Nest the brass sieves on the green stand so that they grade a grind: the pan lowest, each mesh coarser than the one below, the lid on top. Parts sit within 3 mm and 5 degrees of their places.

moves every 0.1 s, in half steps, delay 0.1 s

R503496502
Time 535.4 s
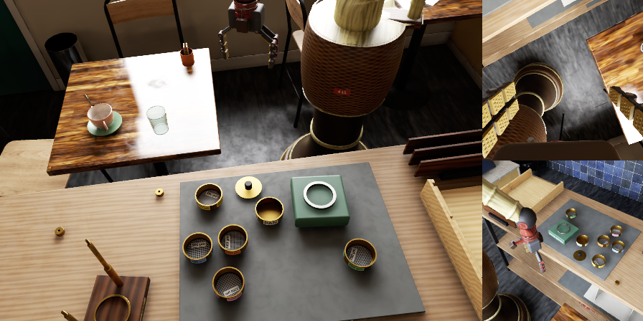C550 R497685500501600501404501529132e563549549

B502498500
B508494500
R500498500 B516487500
B523480500
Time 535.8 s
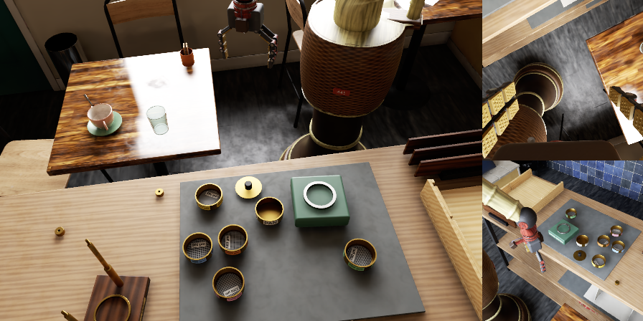C550 R496684500500600500404500529132e561549548

B530474501
B536469501
B540466501
B542464500
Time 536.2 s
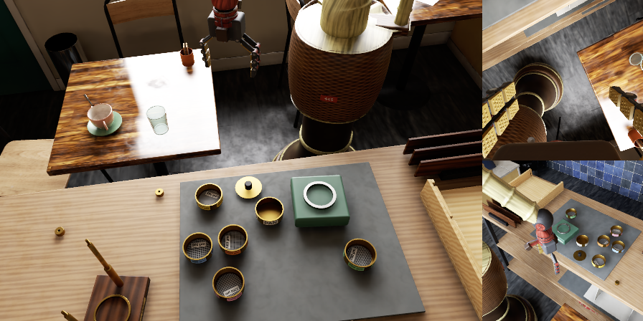C550 R482685490501600501404500529132e549550540

B543464501
B542464501
B539467501
B535470500
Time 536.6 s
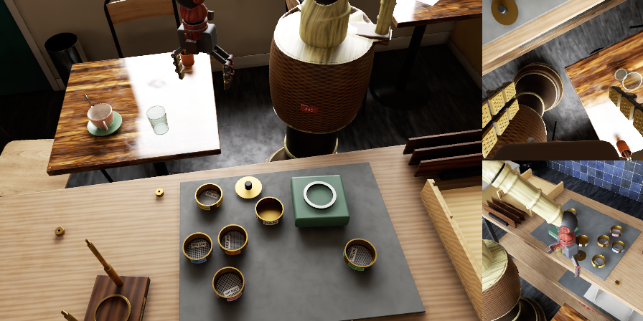C550 R463685478501600501404501529132e530549528

B529476500
B522481500
B514488500
hold
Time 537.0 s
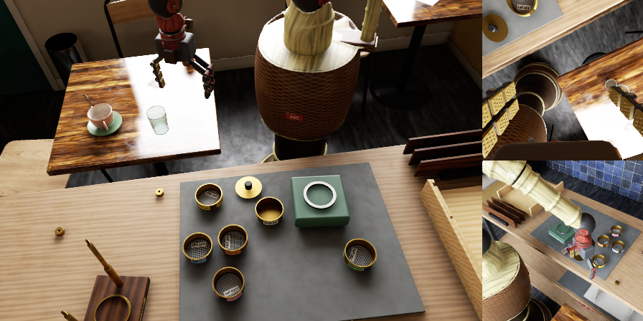C550 R451685470501600501404501529132e518549520

hold
hold
hold
hold
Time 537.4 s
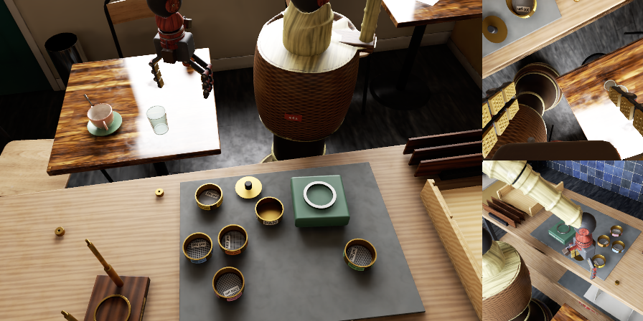C550 R451684470501600500404500529132e516549519

hold
hold
hold
R506498501500502500476
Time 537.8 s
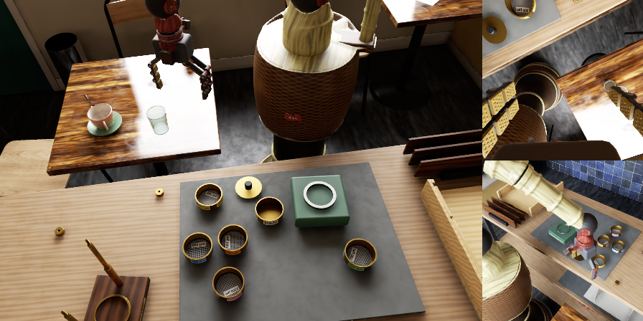C550 R450685470501600501404501529132e515549519

R512504491499512502500
R524512477499524502500
R537522459499532502500
R552530447500532500500
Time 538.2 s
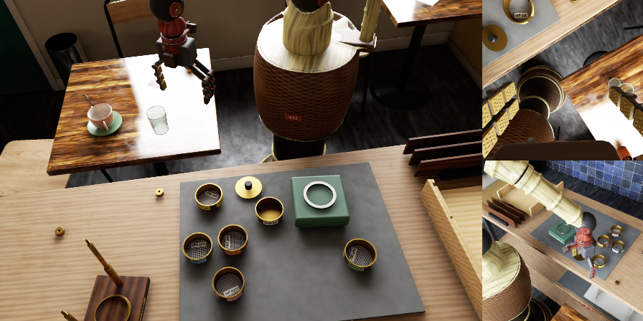C550 R453687467500600500408500539132e516550518

R562540435498532499500
R569544427497532501500
R574548423497532501500
R575548422498532499500
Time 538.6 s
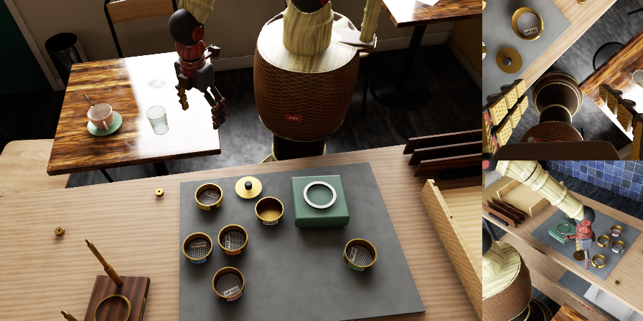C550 R465695453499600501420499559108e516552510

R576548420497532498500
R574548419497532498500
R575548422497532498500
R575548422497532498500
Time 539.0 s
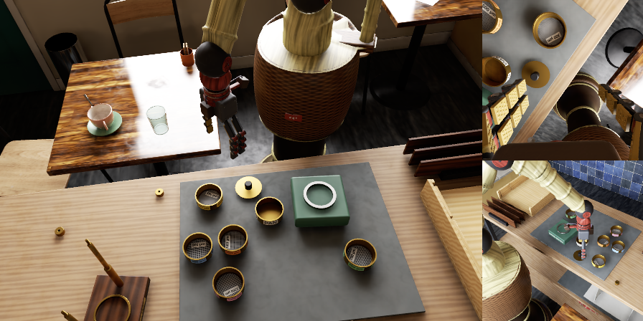C550 R480706437500600501435499576108e517557498

R575550422496532500500
R573550420497530501500
R571550424498532499500
R567548426497532498500
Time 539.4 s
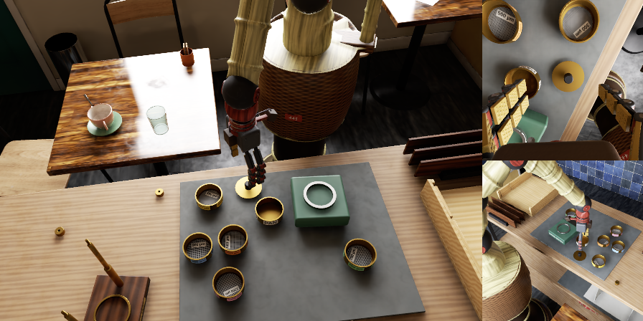C550 R492715423499600501451499587108e520564484

R559544435497532498500
R551540445497532498500
R539534456497532498500
R530528467497532498500
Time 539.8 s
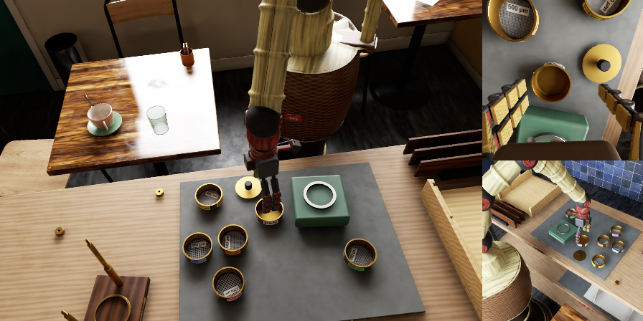C550 R506726408500600501475499597108e524573472

R518520478497532501500
R512516489498530499500
R505508496498520499500
hold
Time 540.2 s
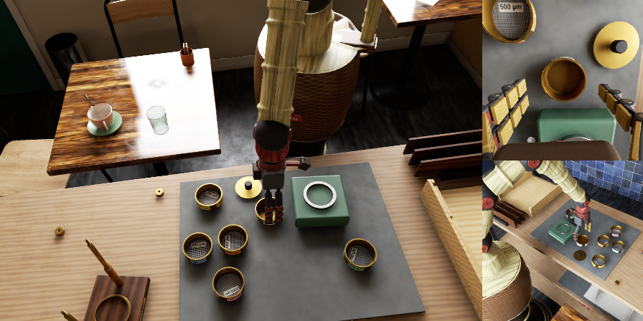C550 R510731404500600501497499600108e526577467

R499496502
hold
hold
hold
hold
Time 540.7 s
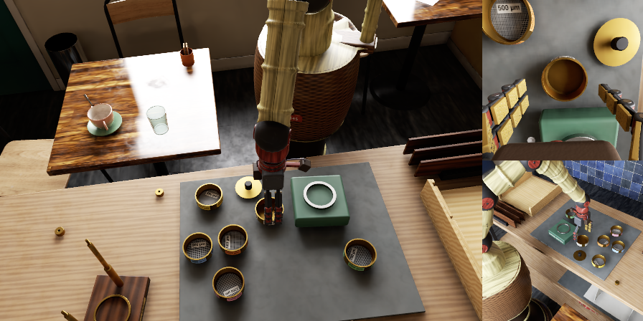C550 R510731404500600500498500600108e526578466

R498494503
hold
R498494503
R498496503
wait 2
R495510504
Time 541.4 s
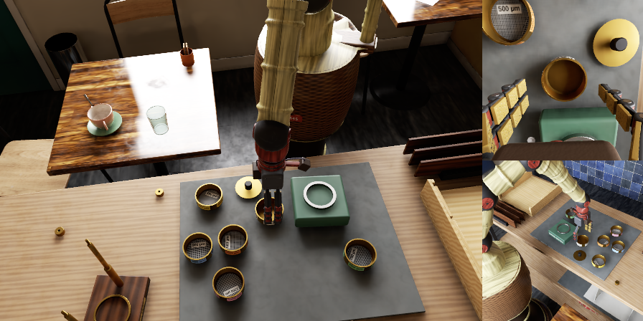C550 R510730404500600500498500600108e525577467

R491522506
R491534506
R495534504
R498528503
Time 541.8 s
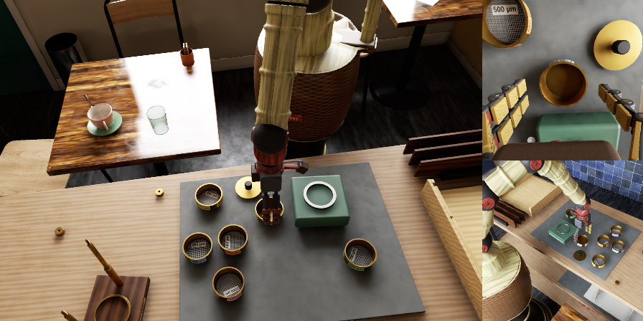C550 R508735405500600500498500600108e524580465

R499518502
R499508502
hold
hold
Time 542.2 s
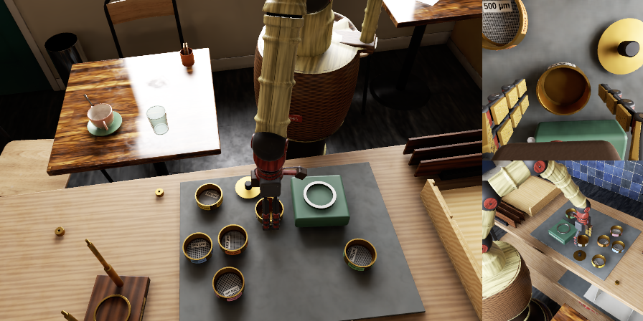C550 R508740405500600500498500600108e524583463

hold
R499496502500500500460
R499496502500500500460
R499496502500500500460
hold
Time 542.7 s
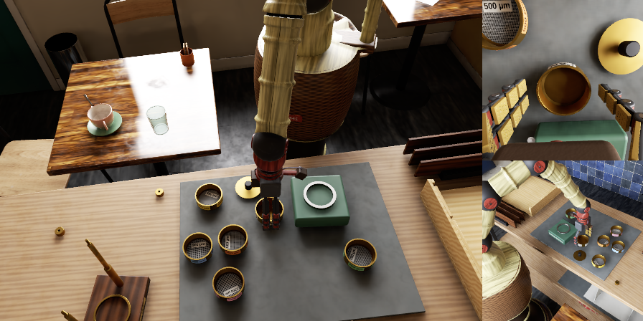C550 R508740404500600500498500600107e524583462

R500496504498500499460
R500498504498500499460
R498498503500500500460
R497498501500500500490
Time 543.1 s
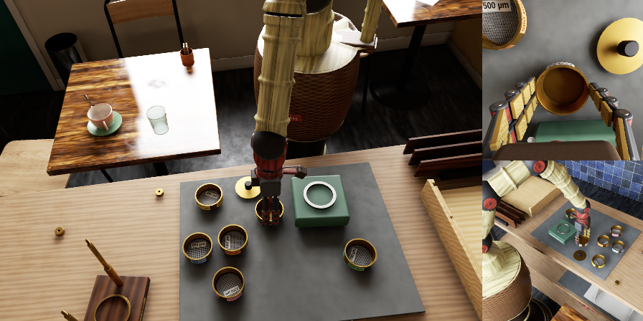C550 R508739405500600500498500600080e524583463

R499498502500500500490
R499498502500500500490
R499490502500496500500
R499476502500492500500
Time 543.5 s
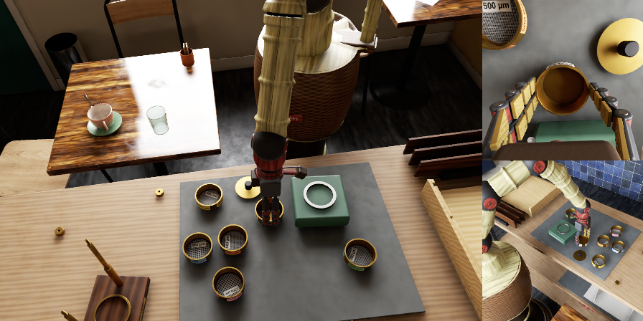C550 R508739405500600500498500600080e524583463

R499456502500488500500
R501438503500488500500
R511422505500488500500
R528412508500488500500
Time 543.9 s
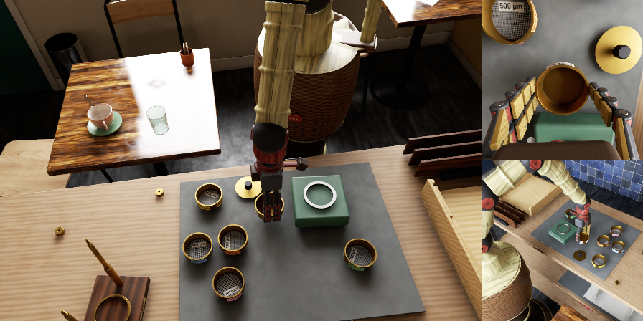C550 R508733405500600500491500600080e525578466

R555422510500486500500
R580444515500486500500
R595472517501486498500
R595486517501486498500
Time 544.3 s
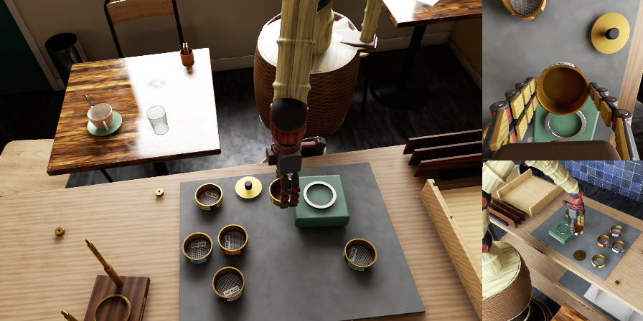C550 R521718407499600499481500598080e532569474

R588496514501488498500
R576500514501488498500
R563502513501488498500
R550504510499486497500
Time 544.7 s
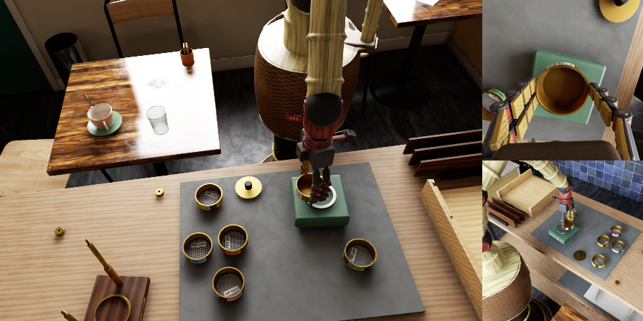C550 R538717409499600500472499596080e541567476

R535506508498486499500
R522510507498488499500
R511508505500490500500
hold
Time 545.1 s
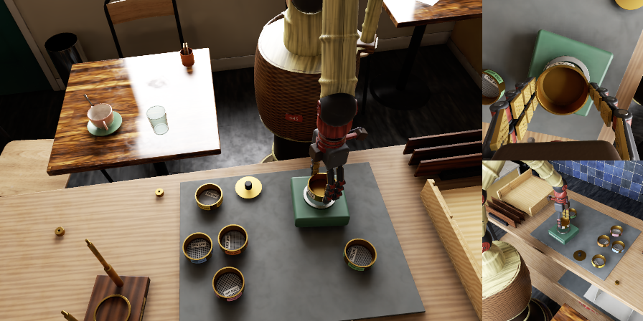C550 R545719410499600500464500593080e544567476

hold
hold
hold
R493502507
R488508511
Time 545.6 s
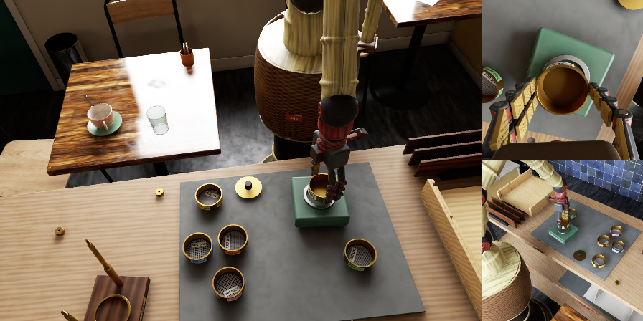C550 R545720410499600500462500593080e545567476

R489514510
R495514504
R499512502
R501512503
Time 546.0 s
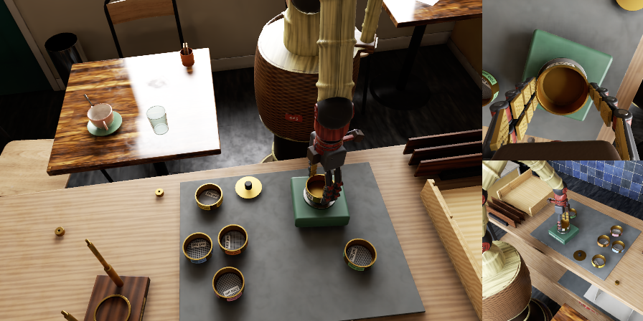C550 R543722412500600500462500593080e544569475

R499510502
R499508502
R498506503
R498504503
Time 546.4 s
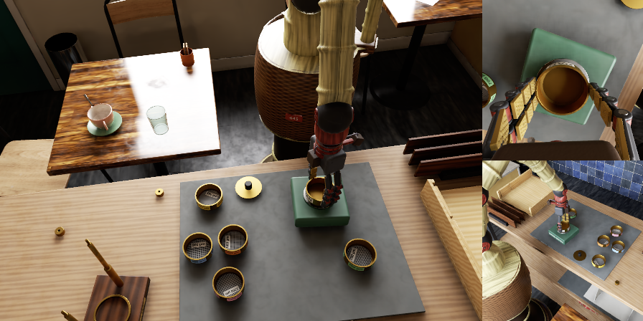C550 R544726411499600500462500593080e544570473

hold
hold
R498500503500500500520
hold
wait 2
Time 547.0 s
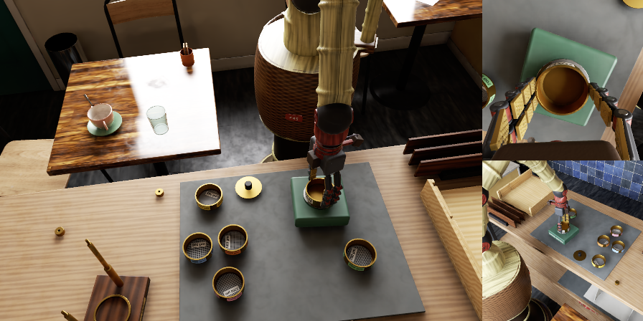C550 R544726411499600500462500593080e544571472

hold
hold
hold
hold
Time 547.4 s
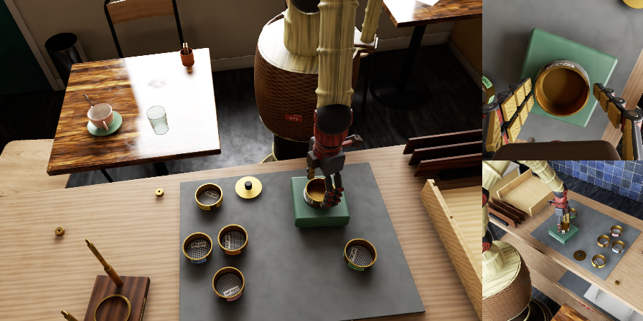C550 R543727411499600500462500593098e544571472

hold
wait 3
R496482502
R488466504
R466452505
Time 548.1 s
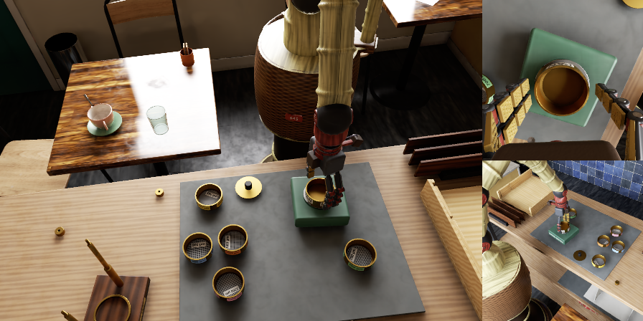C550 R543726412499600500462500593100e544571473

R441452508
R412464509
R393480509
R384498513
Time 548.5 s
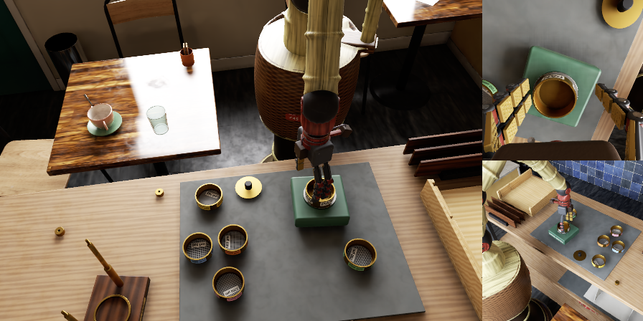C550 R533718412500600499462500593100e539566478

R382506512
R381514513
R381516513
R384520513
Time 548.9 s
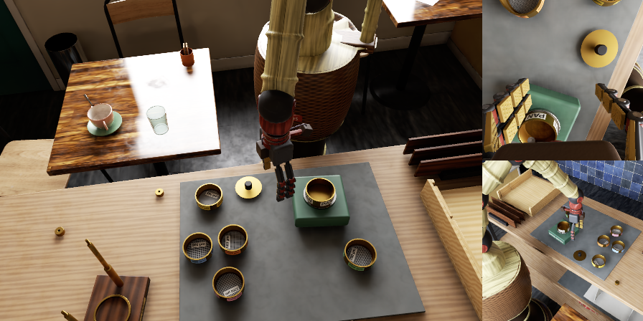C550 R510719414501600500462500593100e527567478

R384522513
R387524512
R391524512
R404524511
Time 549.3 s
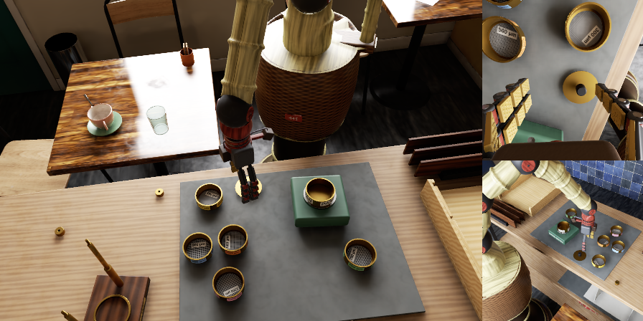C550 R490723416501600500462500593100e514572477

R418522510
R435520507
R447518505
R467516503
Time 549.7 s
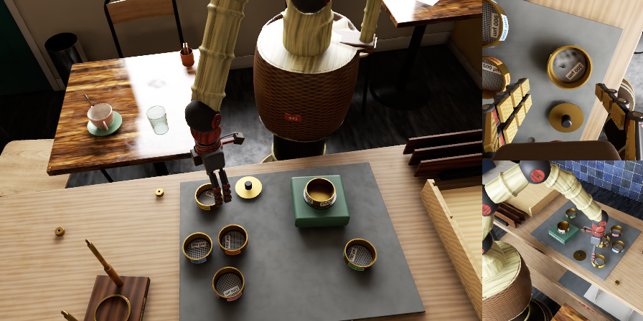C550 R470729418501600500462500593100e504578476

R482512503
R493506503
hold
R502498501
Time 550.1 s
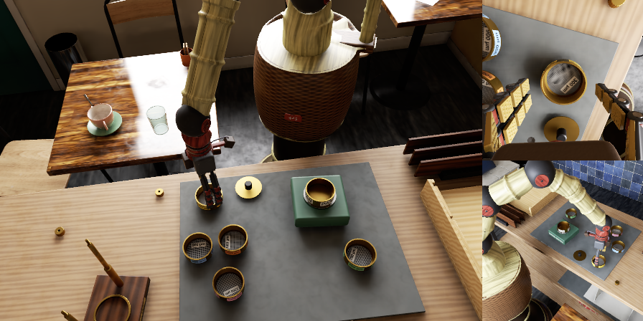C550 R465732418500600500462500593100e501581475

hold
hold
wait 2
R504496500
hold
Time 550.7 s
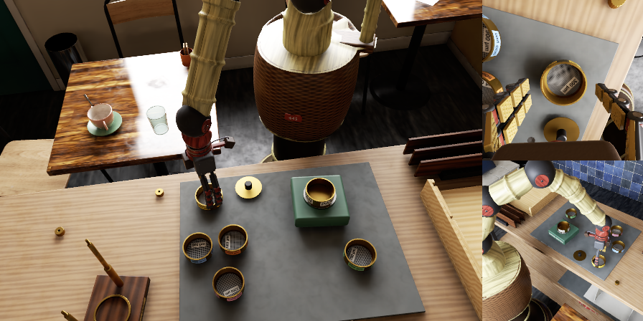C550 R464732418500600500462500593100e501581474

hold
hold
R500508504
R499518506
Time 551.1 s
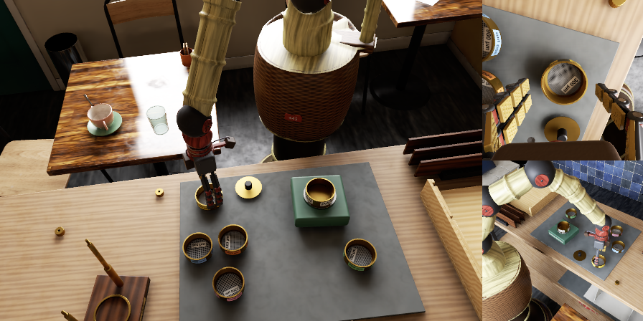C550 R465732418500600500462500593100e501581474

R499528506
R500528504
R501524503
R501516503
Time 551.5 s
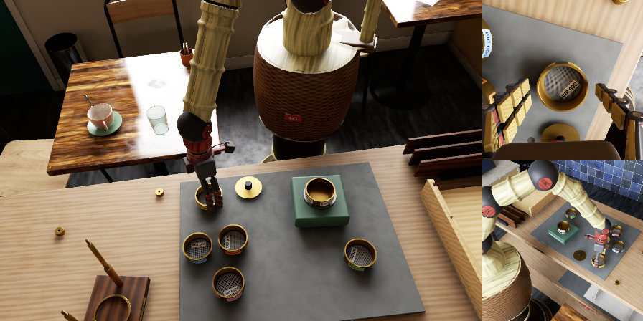C550 R464737419500600500462500593100e500584473

R502506501
hold
hold
hold
R501496503500500500460
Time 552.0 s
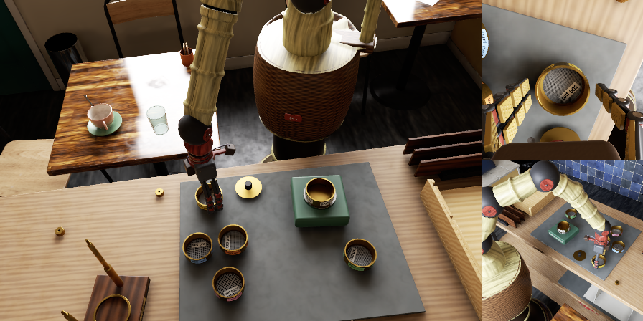C550 R464740419500600500462500593100e499585472

R501496503500500500460
R502496501500500500460
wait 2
R501498503500500500460
R501498503500500500460
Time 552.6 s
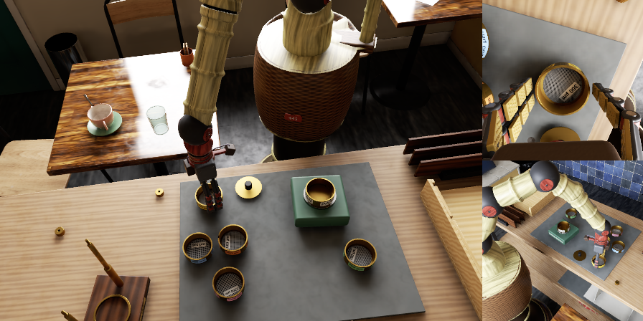C550 R464740419500600500462500593088e499585472

R501496503500500500460
R502498501500500500490
R502498501500500500490
R503488502500500500490
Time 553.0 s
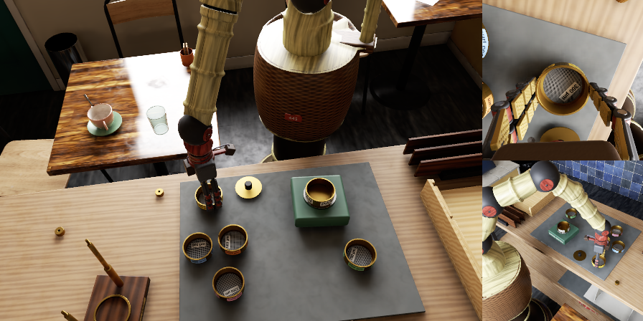C550 R464740419500600500462500593078e499585472

R506472501
R516450501
R532432498
R556424497
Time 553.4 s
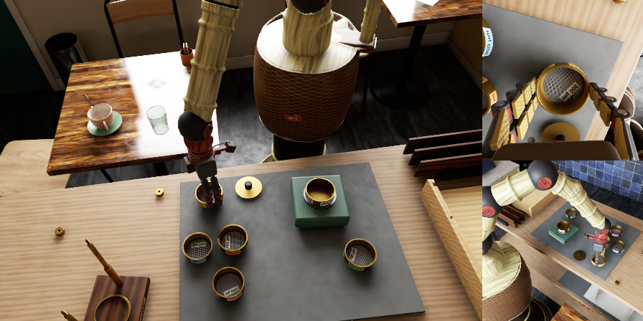C550 R465735419500600500462500593078e501582473

R584428493
R604440492
R614452491
R618462491
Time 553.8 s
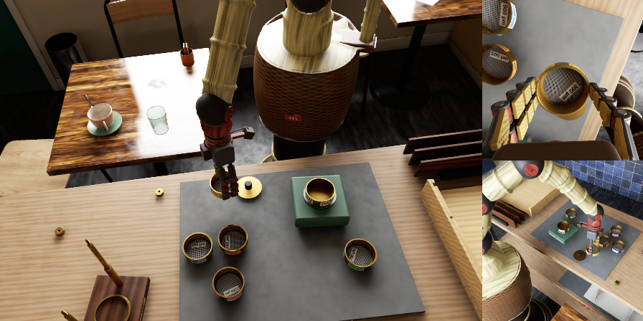C550 R480722417499600500462500593078e512572478

R620470489
R621476491
R621480491
R621484491
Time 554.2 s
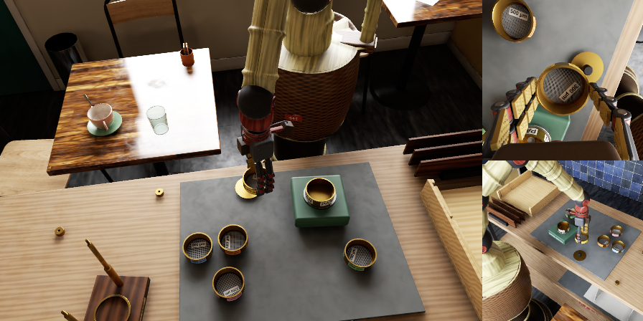C550 R504716415499600500462499593078e525566481

R618486491499500497500
R610488493
R599488493
R581492494
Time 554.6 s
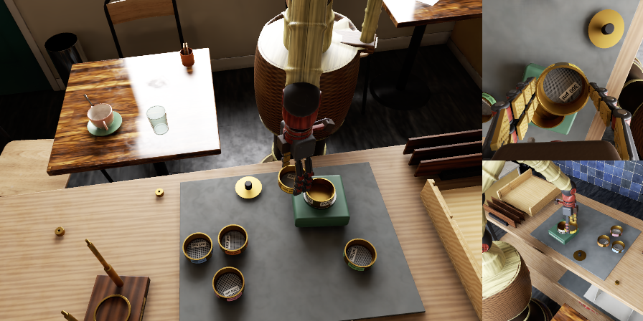C550 R527713413499600500462499593078e537564481

R567496495
R549500497
R533502499
R517504499
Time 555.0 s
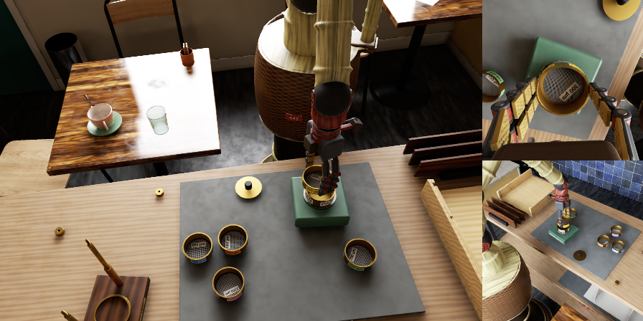C550 R542713412499600500462499593078e543564481

hold
R501498503
hold
hold
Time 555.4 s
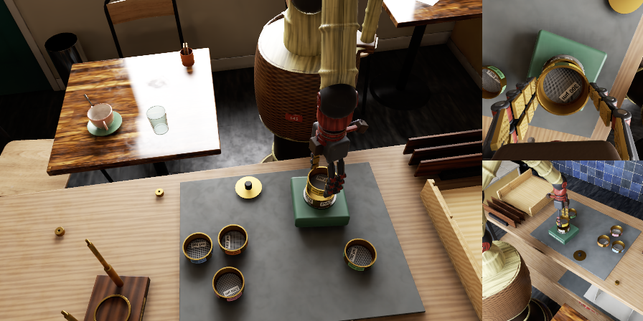C550 R544714411500600500462500593078e544564480

R499496502
hold
R497496501
R496496502
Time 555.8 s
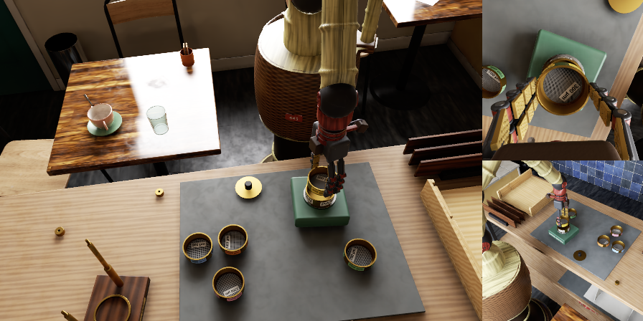C550 R544714411500600500462500593078e544564480

hold
hold
hold
R498506503
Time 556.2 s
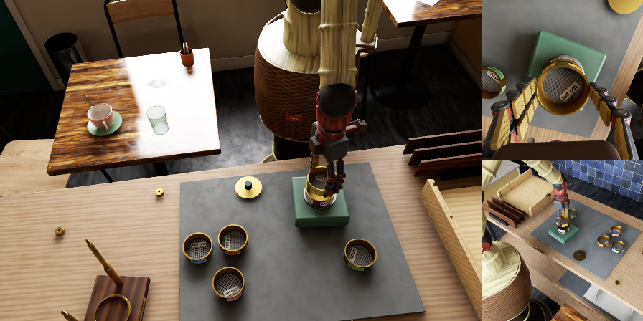C550 R544714411500600500462500593078e544564480

R496516502
R496522502
R497518501
R499514502
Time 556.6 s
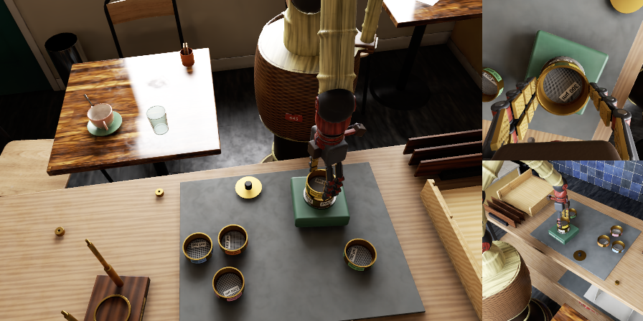C550 R544717411500600500462500593078e544566478

R500512504
R500508504
R498506503
hold
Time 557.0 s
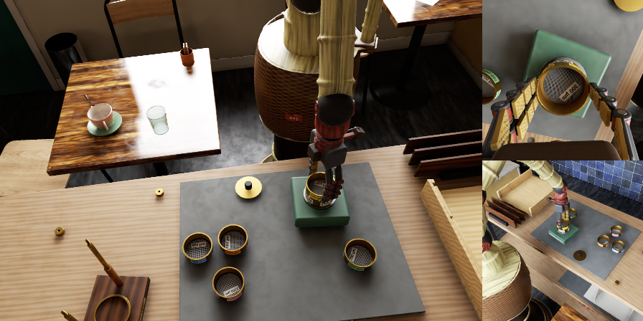C550 R544720411500600500462500593078e544567477

hold
R499500502500500500522
hold
hold
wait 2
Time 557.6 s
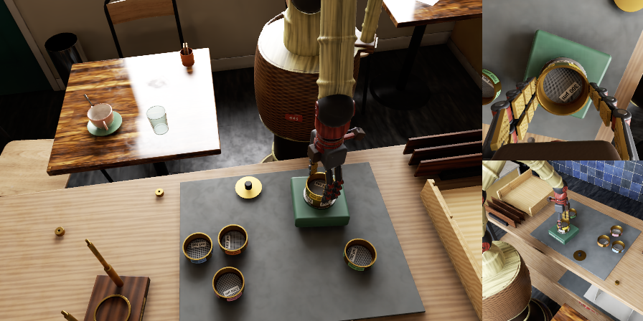C550 R544720411500600500462500593079e544568476

hold
R500494504498500499500
hold
hold
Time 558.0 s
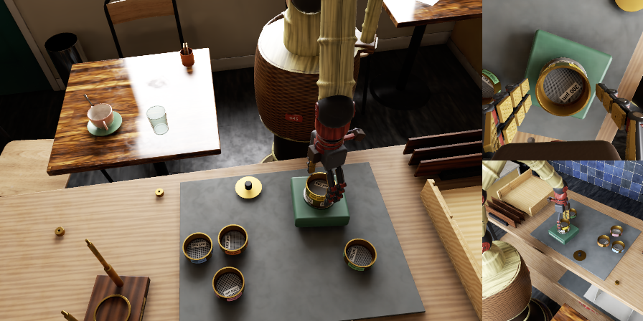C550 R544721411500600500462500593100e544568476

hold
hold
R493482500
R485468498
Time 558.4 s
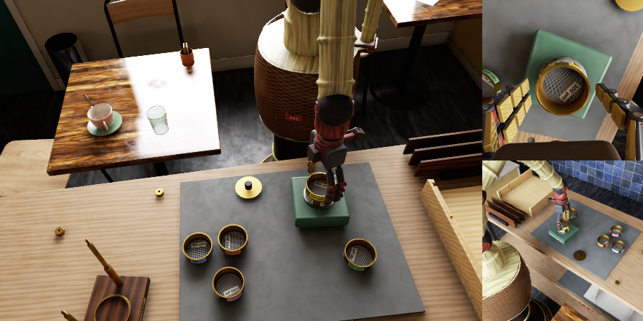C550 R544721411500600500462500593100e544568476

R462462486
R439472476
R416488462
R402504453
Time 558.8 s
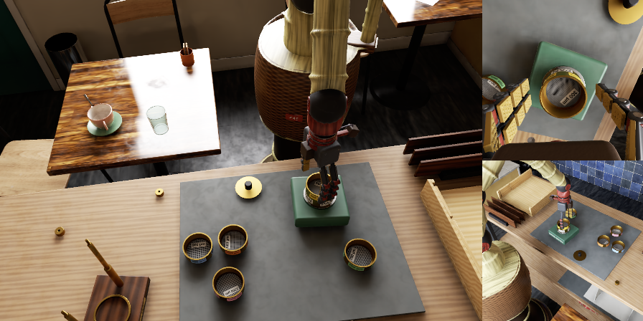C550 R539716409500600500462500593100e541566478

R396516452
R396518452
R396524455
R398526456
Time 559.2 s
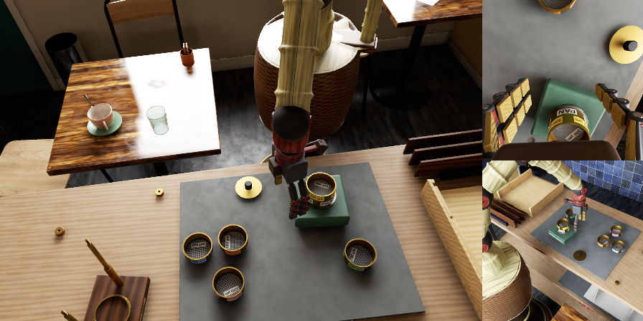C550 R517718398501600500462500593100e531572470

R400530457
R406528458
R414528463
R427526469
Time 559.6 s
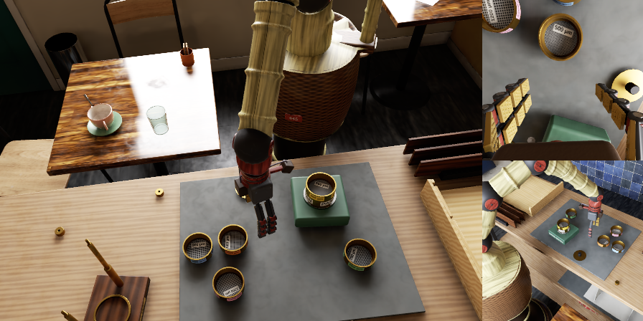C550 R498724389501600500462500593100e520582462

R442522476
R455520481
R472516488
R484514495
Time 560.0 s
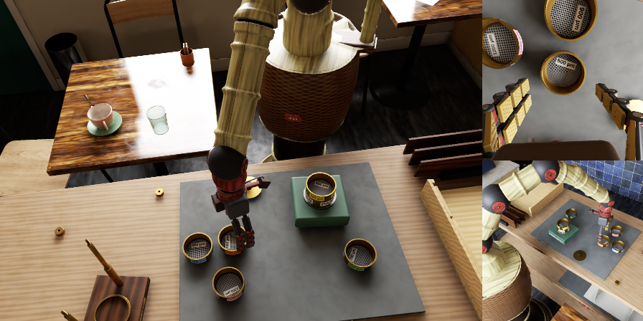C550 R485730383501600500462500593100e513590458

R494506499
hold
hold
hold
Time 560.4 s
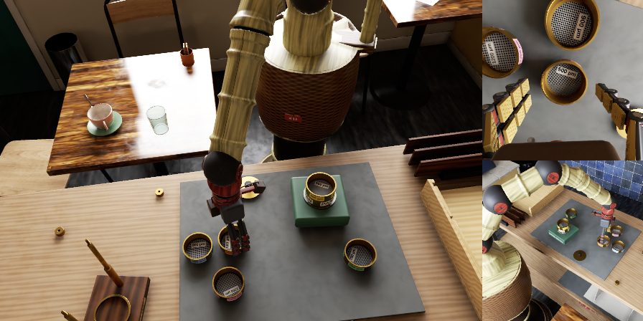C550 R483732382500600500462500593100e512592457

hold
hold
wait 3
R500508504
R499520506
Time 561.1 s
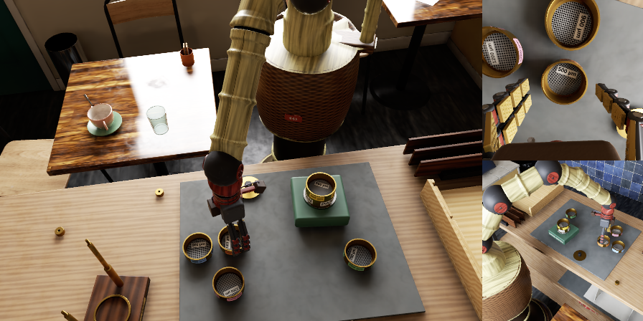C550 R483732382500600500462500593100e512592457

R497530508
R498528503
R500524504
R501516503
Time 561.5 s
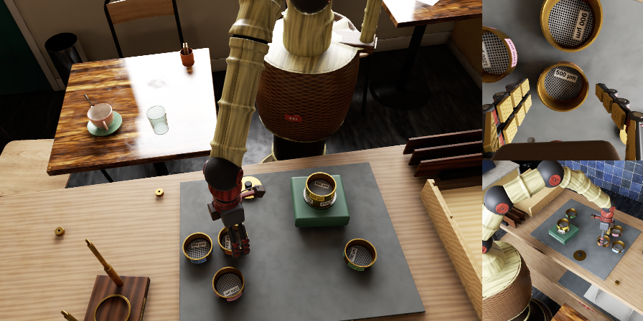C550 R483738383500600500462500593100e511595455

hold
R499498502
hold
hold
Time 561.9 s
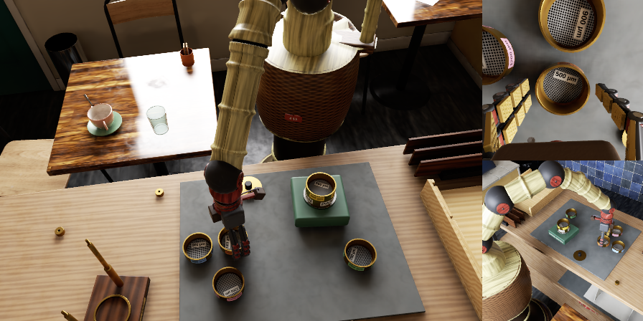C550 R483740383500600500462500593100e510597454

R501496503500500500460
R502496501500500500460
R502496501500500500460
hold
hold
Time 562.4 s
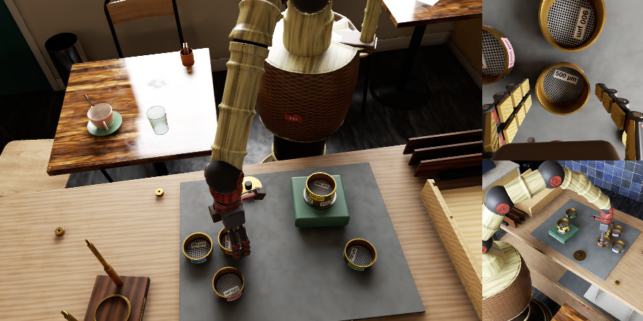C550 R483740383500600500462500593100e510597454

R499496502500500500460
R499496502500500500460
R499496502500500500460
R499498502500500500490
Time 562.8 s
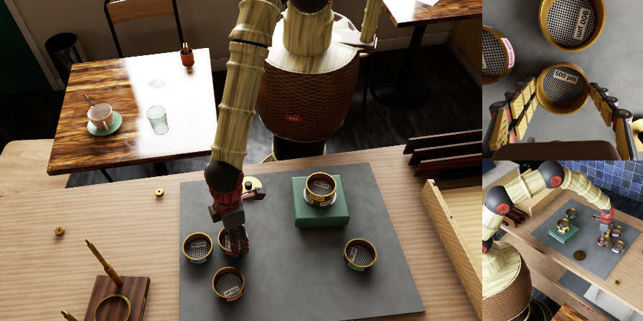C550 R483740383500600500462500593080e510597454

R501498503500500500490
R502490504499500502490
R507476507
R519458512
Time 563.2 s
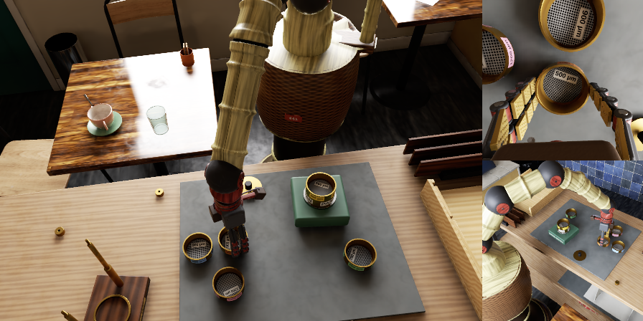C550 R483739383500600500462500593080e511597454

R537444520
R556436528
R572432535501500498500
R582432539
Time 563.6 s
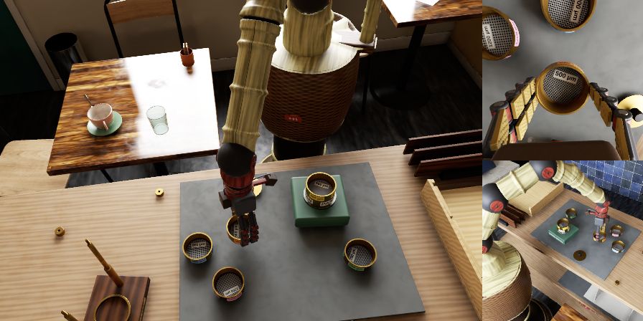C550 R491729387499600499462501593080e516588459

R587434542
R589436543
R589436543
R590438544
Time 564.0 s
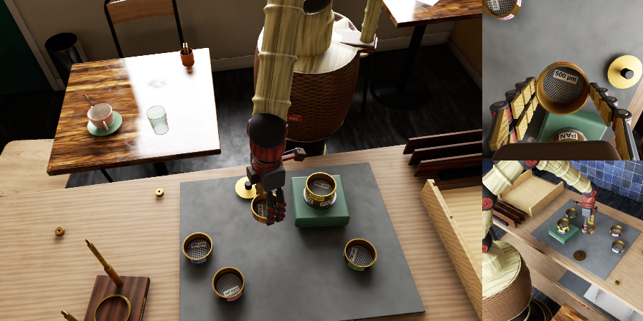C550 R509716395499600499462501593080e526575469

R592440545
R591448547
R589454546
R584466543
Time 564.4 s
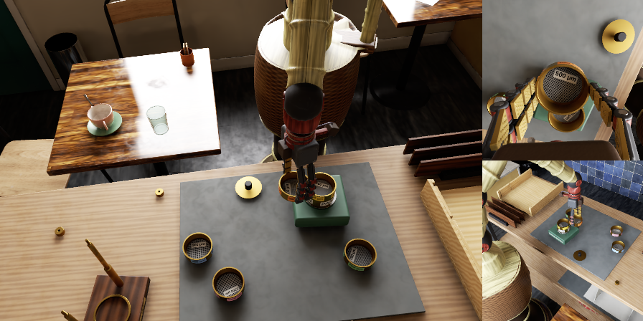C550 R527705404499600499462500593080e536564479

R576478538
R561498531
R545516523
R527526514
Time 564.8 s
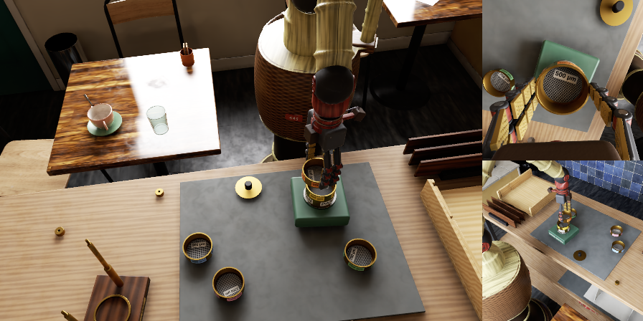C550 R541703410499600500462500593080e543560486

R512524507
R502516504
hold
hold
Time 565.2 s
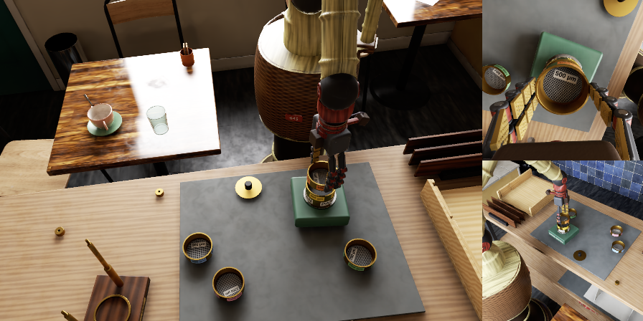C550 R544708411500600500462500593080e544561484

hold
hold
R501506503
R501516503
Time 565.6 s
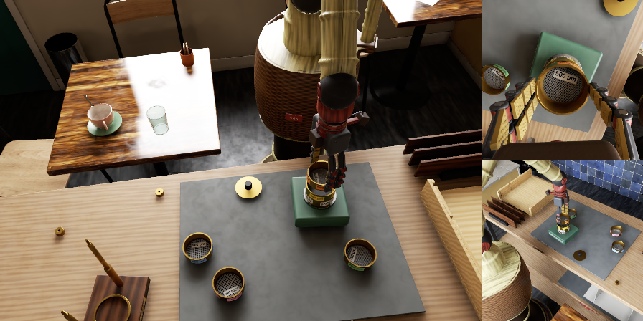C550 R544708411500600500462500593080e544561484

R501522503
R499518502
R498514503
R498512503
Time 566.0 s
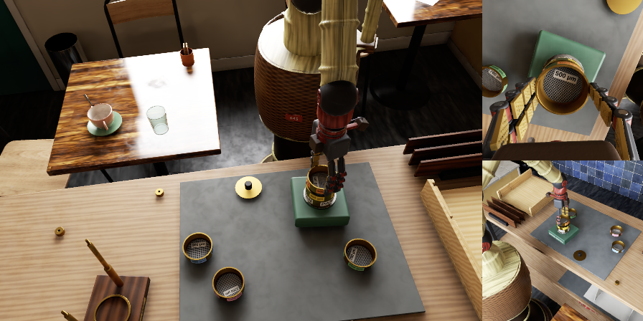C550 R544712411500600500462500593080e544564482

R498508503
R499504502
R499500502
hold
hold
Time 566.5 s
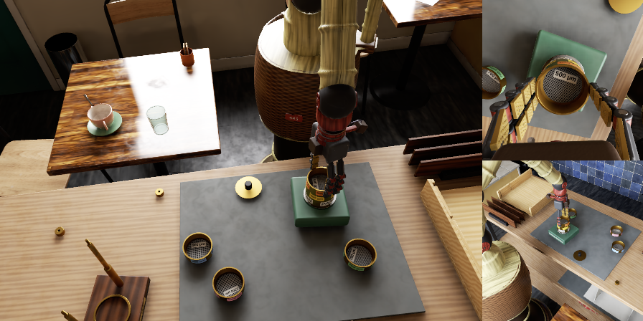C550 R544714411500600500462500593080e544565480

R500500504500500500520
hold
hold
hold
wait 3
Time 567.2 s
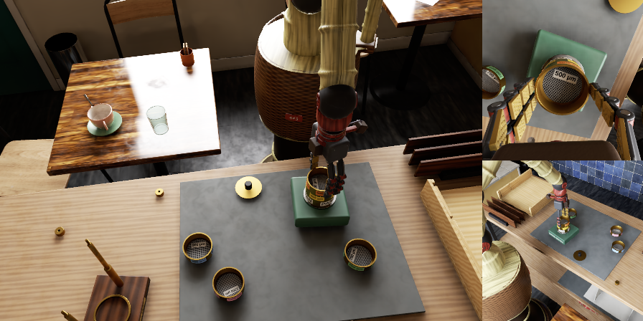C550 R544715412500600500462500593086e544565480

hold
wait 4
R499496502
hold
R497496501
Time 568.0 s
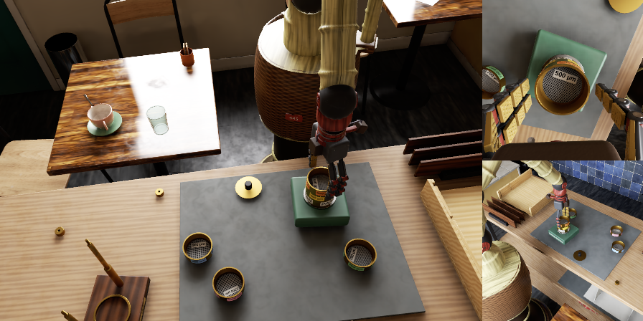C550 R544714411500600500462500593100e544565480

hold
hold
hold
R499480502
R502464497
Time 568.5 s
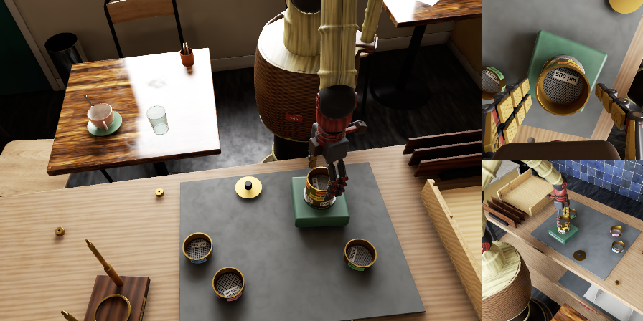C550 R544714411500600500462500593100e544565480

R511446483
R520442463
R534450434
R544468414
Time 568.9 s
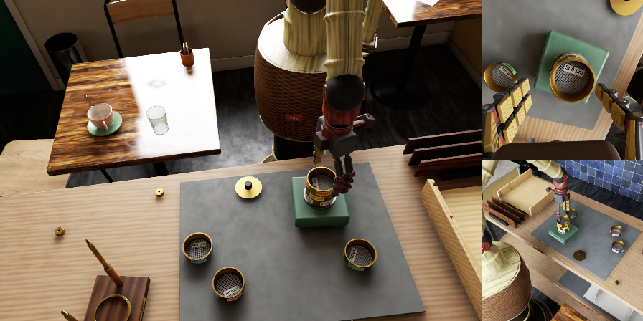C550 R546706408500600500462500593100e545562483

R551490402
R552506401
R552524405
R548538412
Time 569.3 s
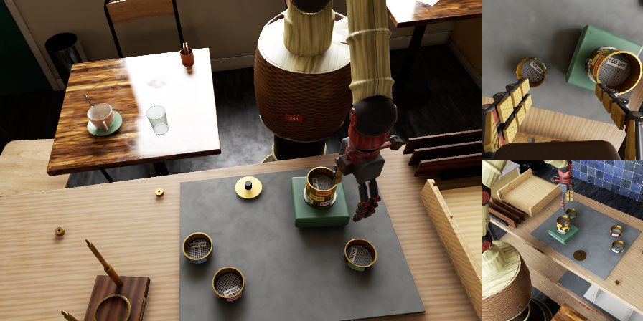C550 R557704386499600501462499593100e550569471

R541558427
R532572440
R521578459
R513574475
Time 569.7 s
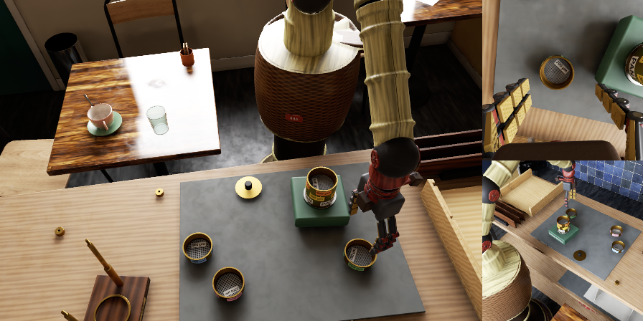C550 R565717371499600502462498593100e555583457

R504564490
R501552498
R499536502
R499524502
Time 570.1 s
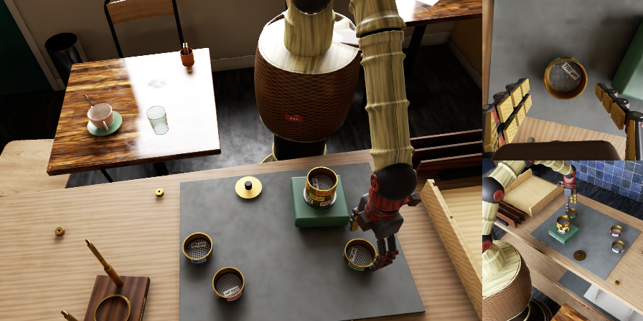C550 R567729368499600501462499593100e556592450

R497510501
hold
hold
hold
hold
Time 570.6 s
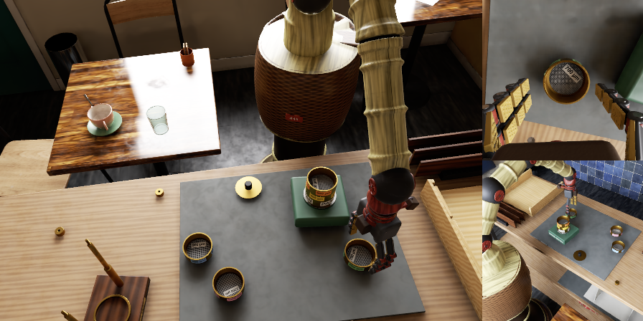C550 R567732368500600500462500593100e556594449

R497506508
R494518513
R493528512
R494530506
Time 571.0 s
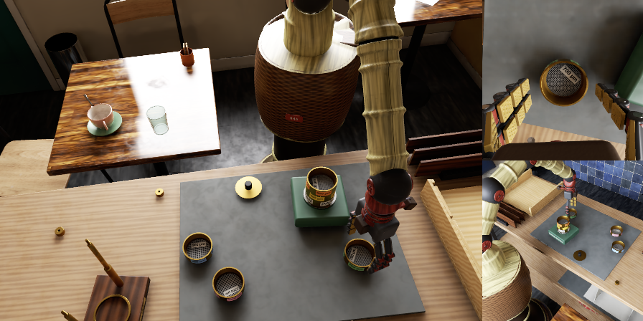C550 R566735370500600500462500593100e556595449

R497524505
R500516504
hold
R500500504
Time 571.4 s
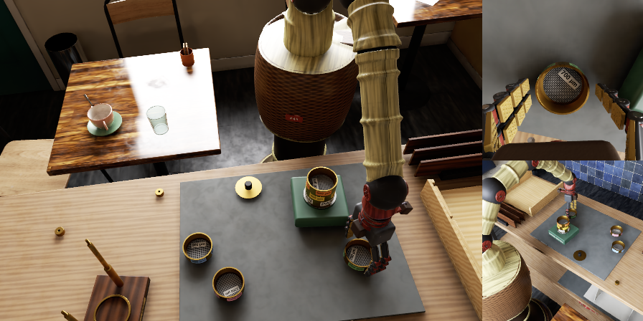C550 R566740370500600500462500593100e556598448

hold
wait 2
R499496502500500500460
R499496502500500500460
R499496502500500500460
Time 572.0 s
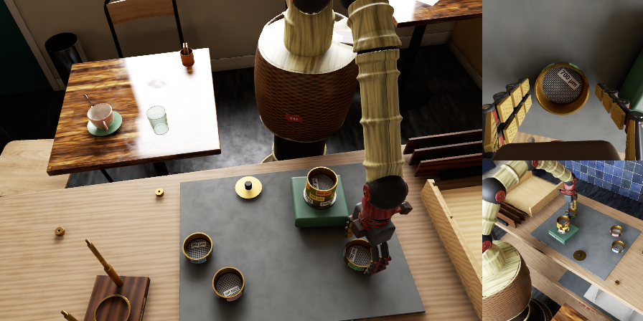C550 R566740370500600500462500593100e556598447

hold
hold
R498496503498500499460
R498496503498500499460
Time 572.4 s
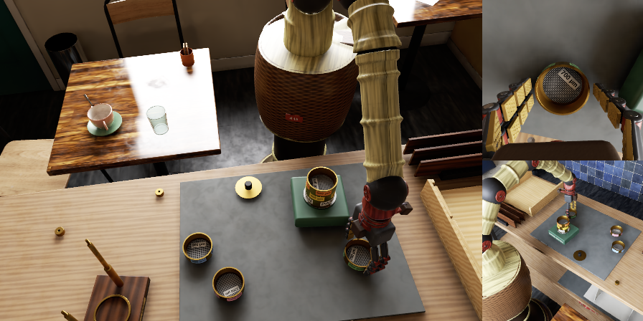C550 R566740370500600500462499593090e556599447

R498496503500500500460
R499496502500500500490
R499496502500500500490
R499494502500500500490
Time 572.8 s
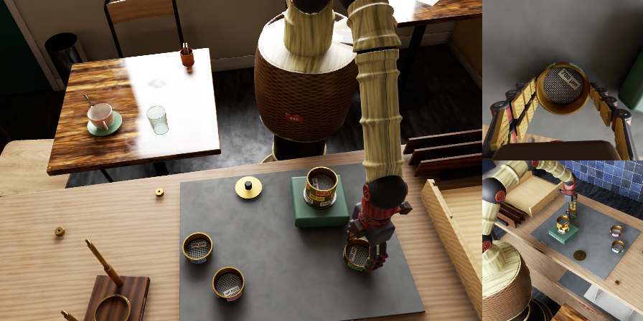C550 R566740370500600500462500593079e556598447

R500480504
R500462504
R497436505
R494416510
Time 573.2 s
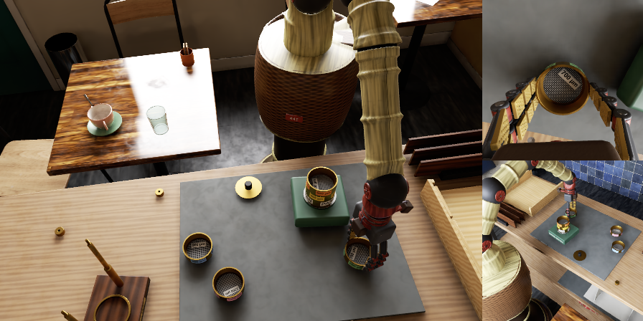C550 R566738370500600500462500593079e556596449

R491398518
R487388525
R480388539
R471396555
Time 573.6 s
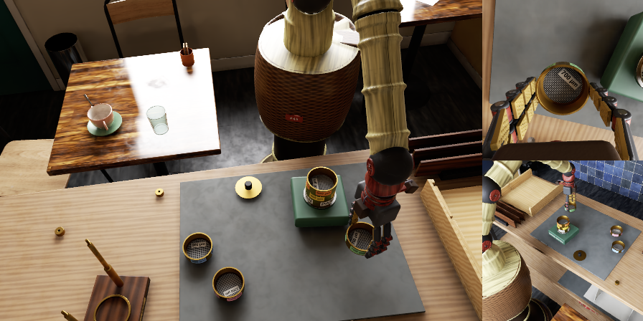C550 R564719373500600499462501593079e554584457

R461416575
R452436588
R447460597
R447478597
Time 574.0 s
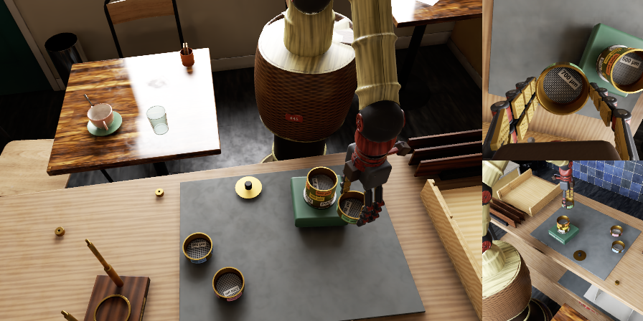C550 R559703383500600499462501593079e550569471

R452490588
R459496578
R464498565
R472502553
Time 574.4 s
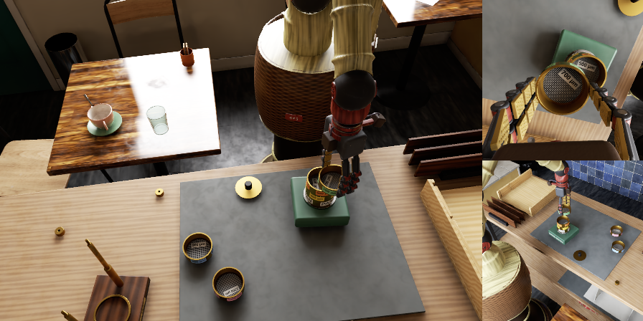C550 R548699403500600499462501593079e546561484

R480506537
R487506525
R493502512
hold
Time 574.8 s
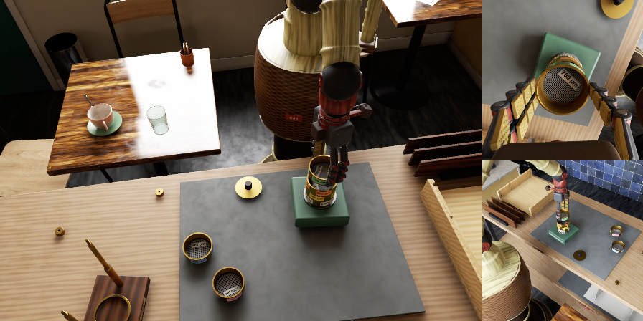C550 R544700410500600500462500593079e544559488

hold
hold
R500508504
R501518506
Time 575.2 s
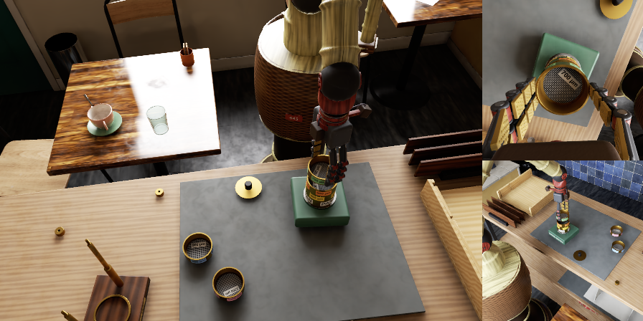C550 R544701411500600500462500593079e544559488

R501524506
R501520503
R498516503
R499512502
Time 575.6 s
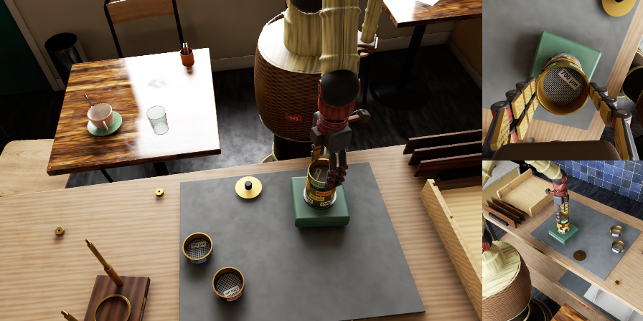C550 R544706411500600500462499593079e544561486

R499508502
R499504502
R498500503
hold
hold
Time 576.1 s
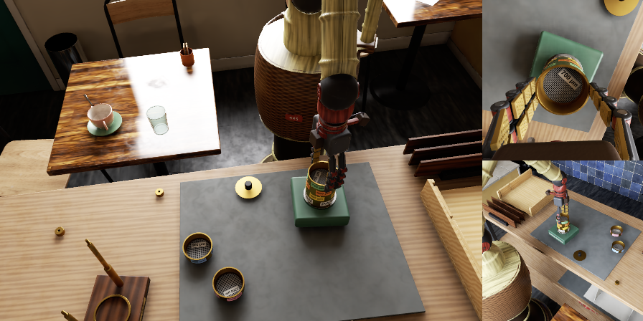C550 R544708411500600500462500593079e544562484

R498500503500500500521
hold
hold
hold
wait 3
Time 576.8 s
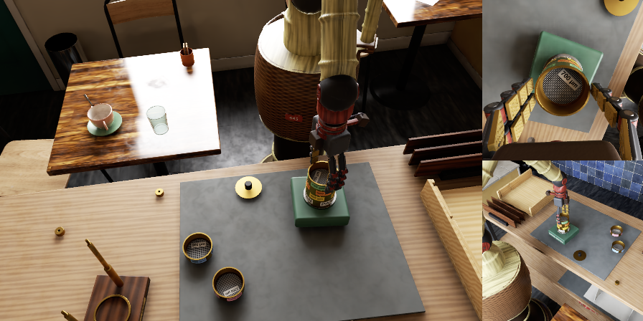C550 R544708411500600500462500593092e544562484

hold
hold
hold
R494482501
R485466498
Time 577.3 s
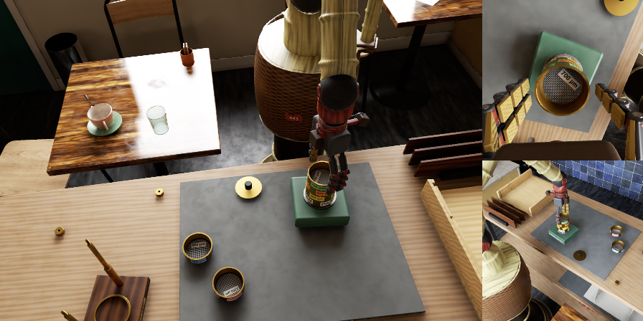C550 R544708411500600500462500593100e544562484

R462458488
R437468477
R410486467
R396504459
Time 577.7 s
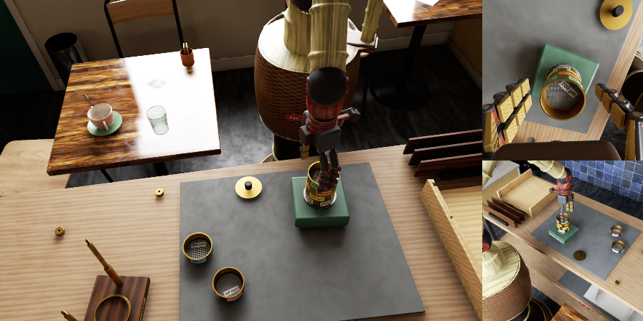C550 R535702408500600500462500593100e541560486

R390518457
R390526457
R392532461
R392536461
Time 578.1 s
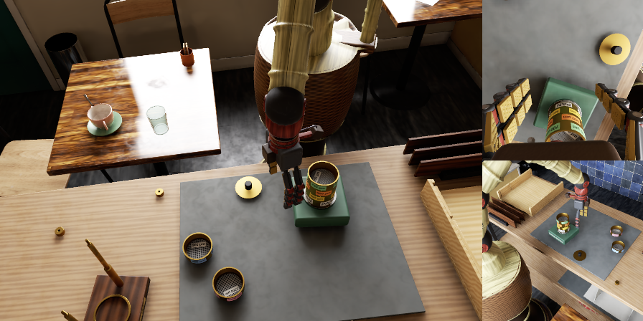C550 R516705400501600501462500593100e532566478

R393538460
R393540460
R396542459
R395542461
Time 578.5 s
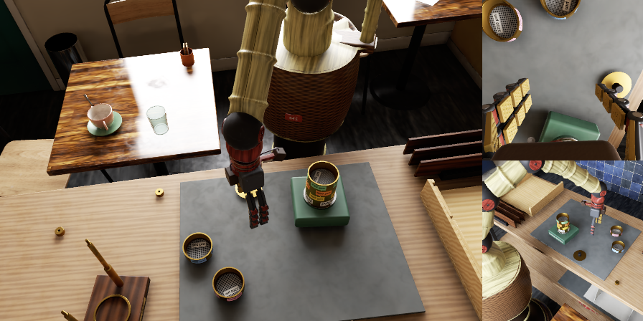C550 R493715390501600501462500593100e520576468

R398542460
R401540462
R414540468
R425534472
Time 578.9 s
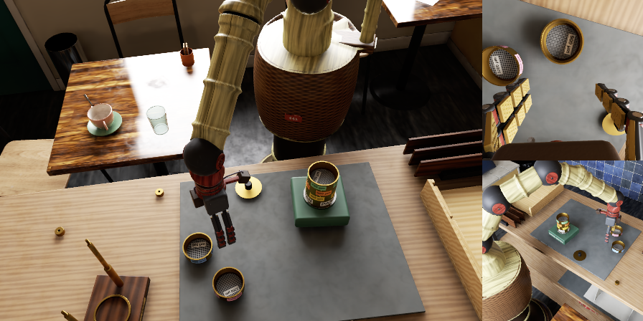C550 R472724382501600501462500593100e508589460

R440530479
R455524481
R470520488
R484516495
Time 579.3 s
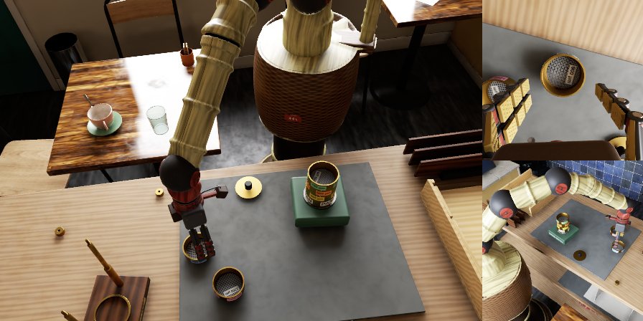C550 R461730377501600500462500593100e501600456

R494508499
hold
hold
hold
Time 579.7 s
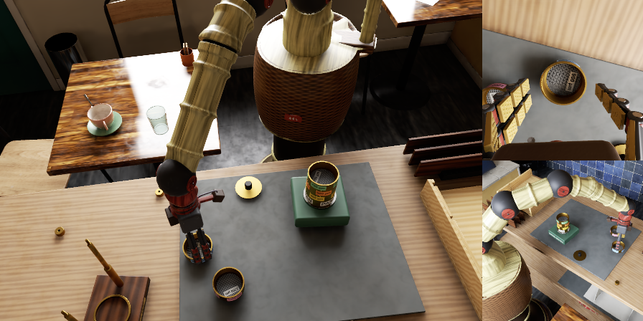C550 R459732377500600500462500593100e499602455

hold
hold
R504496500
hold
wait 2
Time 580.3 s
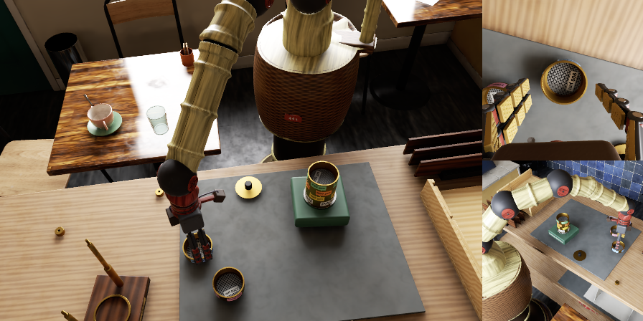C550 R460732376500600500462500593100e500602455

R500508504
R499520506
R499530506
R498530503
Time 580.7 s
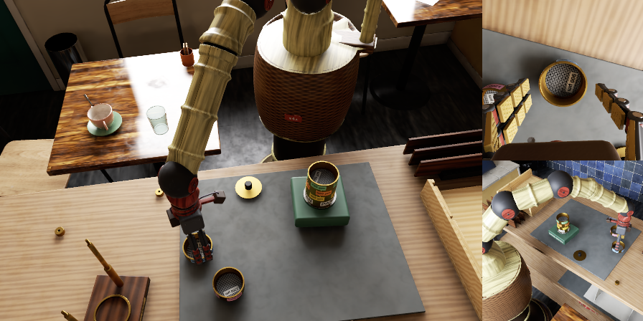C550 R459735377500600500462500593100e499604454

R500524504
R502516504
hold
hold
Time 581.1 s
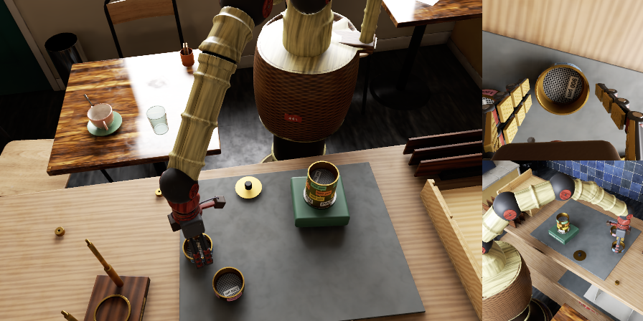C550 R459740377500600500462500593100e498607453

hold
hold
R501498503500500500460
R501498503500500500460
R501496503500500500460
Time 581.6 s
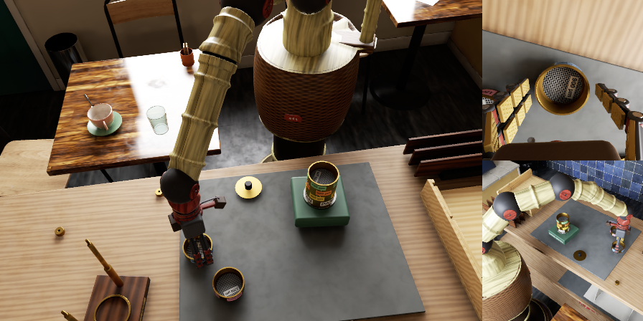C550 R459740377500600500462500593100e498607453

hold
R502496501499500502460
R502496501499500502460
R502496501500500500460
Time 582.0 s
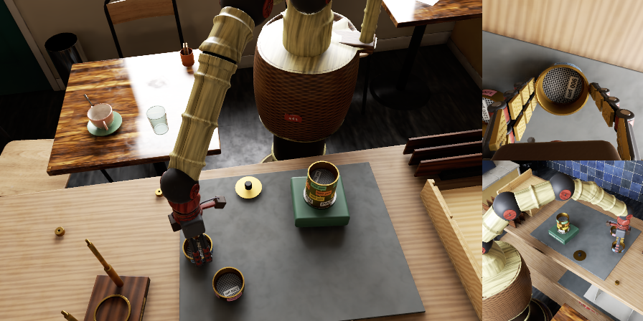C550 R459740377500600500462500593080e498607453

R501496503500500500490
R501496503500500500490
R501496503500500500490
R503494502
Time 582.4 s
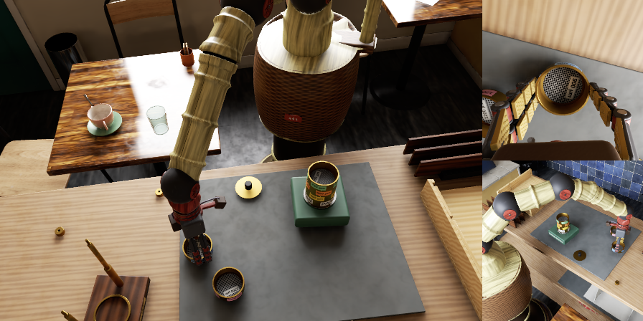C550 R459740377500600500462500593078e498607453

R505482503
R513464506
R528444512
R547432520
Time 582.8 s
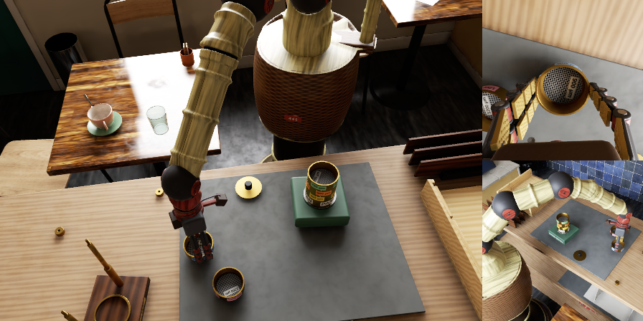C550 R460738378500600500462500593078e499605454

R565426528
R579426532
R590428537
R594432537
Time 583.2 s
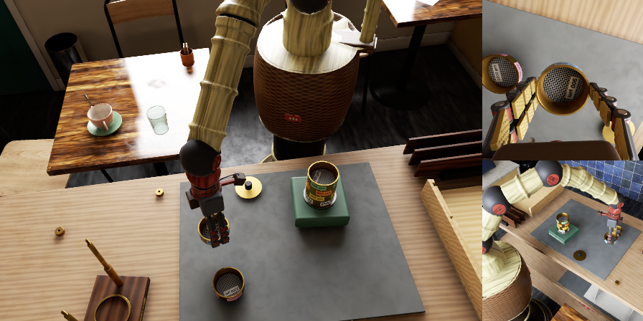C550 R474723383499600499462500593078e507590460

R596434539
R595438540
R595438540
R597440541
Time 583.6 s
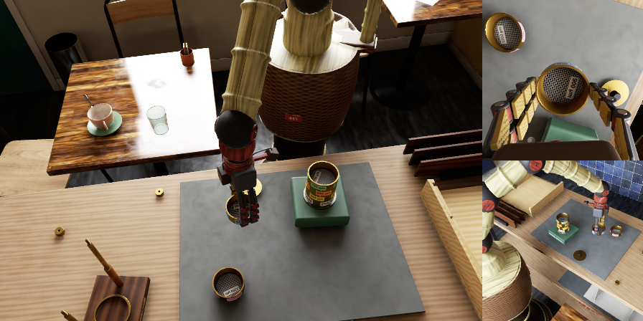C550 R490711390499600499462500593078e519576469

R598442542
R598444542
R600444541
R600448541
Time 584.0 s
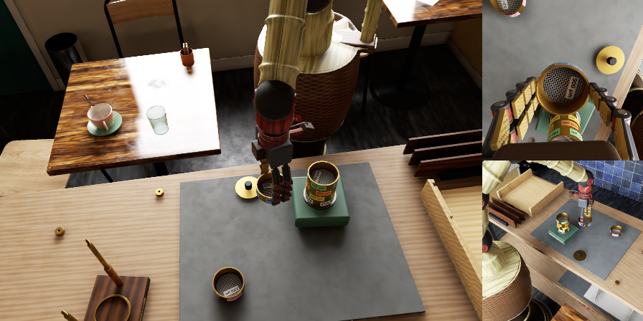C550 R512699399499600499462500593078e530565479

R598454542
R597460541
R587472538
R576486533
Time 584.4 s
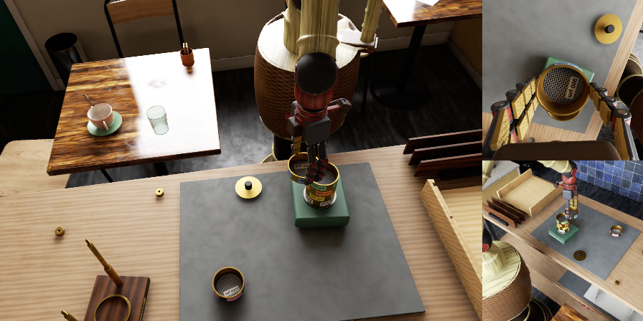C550 R532691406499600499462500593078e539558489

R559506527
R542516519
R523524512
R510520506
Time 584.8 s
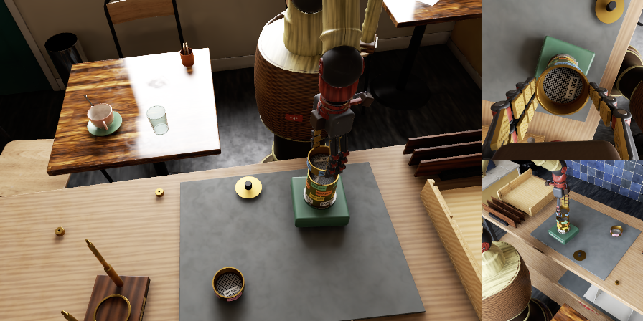C550 R543693411499600500462500593078e544556493

R502510504
hold
R499496502498500499500
hold
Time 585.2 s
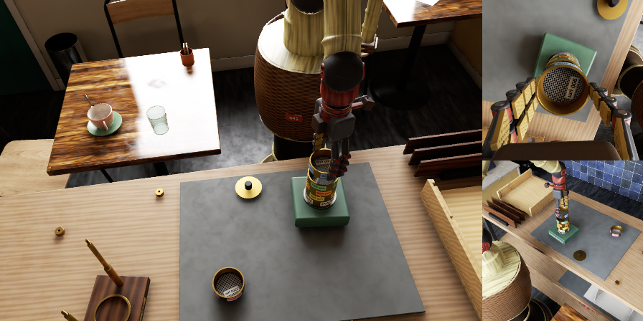C550 R544695411500600500462500593078e545557492

R498496503
R498500503
R498510503
R496518502
R497520501
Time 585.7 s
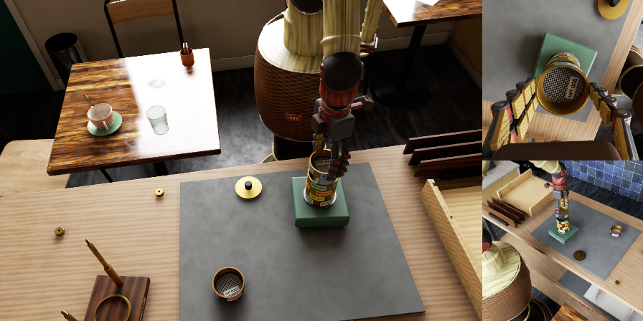C550 R544696411500600500462500593078e544557491

R499518502
R500514504
R500510504
R499506502
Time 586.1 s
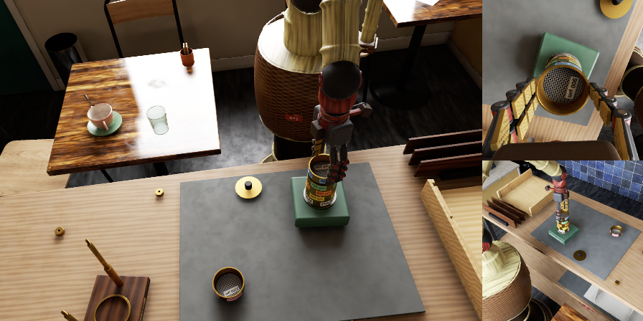C550 R544701411500600500462500593078e544559489

Re499500476
hold
R498498503
hold
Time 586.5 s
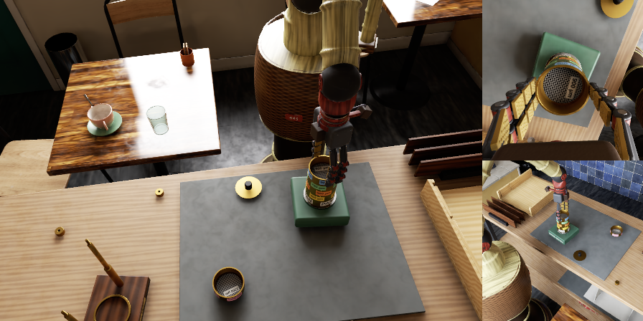C550 R544702411500600500462500593078e544559487

hold
R498500503500500500521
hold
hold
hold
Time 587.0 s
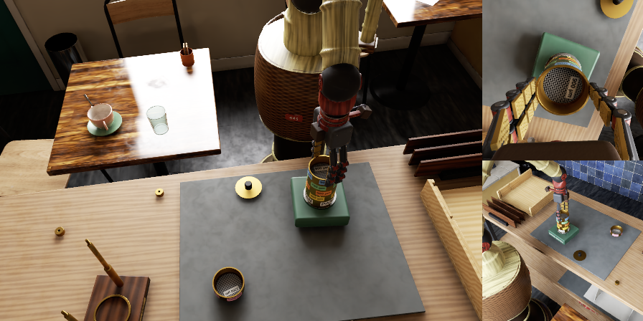C550 R544702411500600500462500593078e544559487

hold
hold
hold
hold
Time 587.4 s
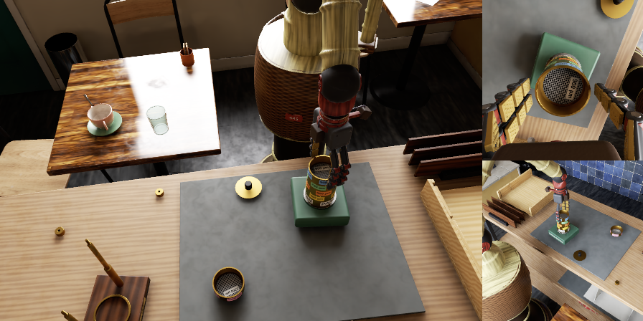C550 R544702411500600500462500593098e544559487

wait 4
R495496504
hold
hold
hold
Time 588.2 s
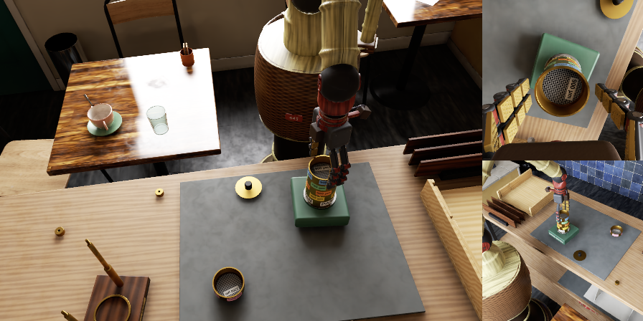C550 R543702411500600500462500593100e544559487

R497480501
R493464496
R475452480
R455458463
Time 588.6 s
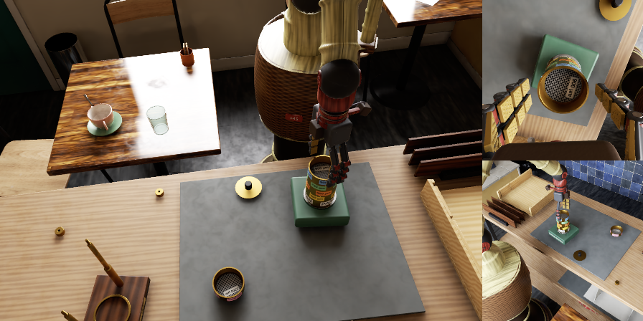C550 R543698410500600500462500593100e544558489

R432478439
R419504426
R412526422
R414536423
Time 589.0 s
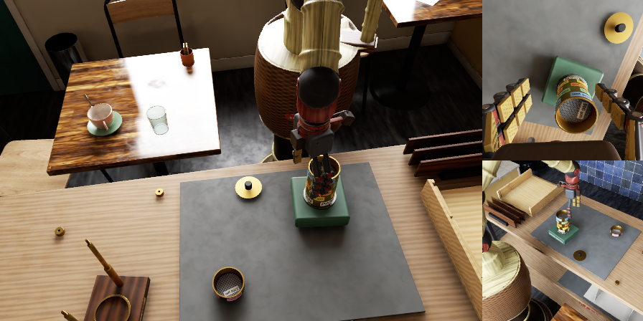C550 R529696398500600500462500593100e539561482

R418544428
R419546429
R421548430
R419552429
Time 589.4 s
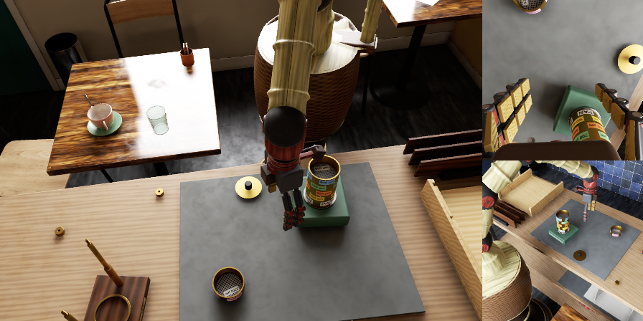C550 R513705382500600501462499593100e531572468

R420554427
R422554428
R423554431
R427554436
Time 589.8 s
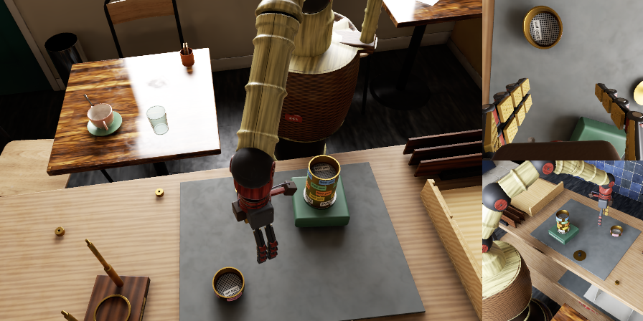C550 R497716367501600501462499593100e522588455

R433550442
R445544449
R454536460
R465532469
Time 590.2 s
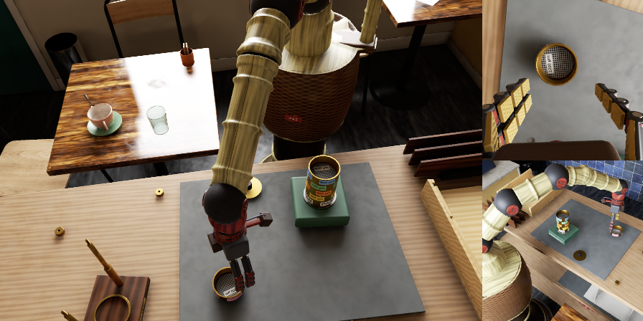C550 R485726355501600501462499593100e514606445

R477524481
R487518490
R495506497
hold
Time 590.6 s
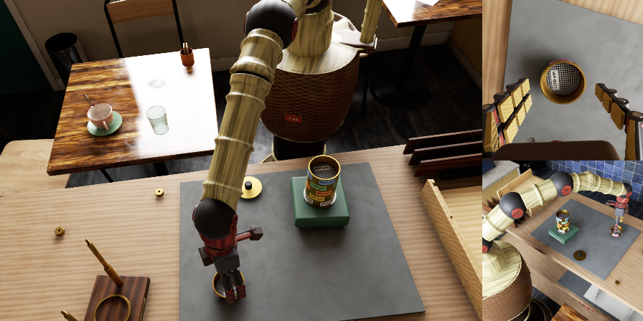C550 R480731351500600501462500593100e511615442

R499496502
hold
hold
R501508503
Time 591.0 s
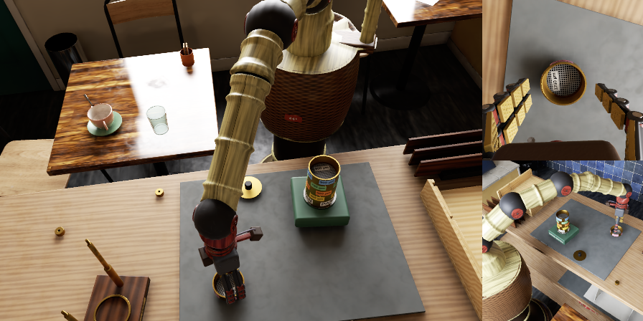C550 R480732351500600500462500593099e511615442

R501518506
R503530507
R500530504
R500524504
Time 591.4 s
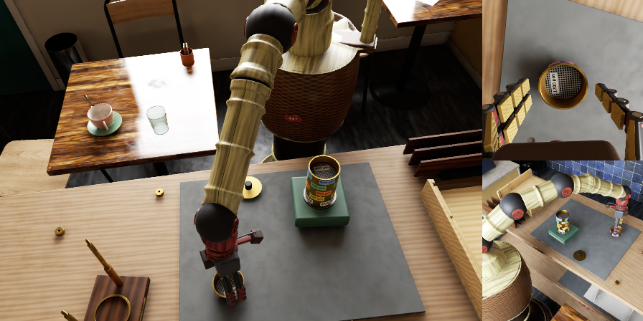C550 R480736351500600500462500593099e510617441

R500516504
hold
R501500503
hold
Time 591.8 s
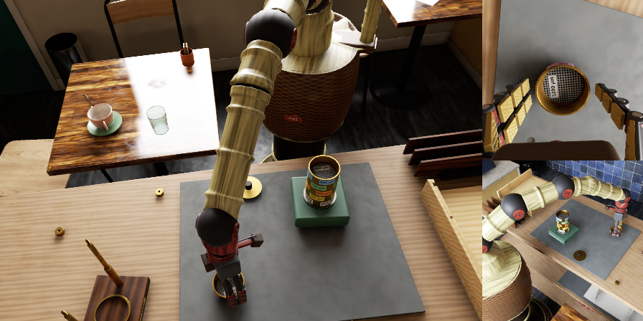C550 R480740351500600500462500593100e510620440

hold
hold
R500496504500500500460
R500496504500500500460
R500496504500500500460
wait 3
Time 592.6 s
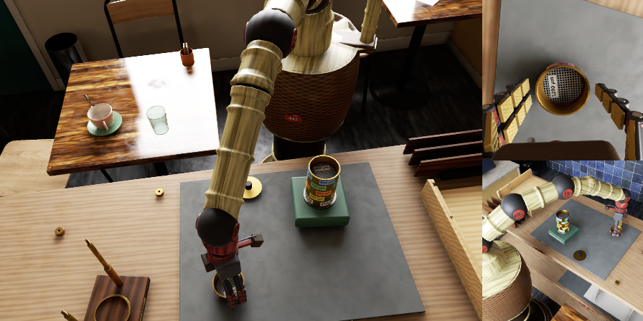C550 R480740351500600500462500593099e510620440

R501496503500500500460
R501496503500500500460
R501496503500500500460
R499496502500500500490
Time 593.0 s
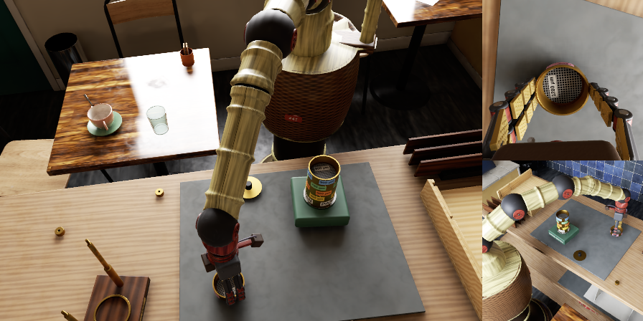C550 R480740351500600500462500593081e510620440

R499496502500500500490
R501496503498500499490
R503488507
R507474511
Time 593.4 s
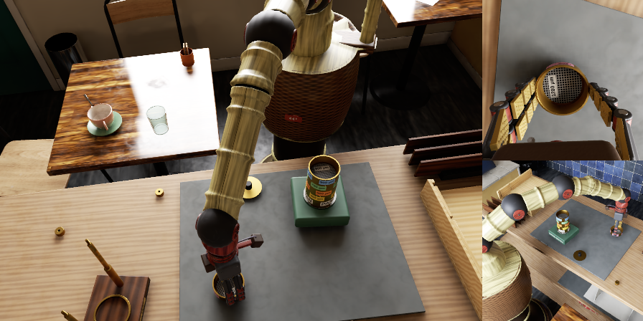C550 R480740351500600500462500593080e510620440

R516456519
R530440531
R545430545
R556420554
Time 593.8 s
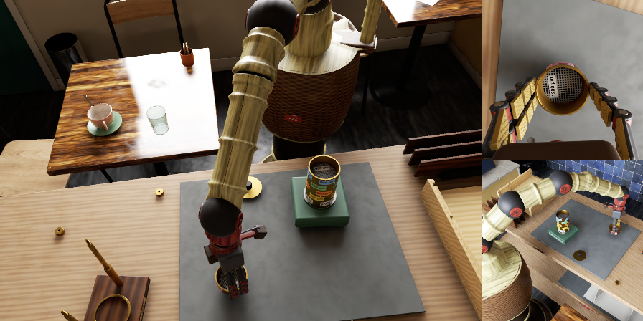C550 R482735354500600499462501593080e512611443

R564420563
R568420566503500499500
R569424567
R568424568
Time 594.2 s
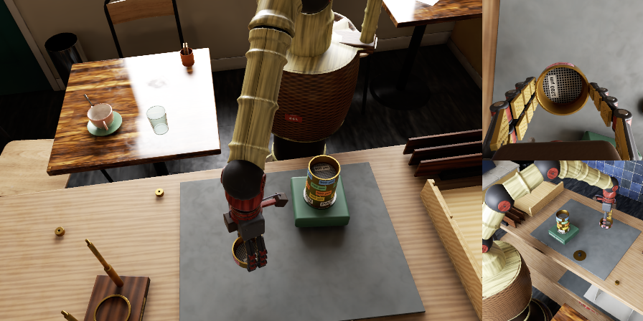C550 R494720364500600499462501593080e520591453

R568426568
R570426569
R570428569
R570428569
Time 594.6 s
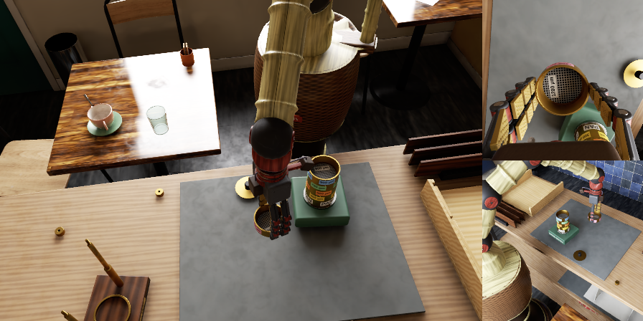C550 R508706377499600499462501593080e528575466

R572430570
R572430570
R573438571
R573444571
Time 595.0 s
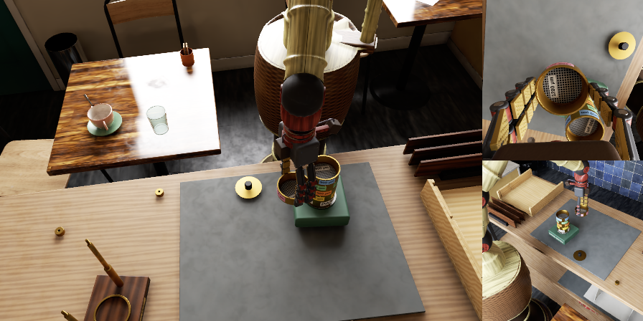C550 R524691393499600499462501593080e536562481

R570458569
R566474564
R553498552e519484523
R536520537
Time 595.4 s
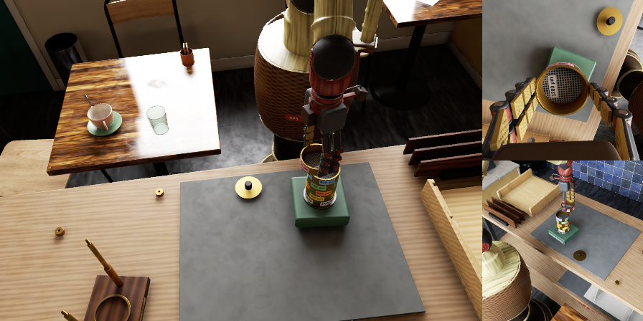C550 R539682406499600499462500593080e543554495

R521530520
R508528510
R501516506
hold
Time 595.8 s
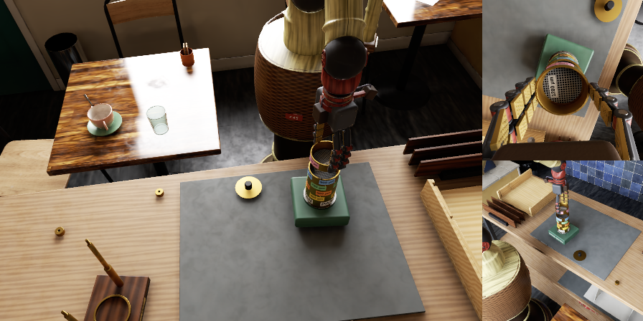C550 R544688411500600500462500593080e544554495

hold
hold
hold
R497508501
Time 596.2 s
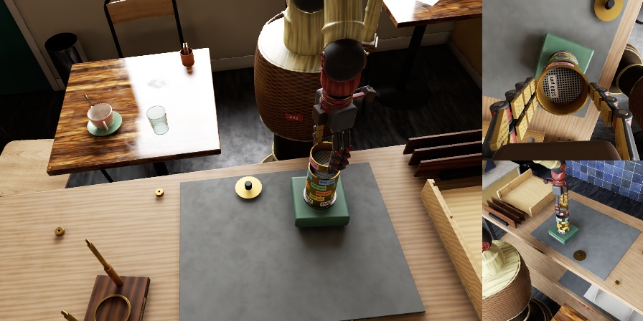C550 R544689412500600500462500593080e544554495

R497518501
R497522501
R499518502
R498516503
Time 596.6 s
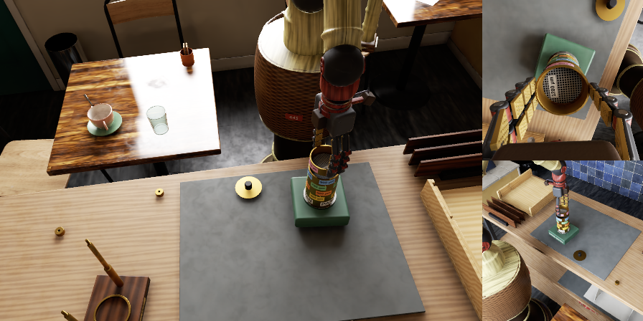C550 R544692411500600500462500593080e544555492

R500512504
R498508503
R498504503
R498502503
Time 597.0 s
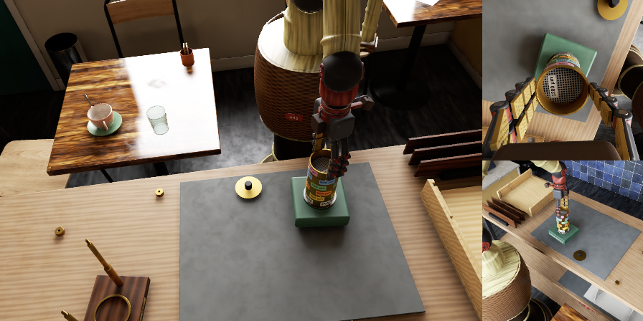C550 R544695411500600500462500593080e544556491

hold
hold
R499500502498500499520
hold
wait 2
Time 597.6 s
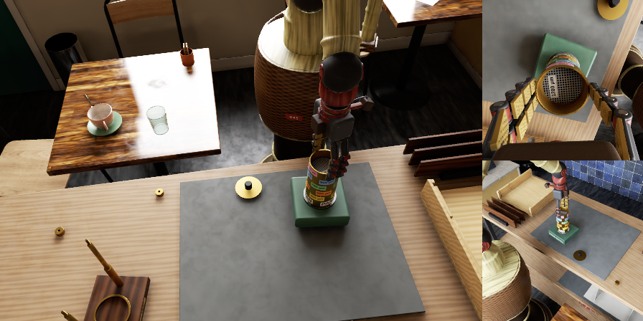C550 R544695411500600500462500593080e544556490

hold
hold
R499496506500500500500
hold
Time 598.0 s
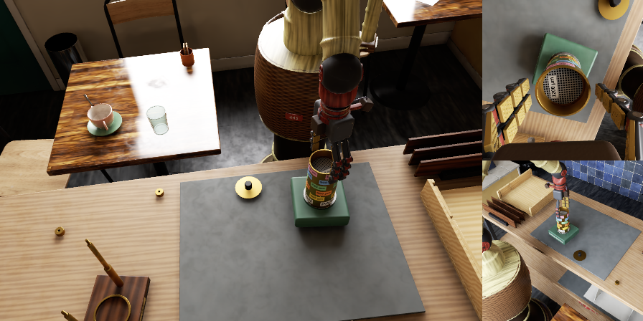C550 R544696411500600500462500593100e544557491

hold
R499496502
hold
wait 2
R496480502
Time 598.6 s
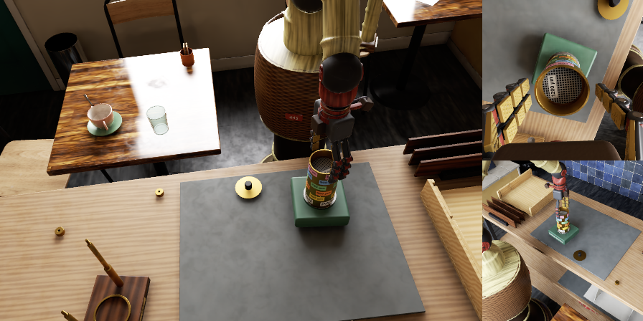C550 R544696411500600500462500593100e544557491

R490464505
R471448513
R449448522
R418464529
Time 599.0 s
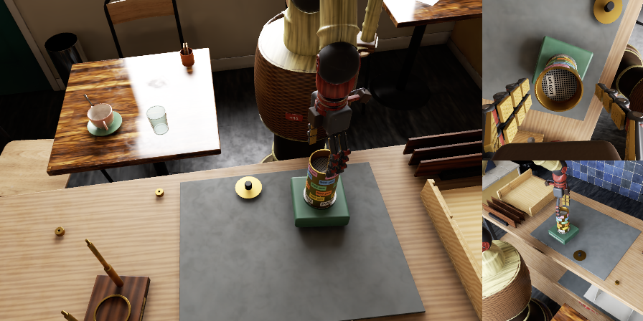C550 R540689412500600500462500593100e543554494

R397486533
R388510536
R388522536
R393540535
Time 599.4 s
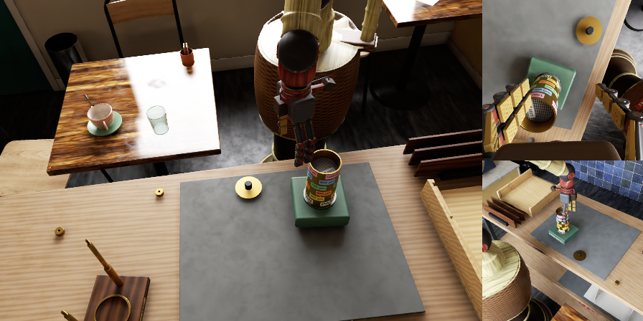C550 R523687418501600500462501593100e537552499

R402556533
R415576530
R429590524
R445602520
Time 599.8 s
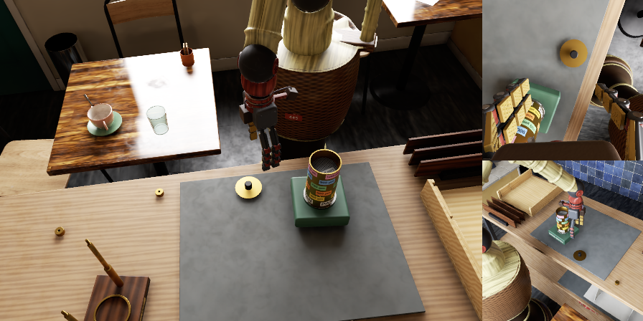C550 R502700424501600500462500593100e529556496

R460604515
R477596511
R486584508
R492570505
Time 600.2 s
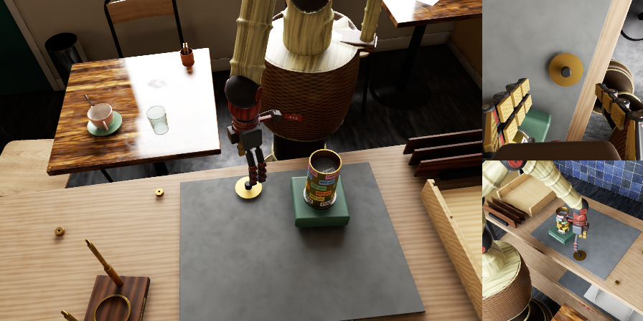C550 R495718427501600501462500593100e520565486

R496556502
R499540502
R499526502
R499512502499500502500
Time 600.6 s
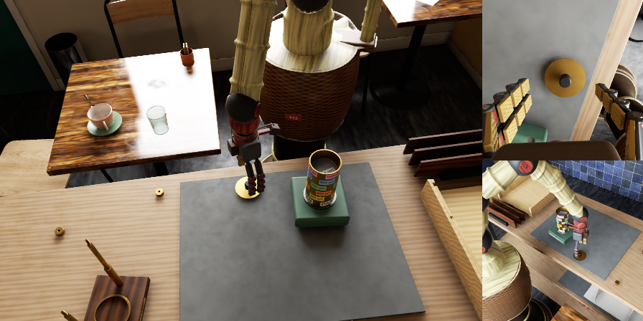C550 R494731427501600500462500593100e517572479

hold
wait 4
R502498501
hold
hold
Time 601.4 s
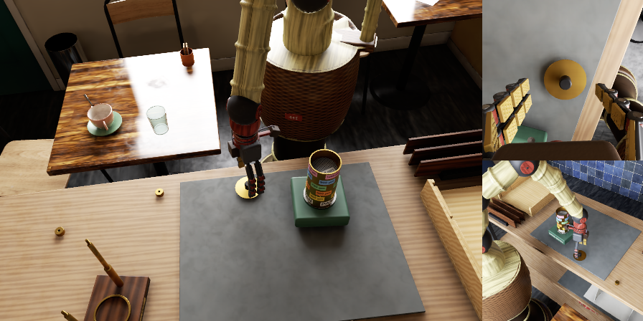C550 R494732427500600500462500593100e517573478

hold
R499506506500500500460
R498518511500500500460
R498528511500500500460
R499530506
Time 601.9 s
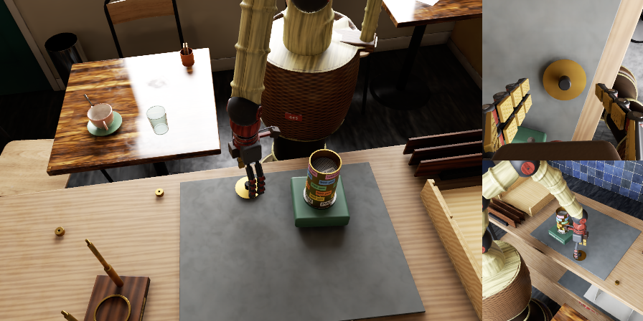C550 R494734428500600500462500593100e516574477

R498524503
R500516504
hold
R501500503500500500460
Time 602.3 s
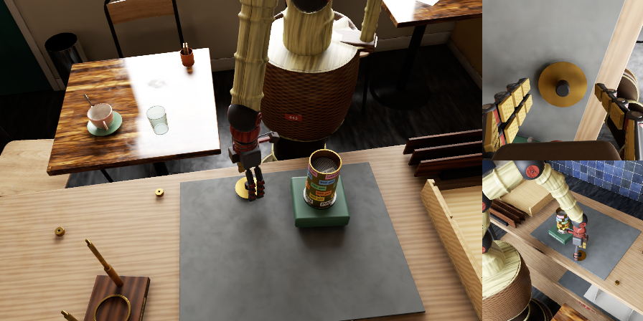C550 R494740428500600500462500593096e515578475

R499496502500500500464
hold
hold
R501498503
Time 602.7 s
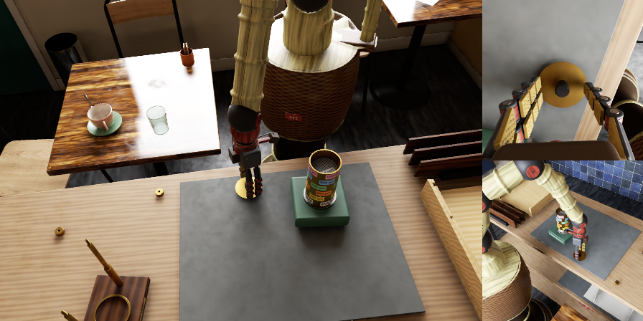C550 R494740428500600500462500593066e515578475

hold
hold
hold
R499496502498500499460
R499496502498500499460
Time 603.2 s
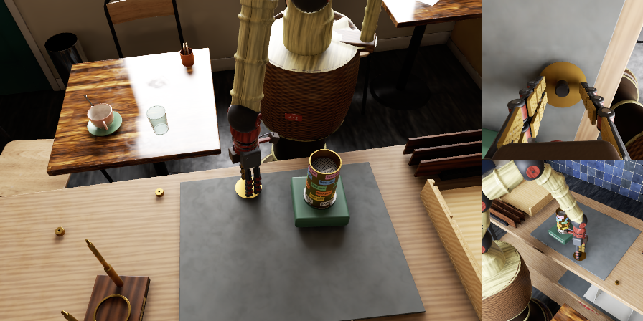C550 R494740428500600500462500593052e515578475

R501496503500500500460
R501498503
hold
R500498500500500500460
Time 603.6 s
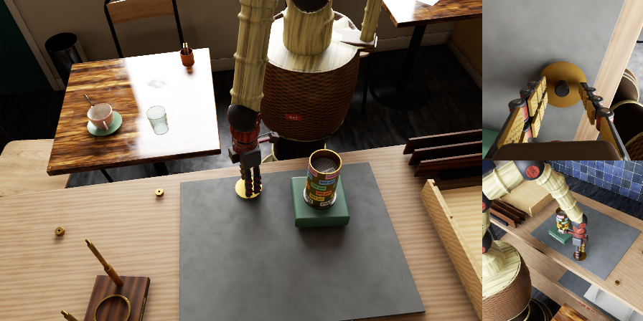C550 R494740428500600500462500593048e515578475

R500496500500500500460
R501496503500500500463
hold
hold
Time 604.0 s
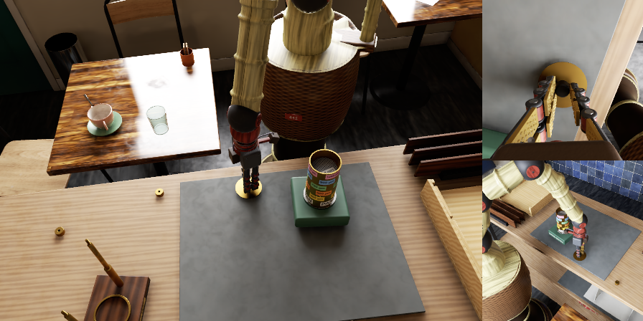C550 R494740428500600500462500593021e515578475

hold
hold
R499488502
R500474500
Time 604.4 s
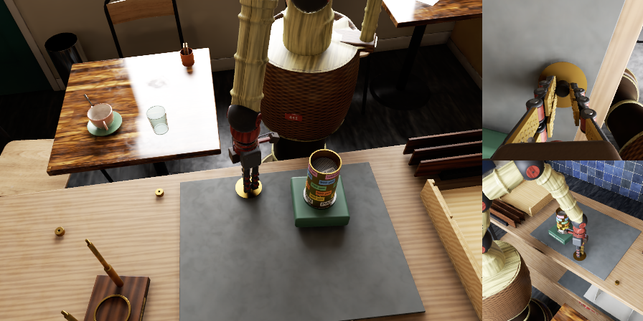C550 R494740428500600501462500593020e515578475

R502450501
R505430503
R507410500
R513396498500500500500
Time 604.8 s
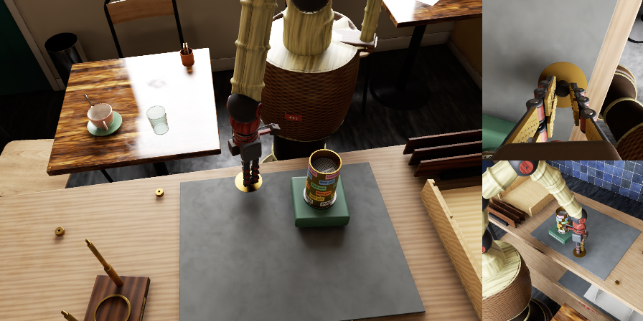C550 R494730428500600500462500593020e517573479

R519388495
R526384493
R537388490
R547392485
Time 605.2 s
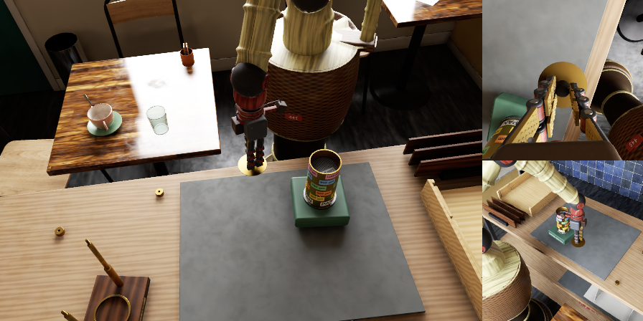C550 R498711427499600499462500593020e524561491

R559400480
R570408478
R581420472
R592432470
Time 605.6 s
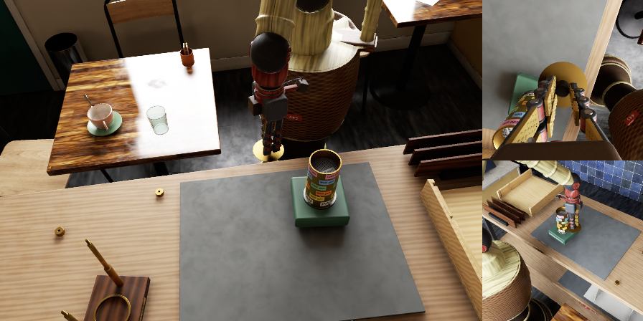C550 R511689423499600500462500593020e533553500

R597446469
R598456467
R592468470
R582480473
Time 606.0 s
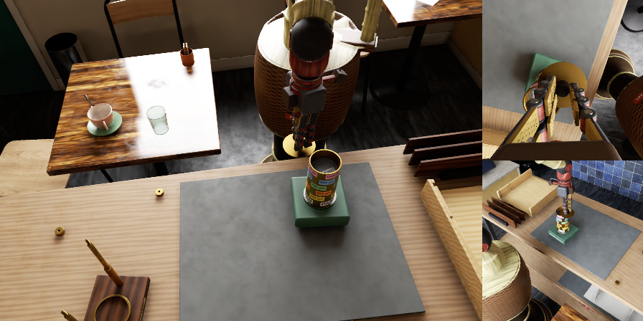C550 R530679416499600500462499593020e540550503

R568494478
R551508482
R532520490499500497500
R517522496
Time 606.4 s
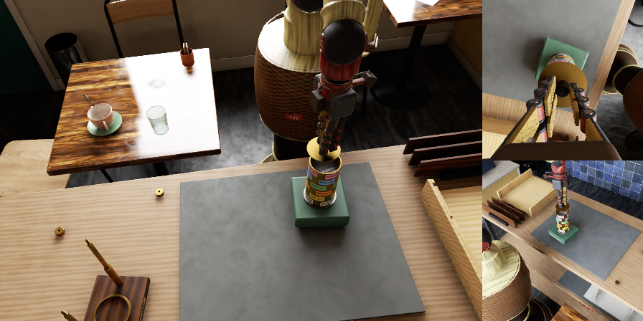C550 R543679412499600501462499593020e544551500

R504514500
hold
hold
hold
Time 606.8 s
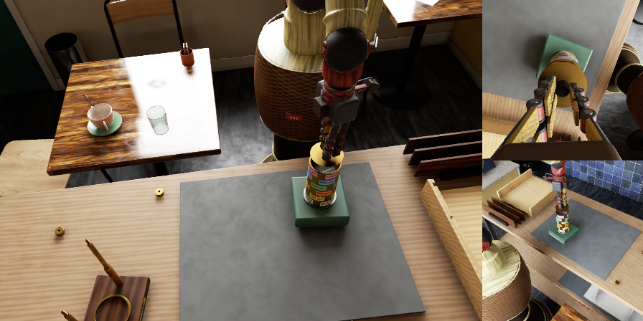C550 R544682411500600500462500593020e544552497

R501498503
R501500503
R498510503
R497520505
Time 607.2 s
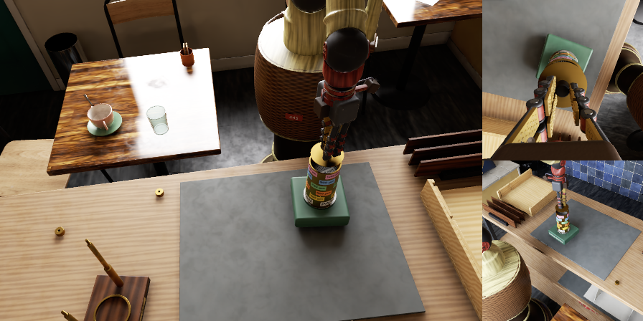C550 R544683411500600500462500593020e545552497

R497524505
R498520503
R499514502
R499512502
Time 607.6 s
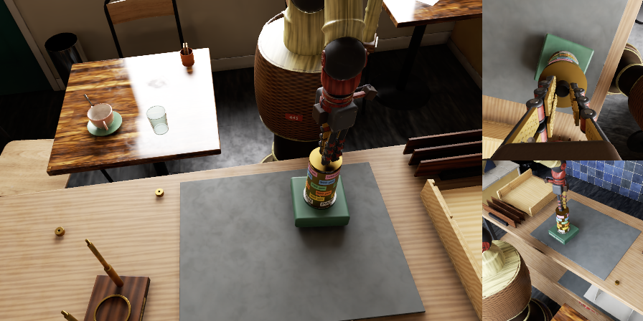C550 R544688411500600500462500593020e544554495

R498508503
R498506503
hold
hold
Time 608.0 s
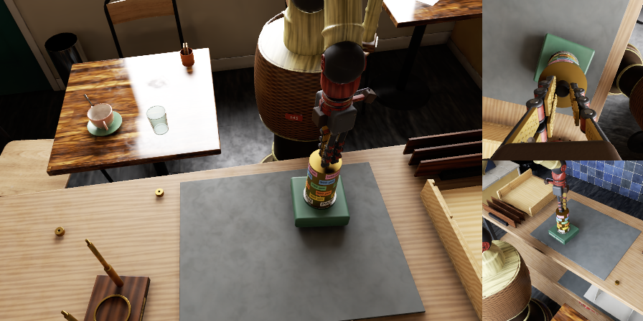C550 R544690411500600500462500593020e544554494

R500502504500500500532
hold
hold
hold
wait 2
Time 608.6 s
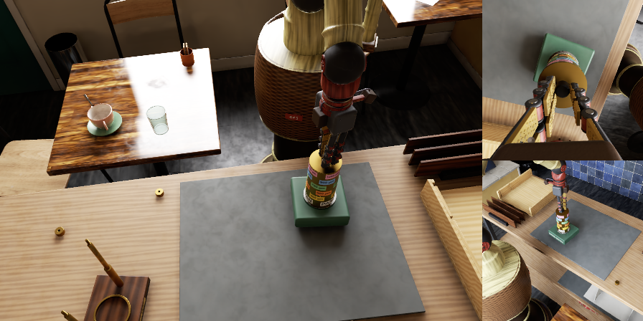C550 R544690411500600501462499593025e544555493

hold
hold
hold
R499496502
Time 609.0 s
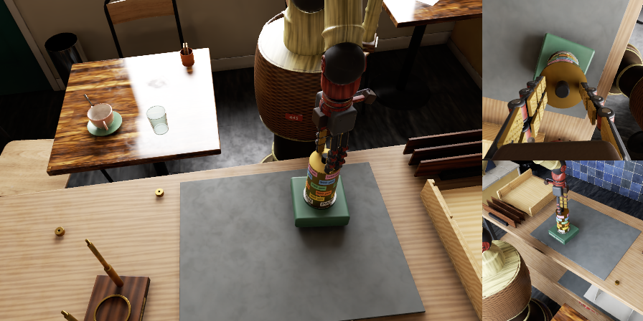C550 R544690411500600500462499593052e544555494

R499488502
R499472502
R499450506
R499430509
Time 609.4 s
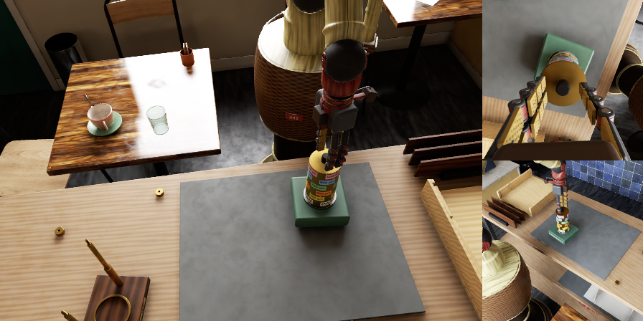C550 R544687411500600500462499593052e544554494

R503420518
R508424533
R511436542500500500500
R510450544
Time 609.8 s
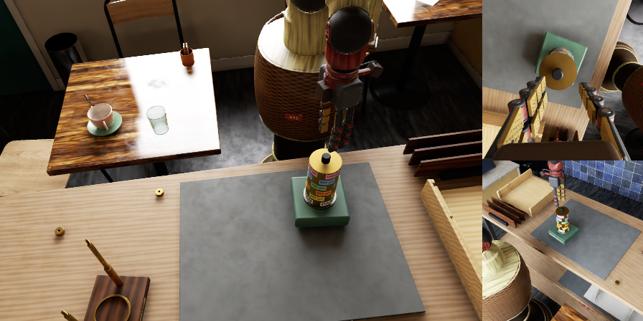C550 R545673415500600500462500593052e545549504

R508466536
R505478526
R504486517
hold
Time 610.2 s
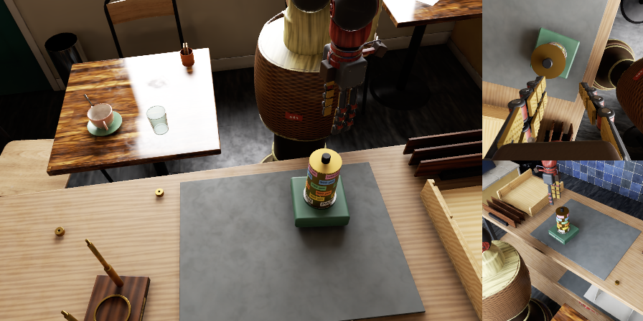C550 R547667422500600500462500593052e545546513

hold
hold
hold
R497496505
hold
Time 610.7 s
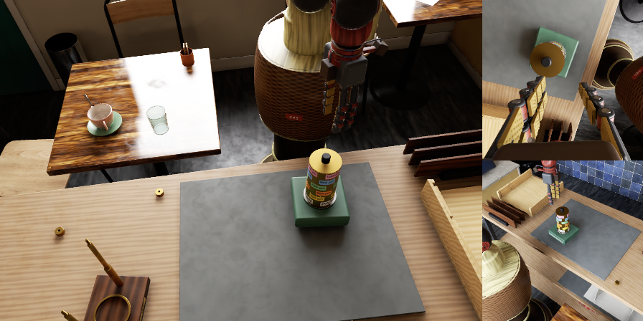C550 R547666422500600500462500593052e545546514

R497496505
hold
hold
hold
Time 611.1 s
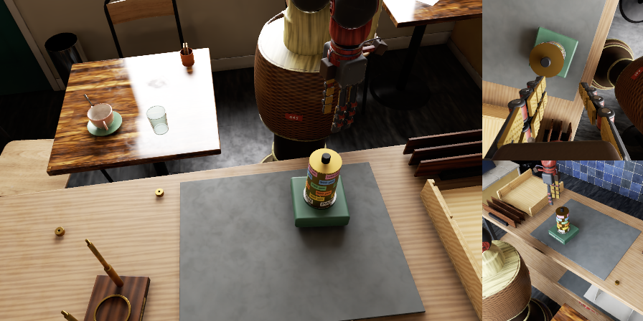C550 R547666422500600500462500593052e545546514

hold
hold
hold
hold
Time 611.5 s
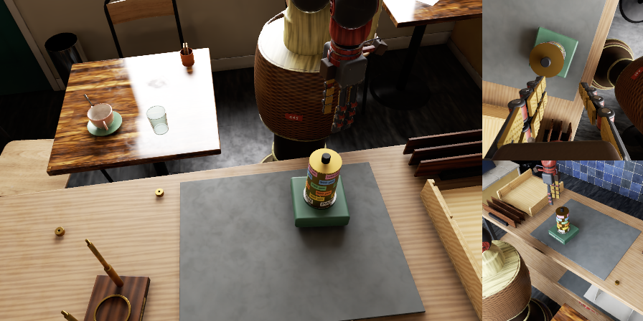C550 R547666422500600500462500593052e545546514

done
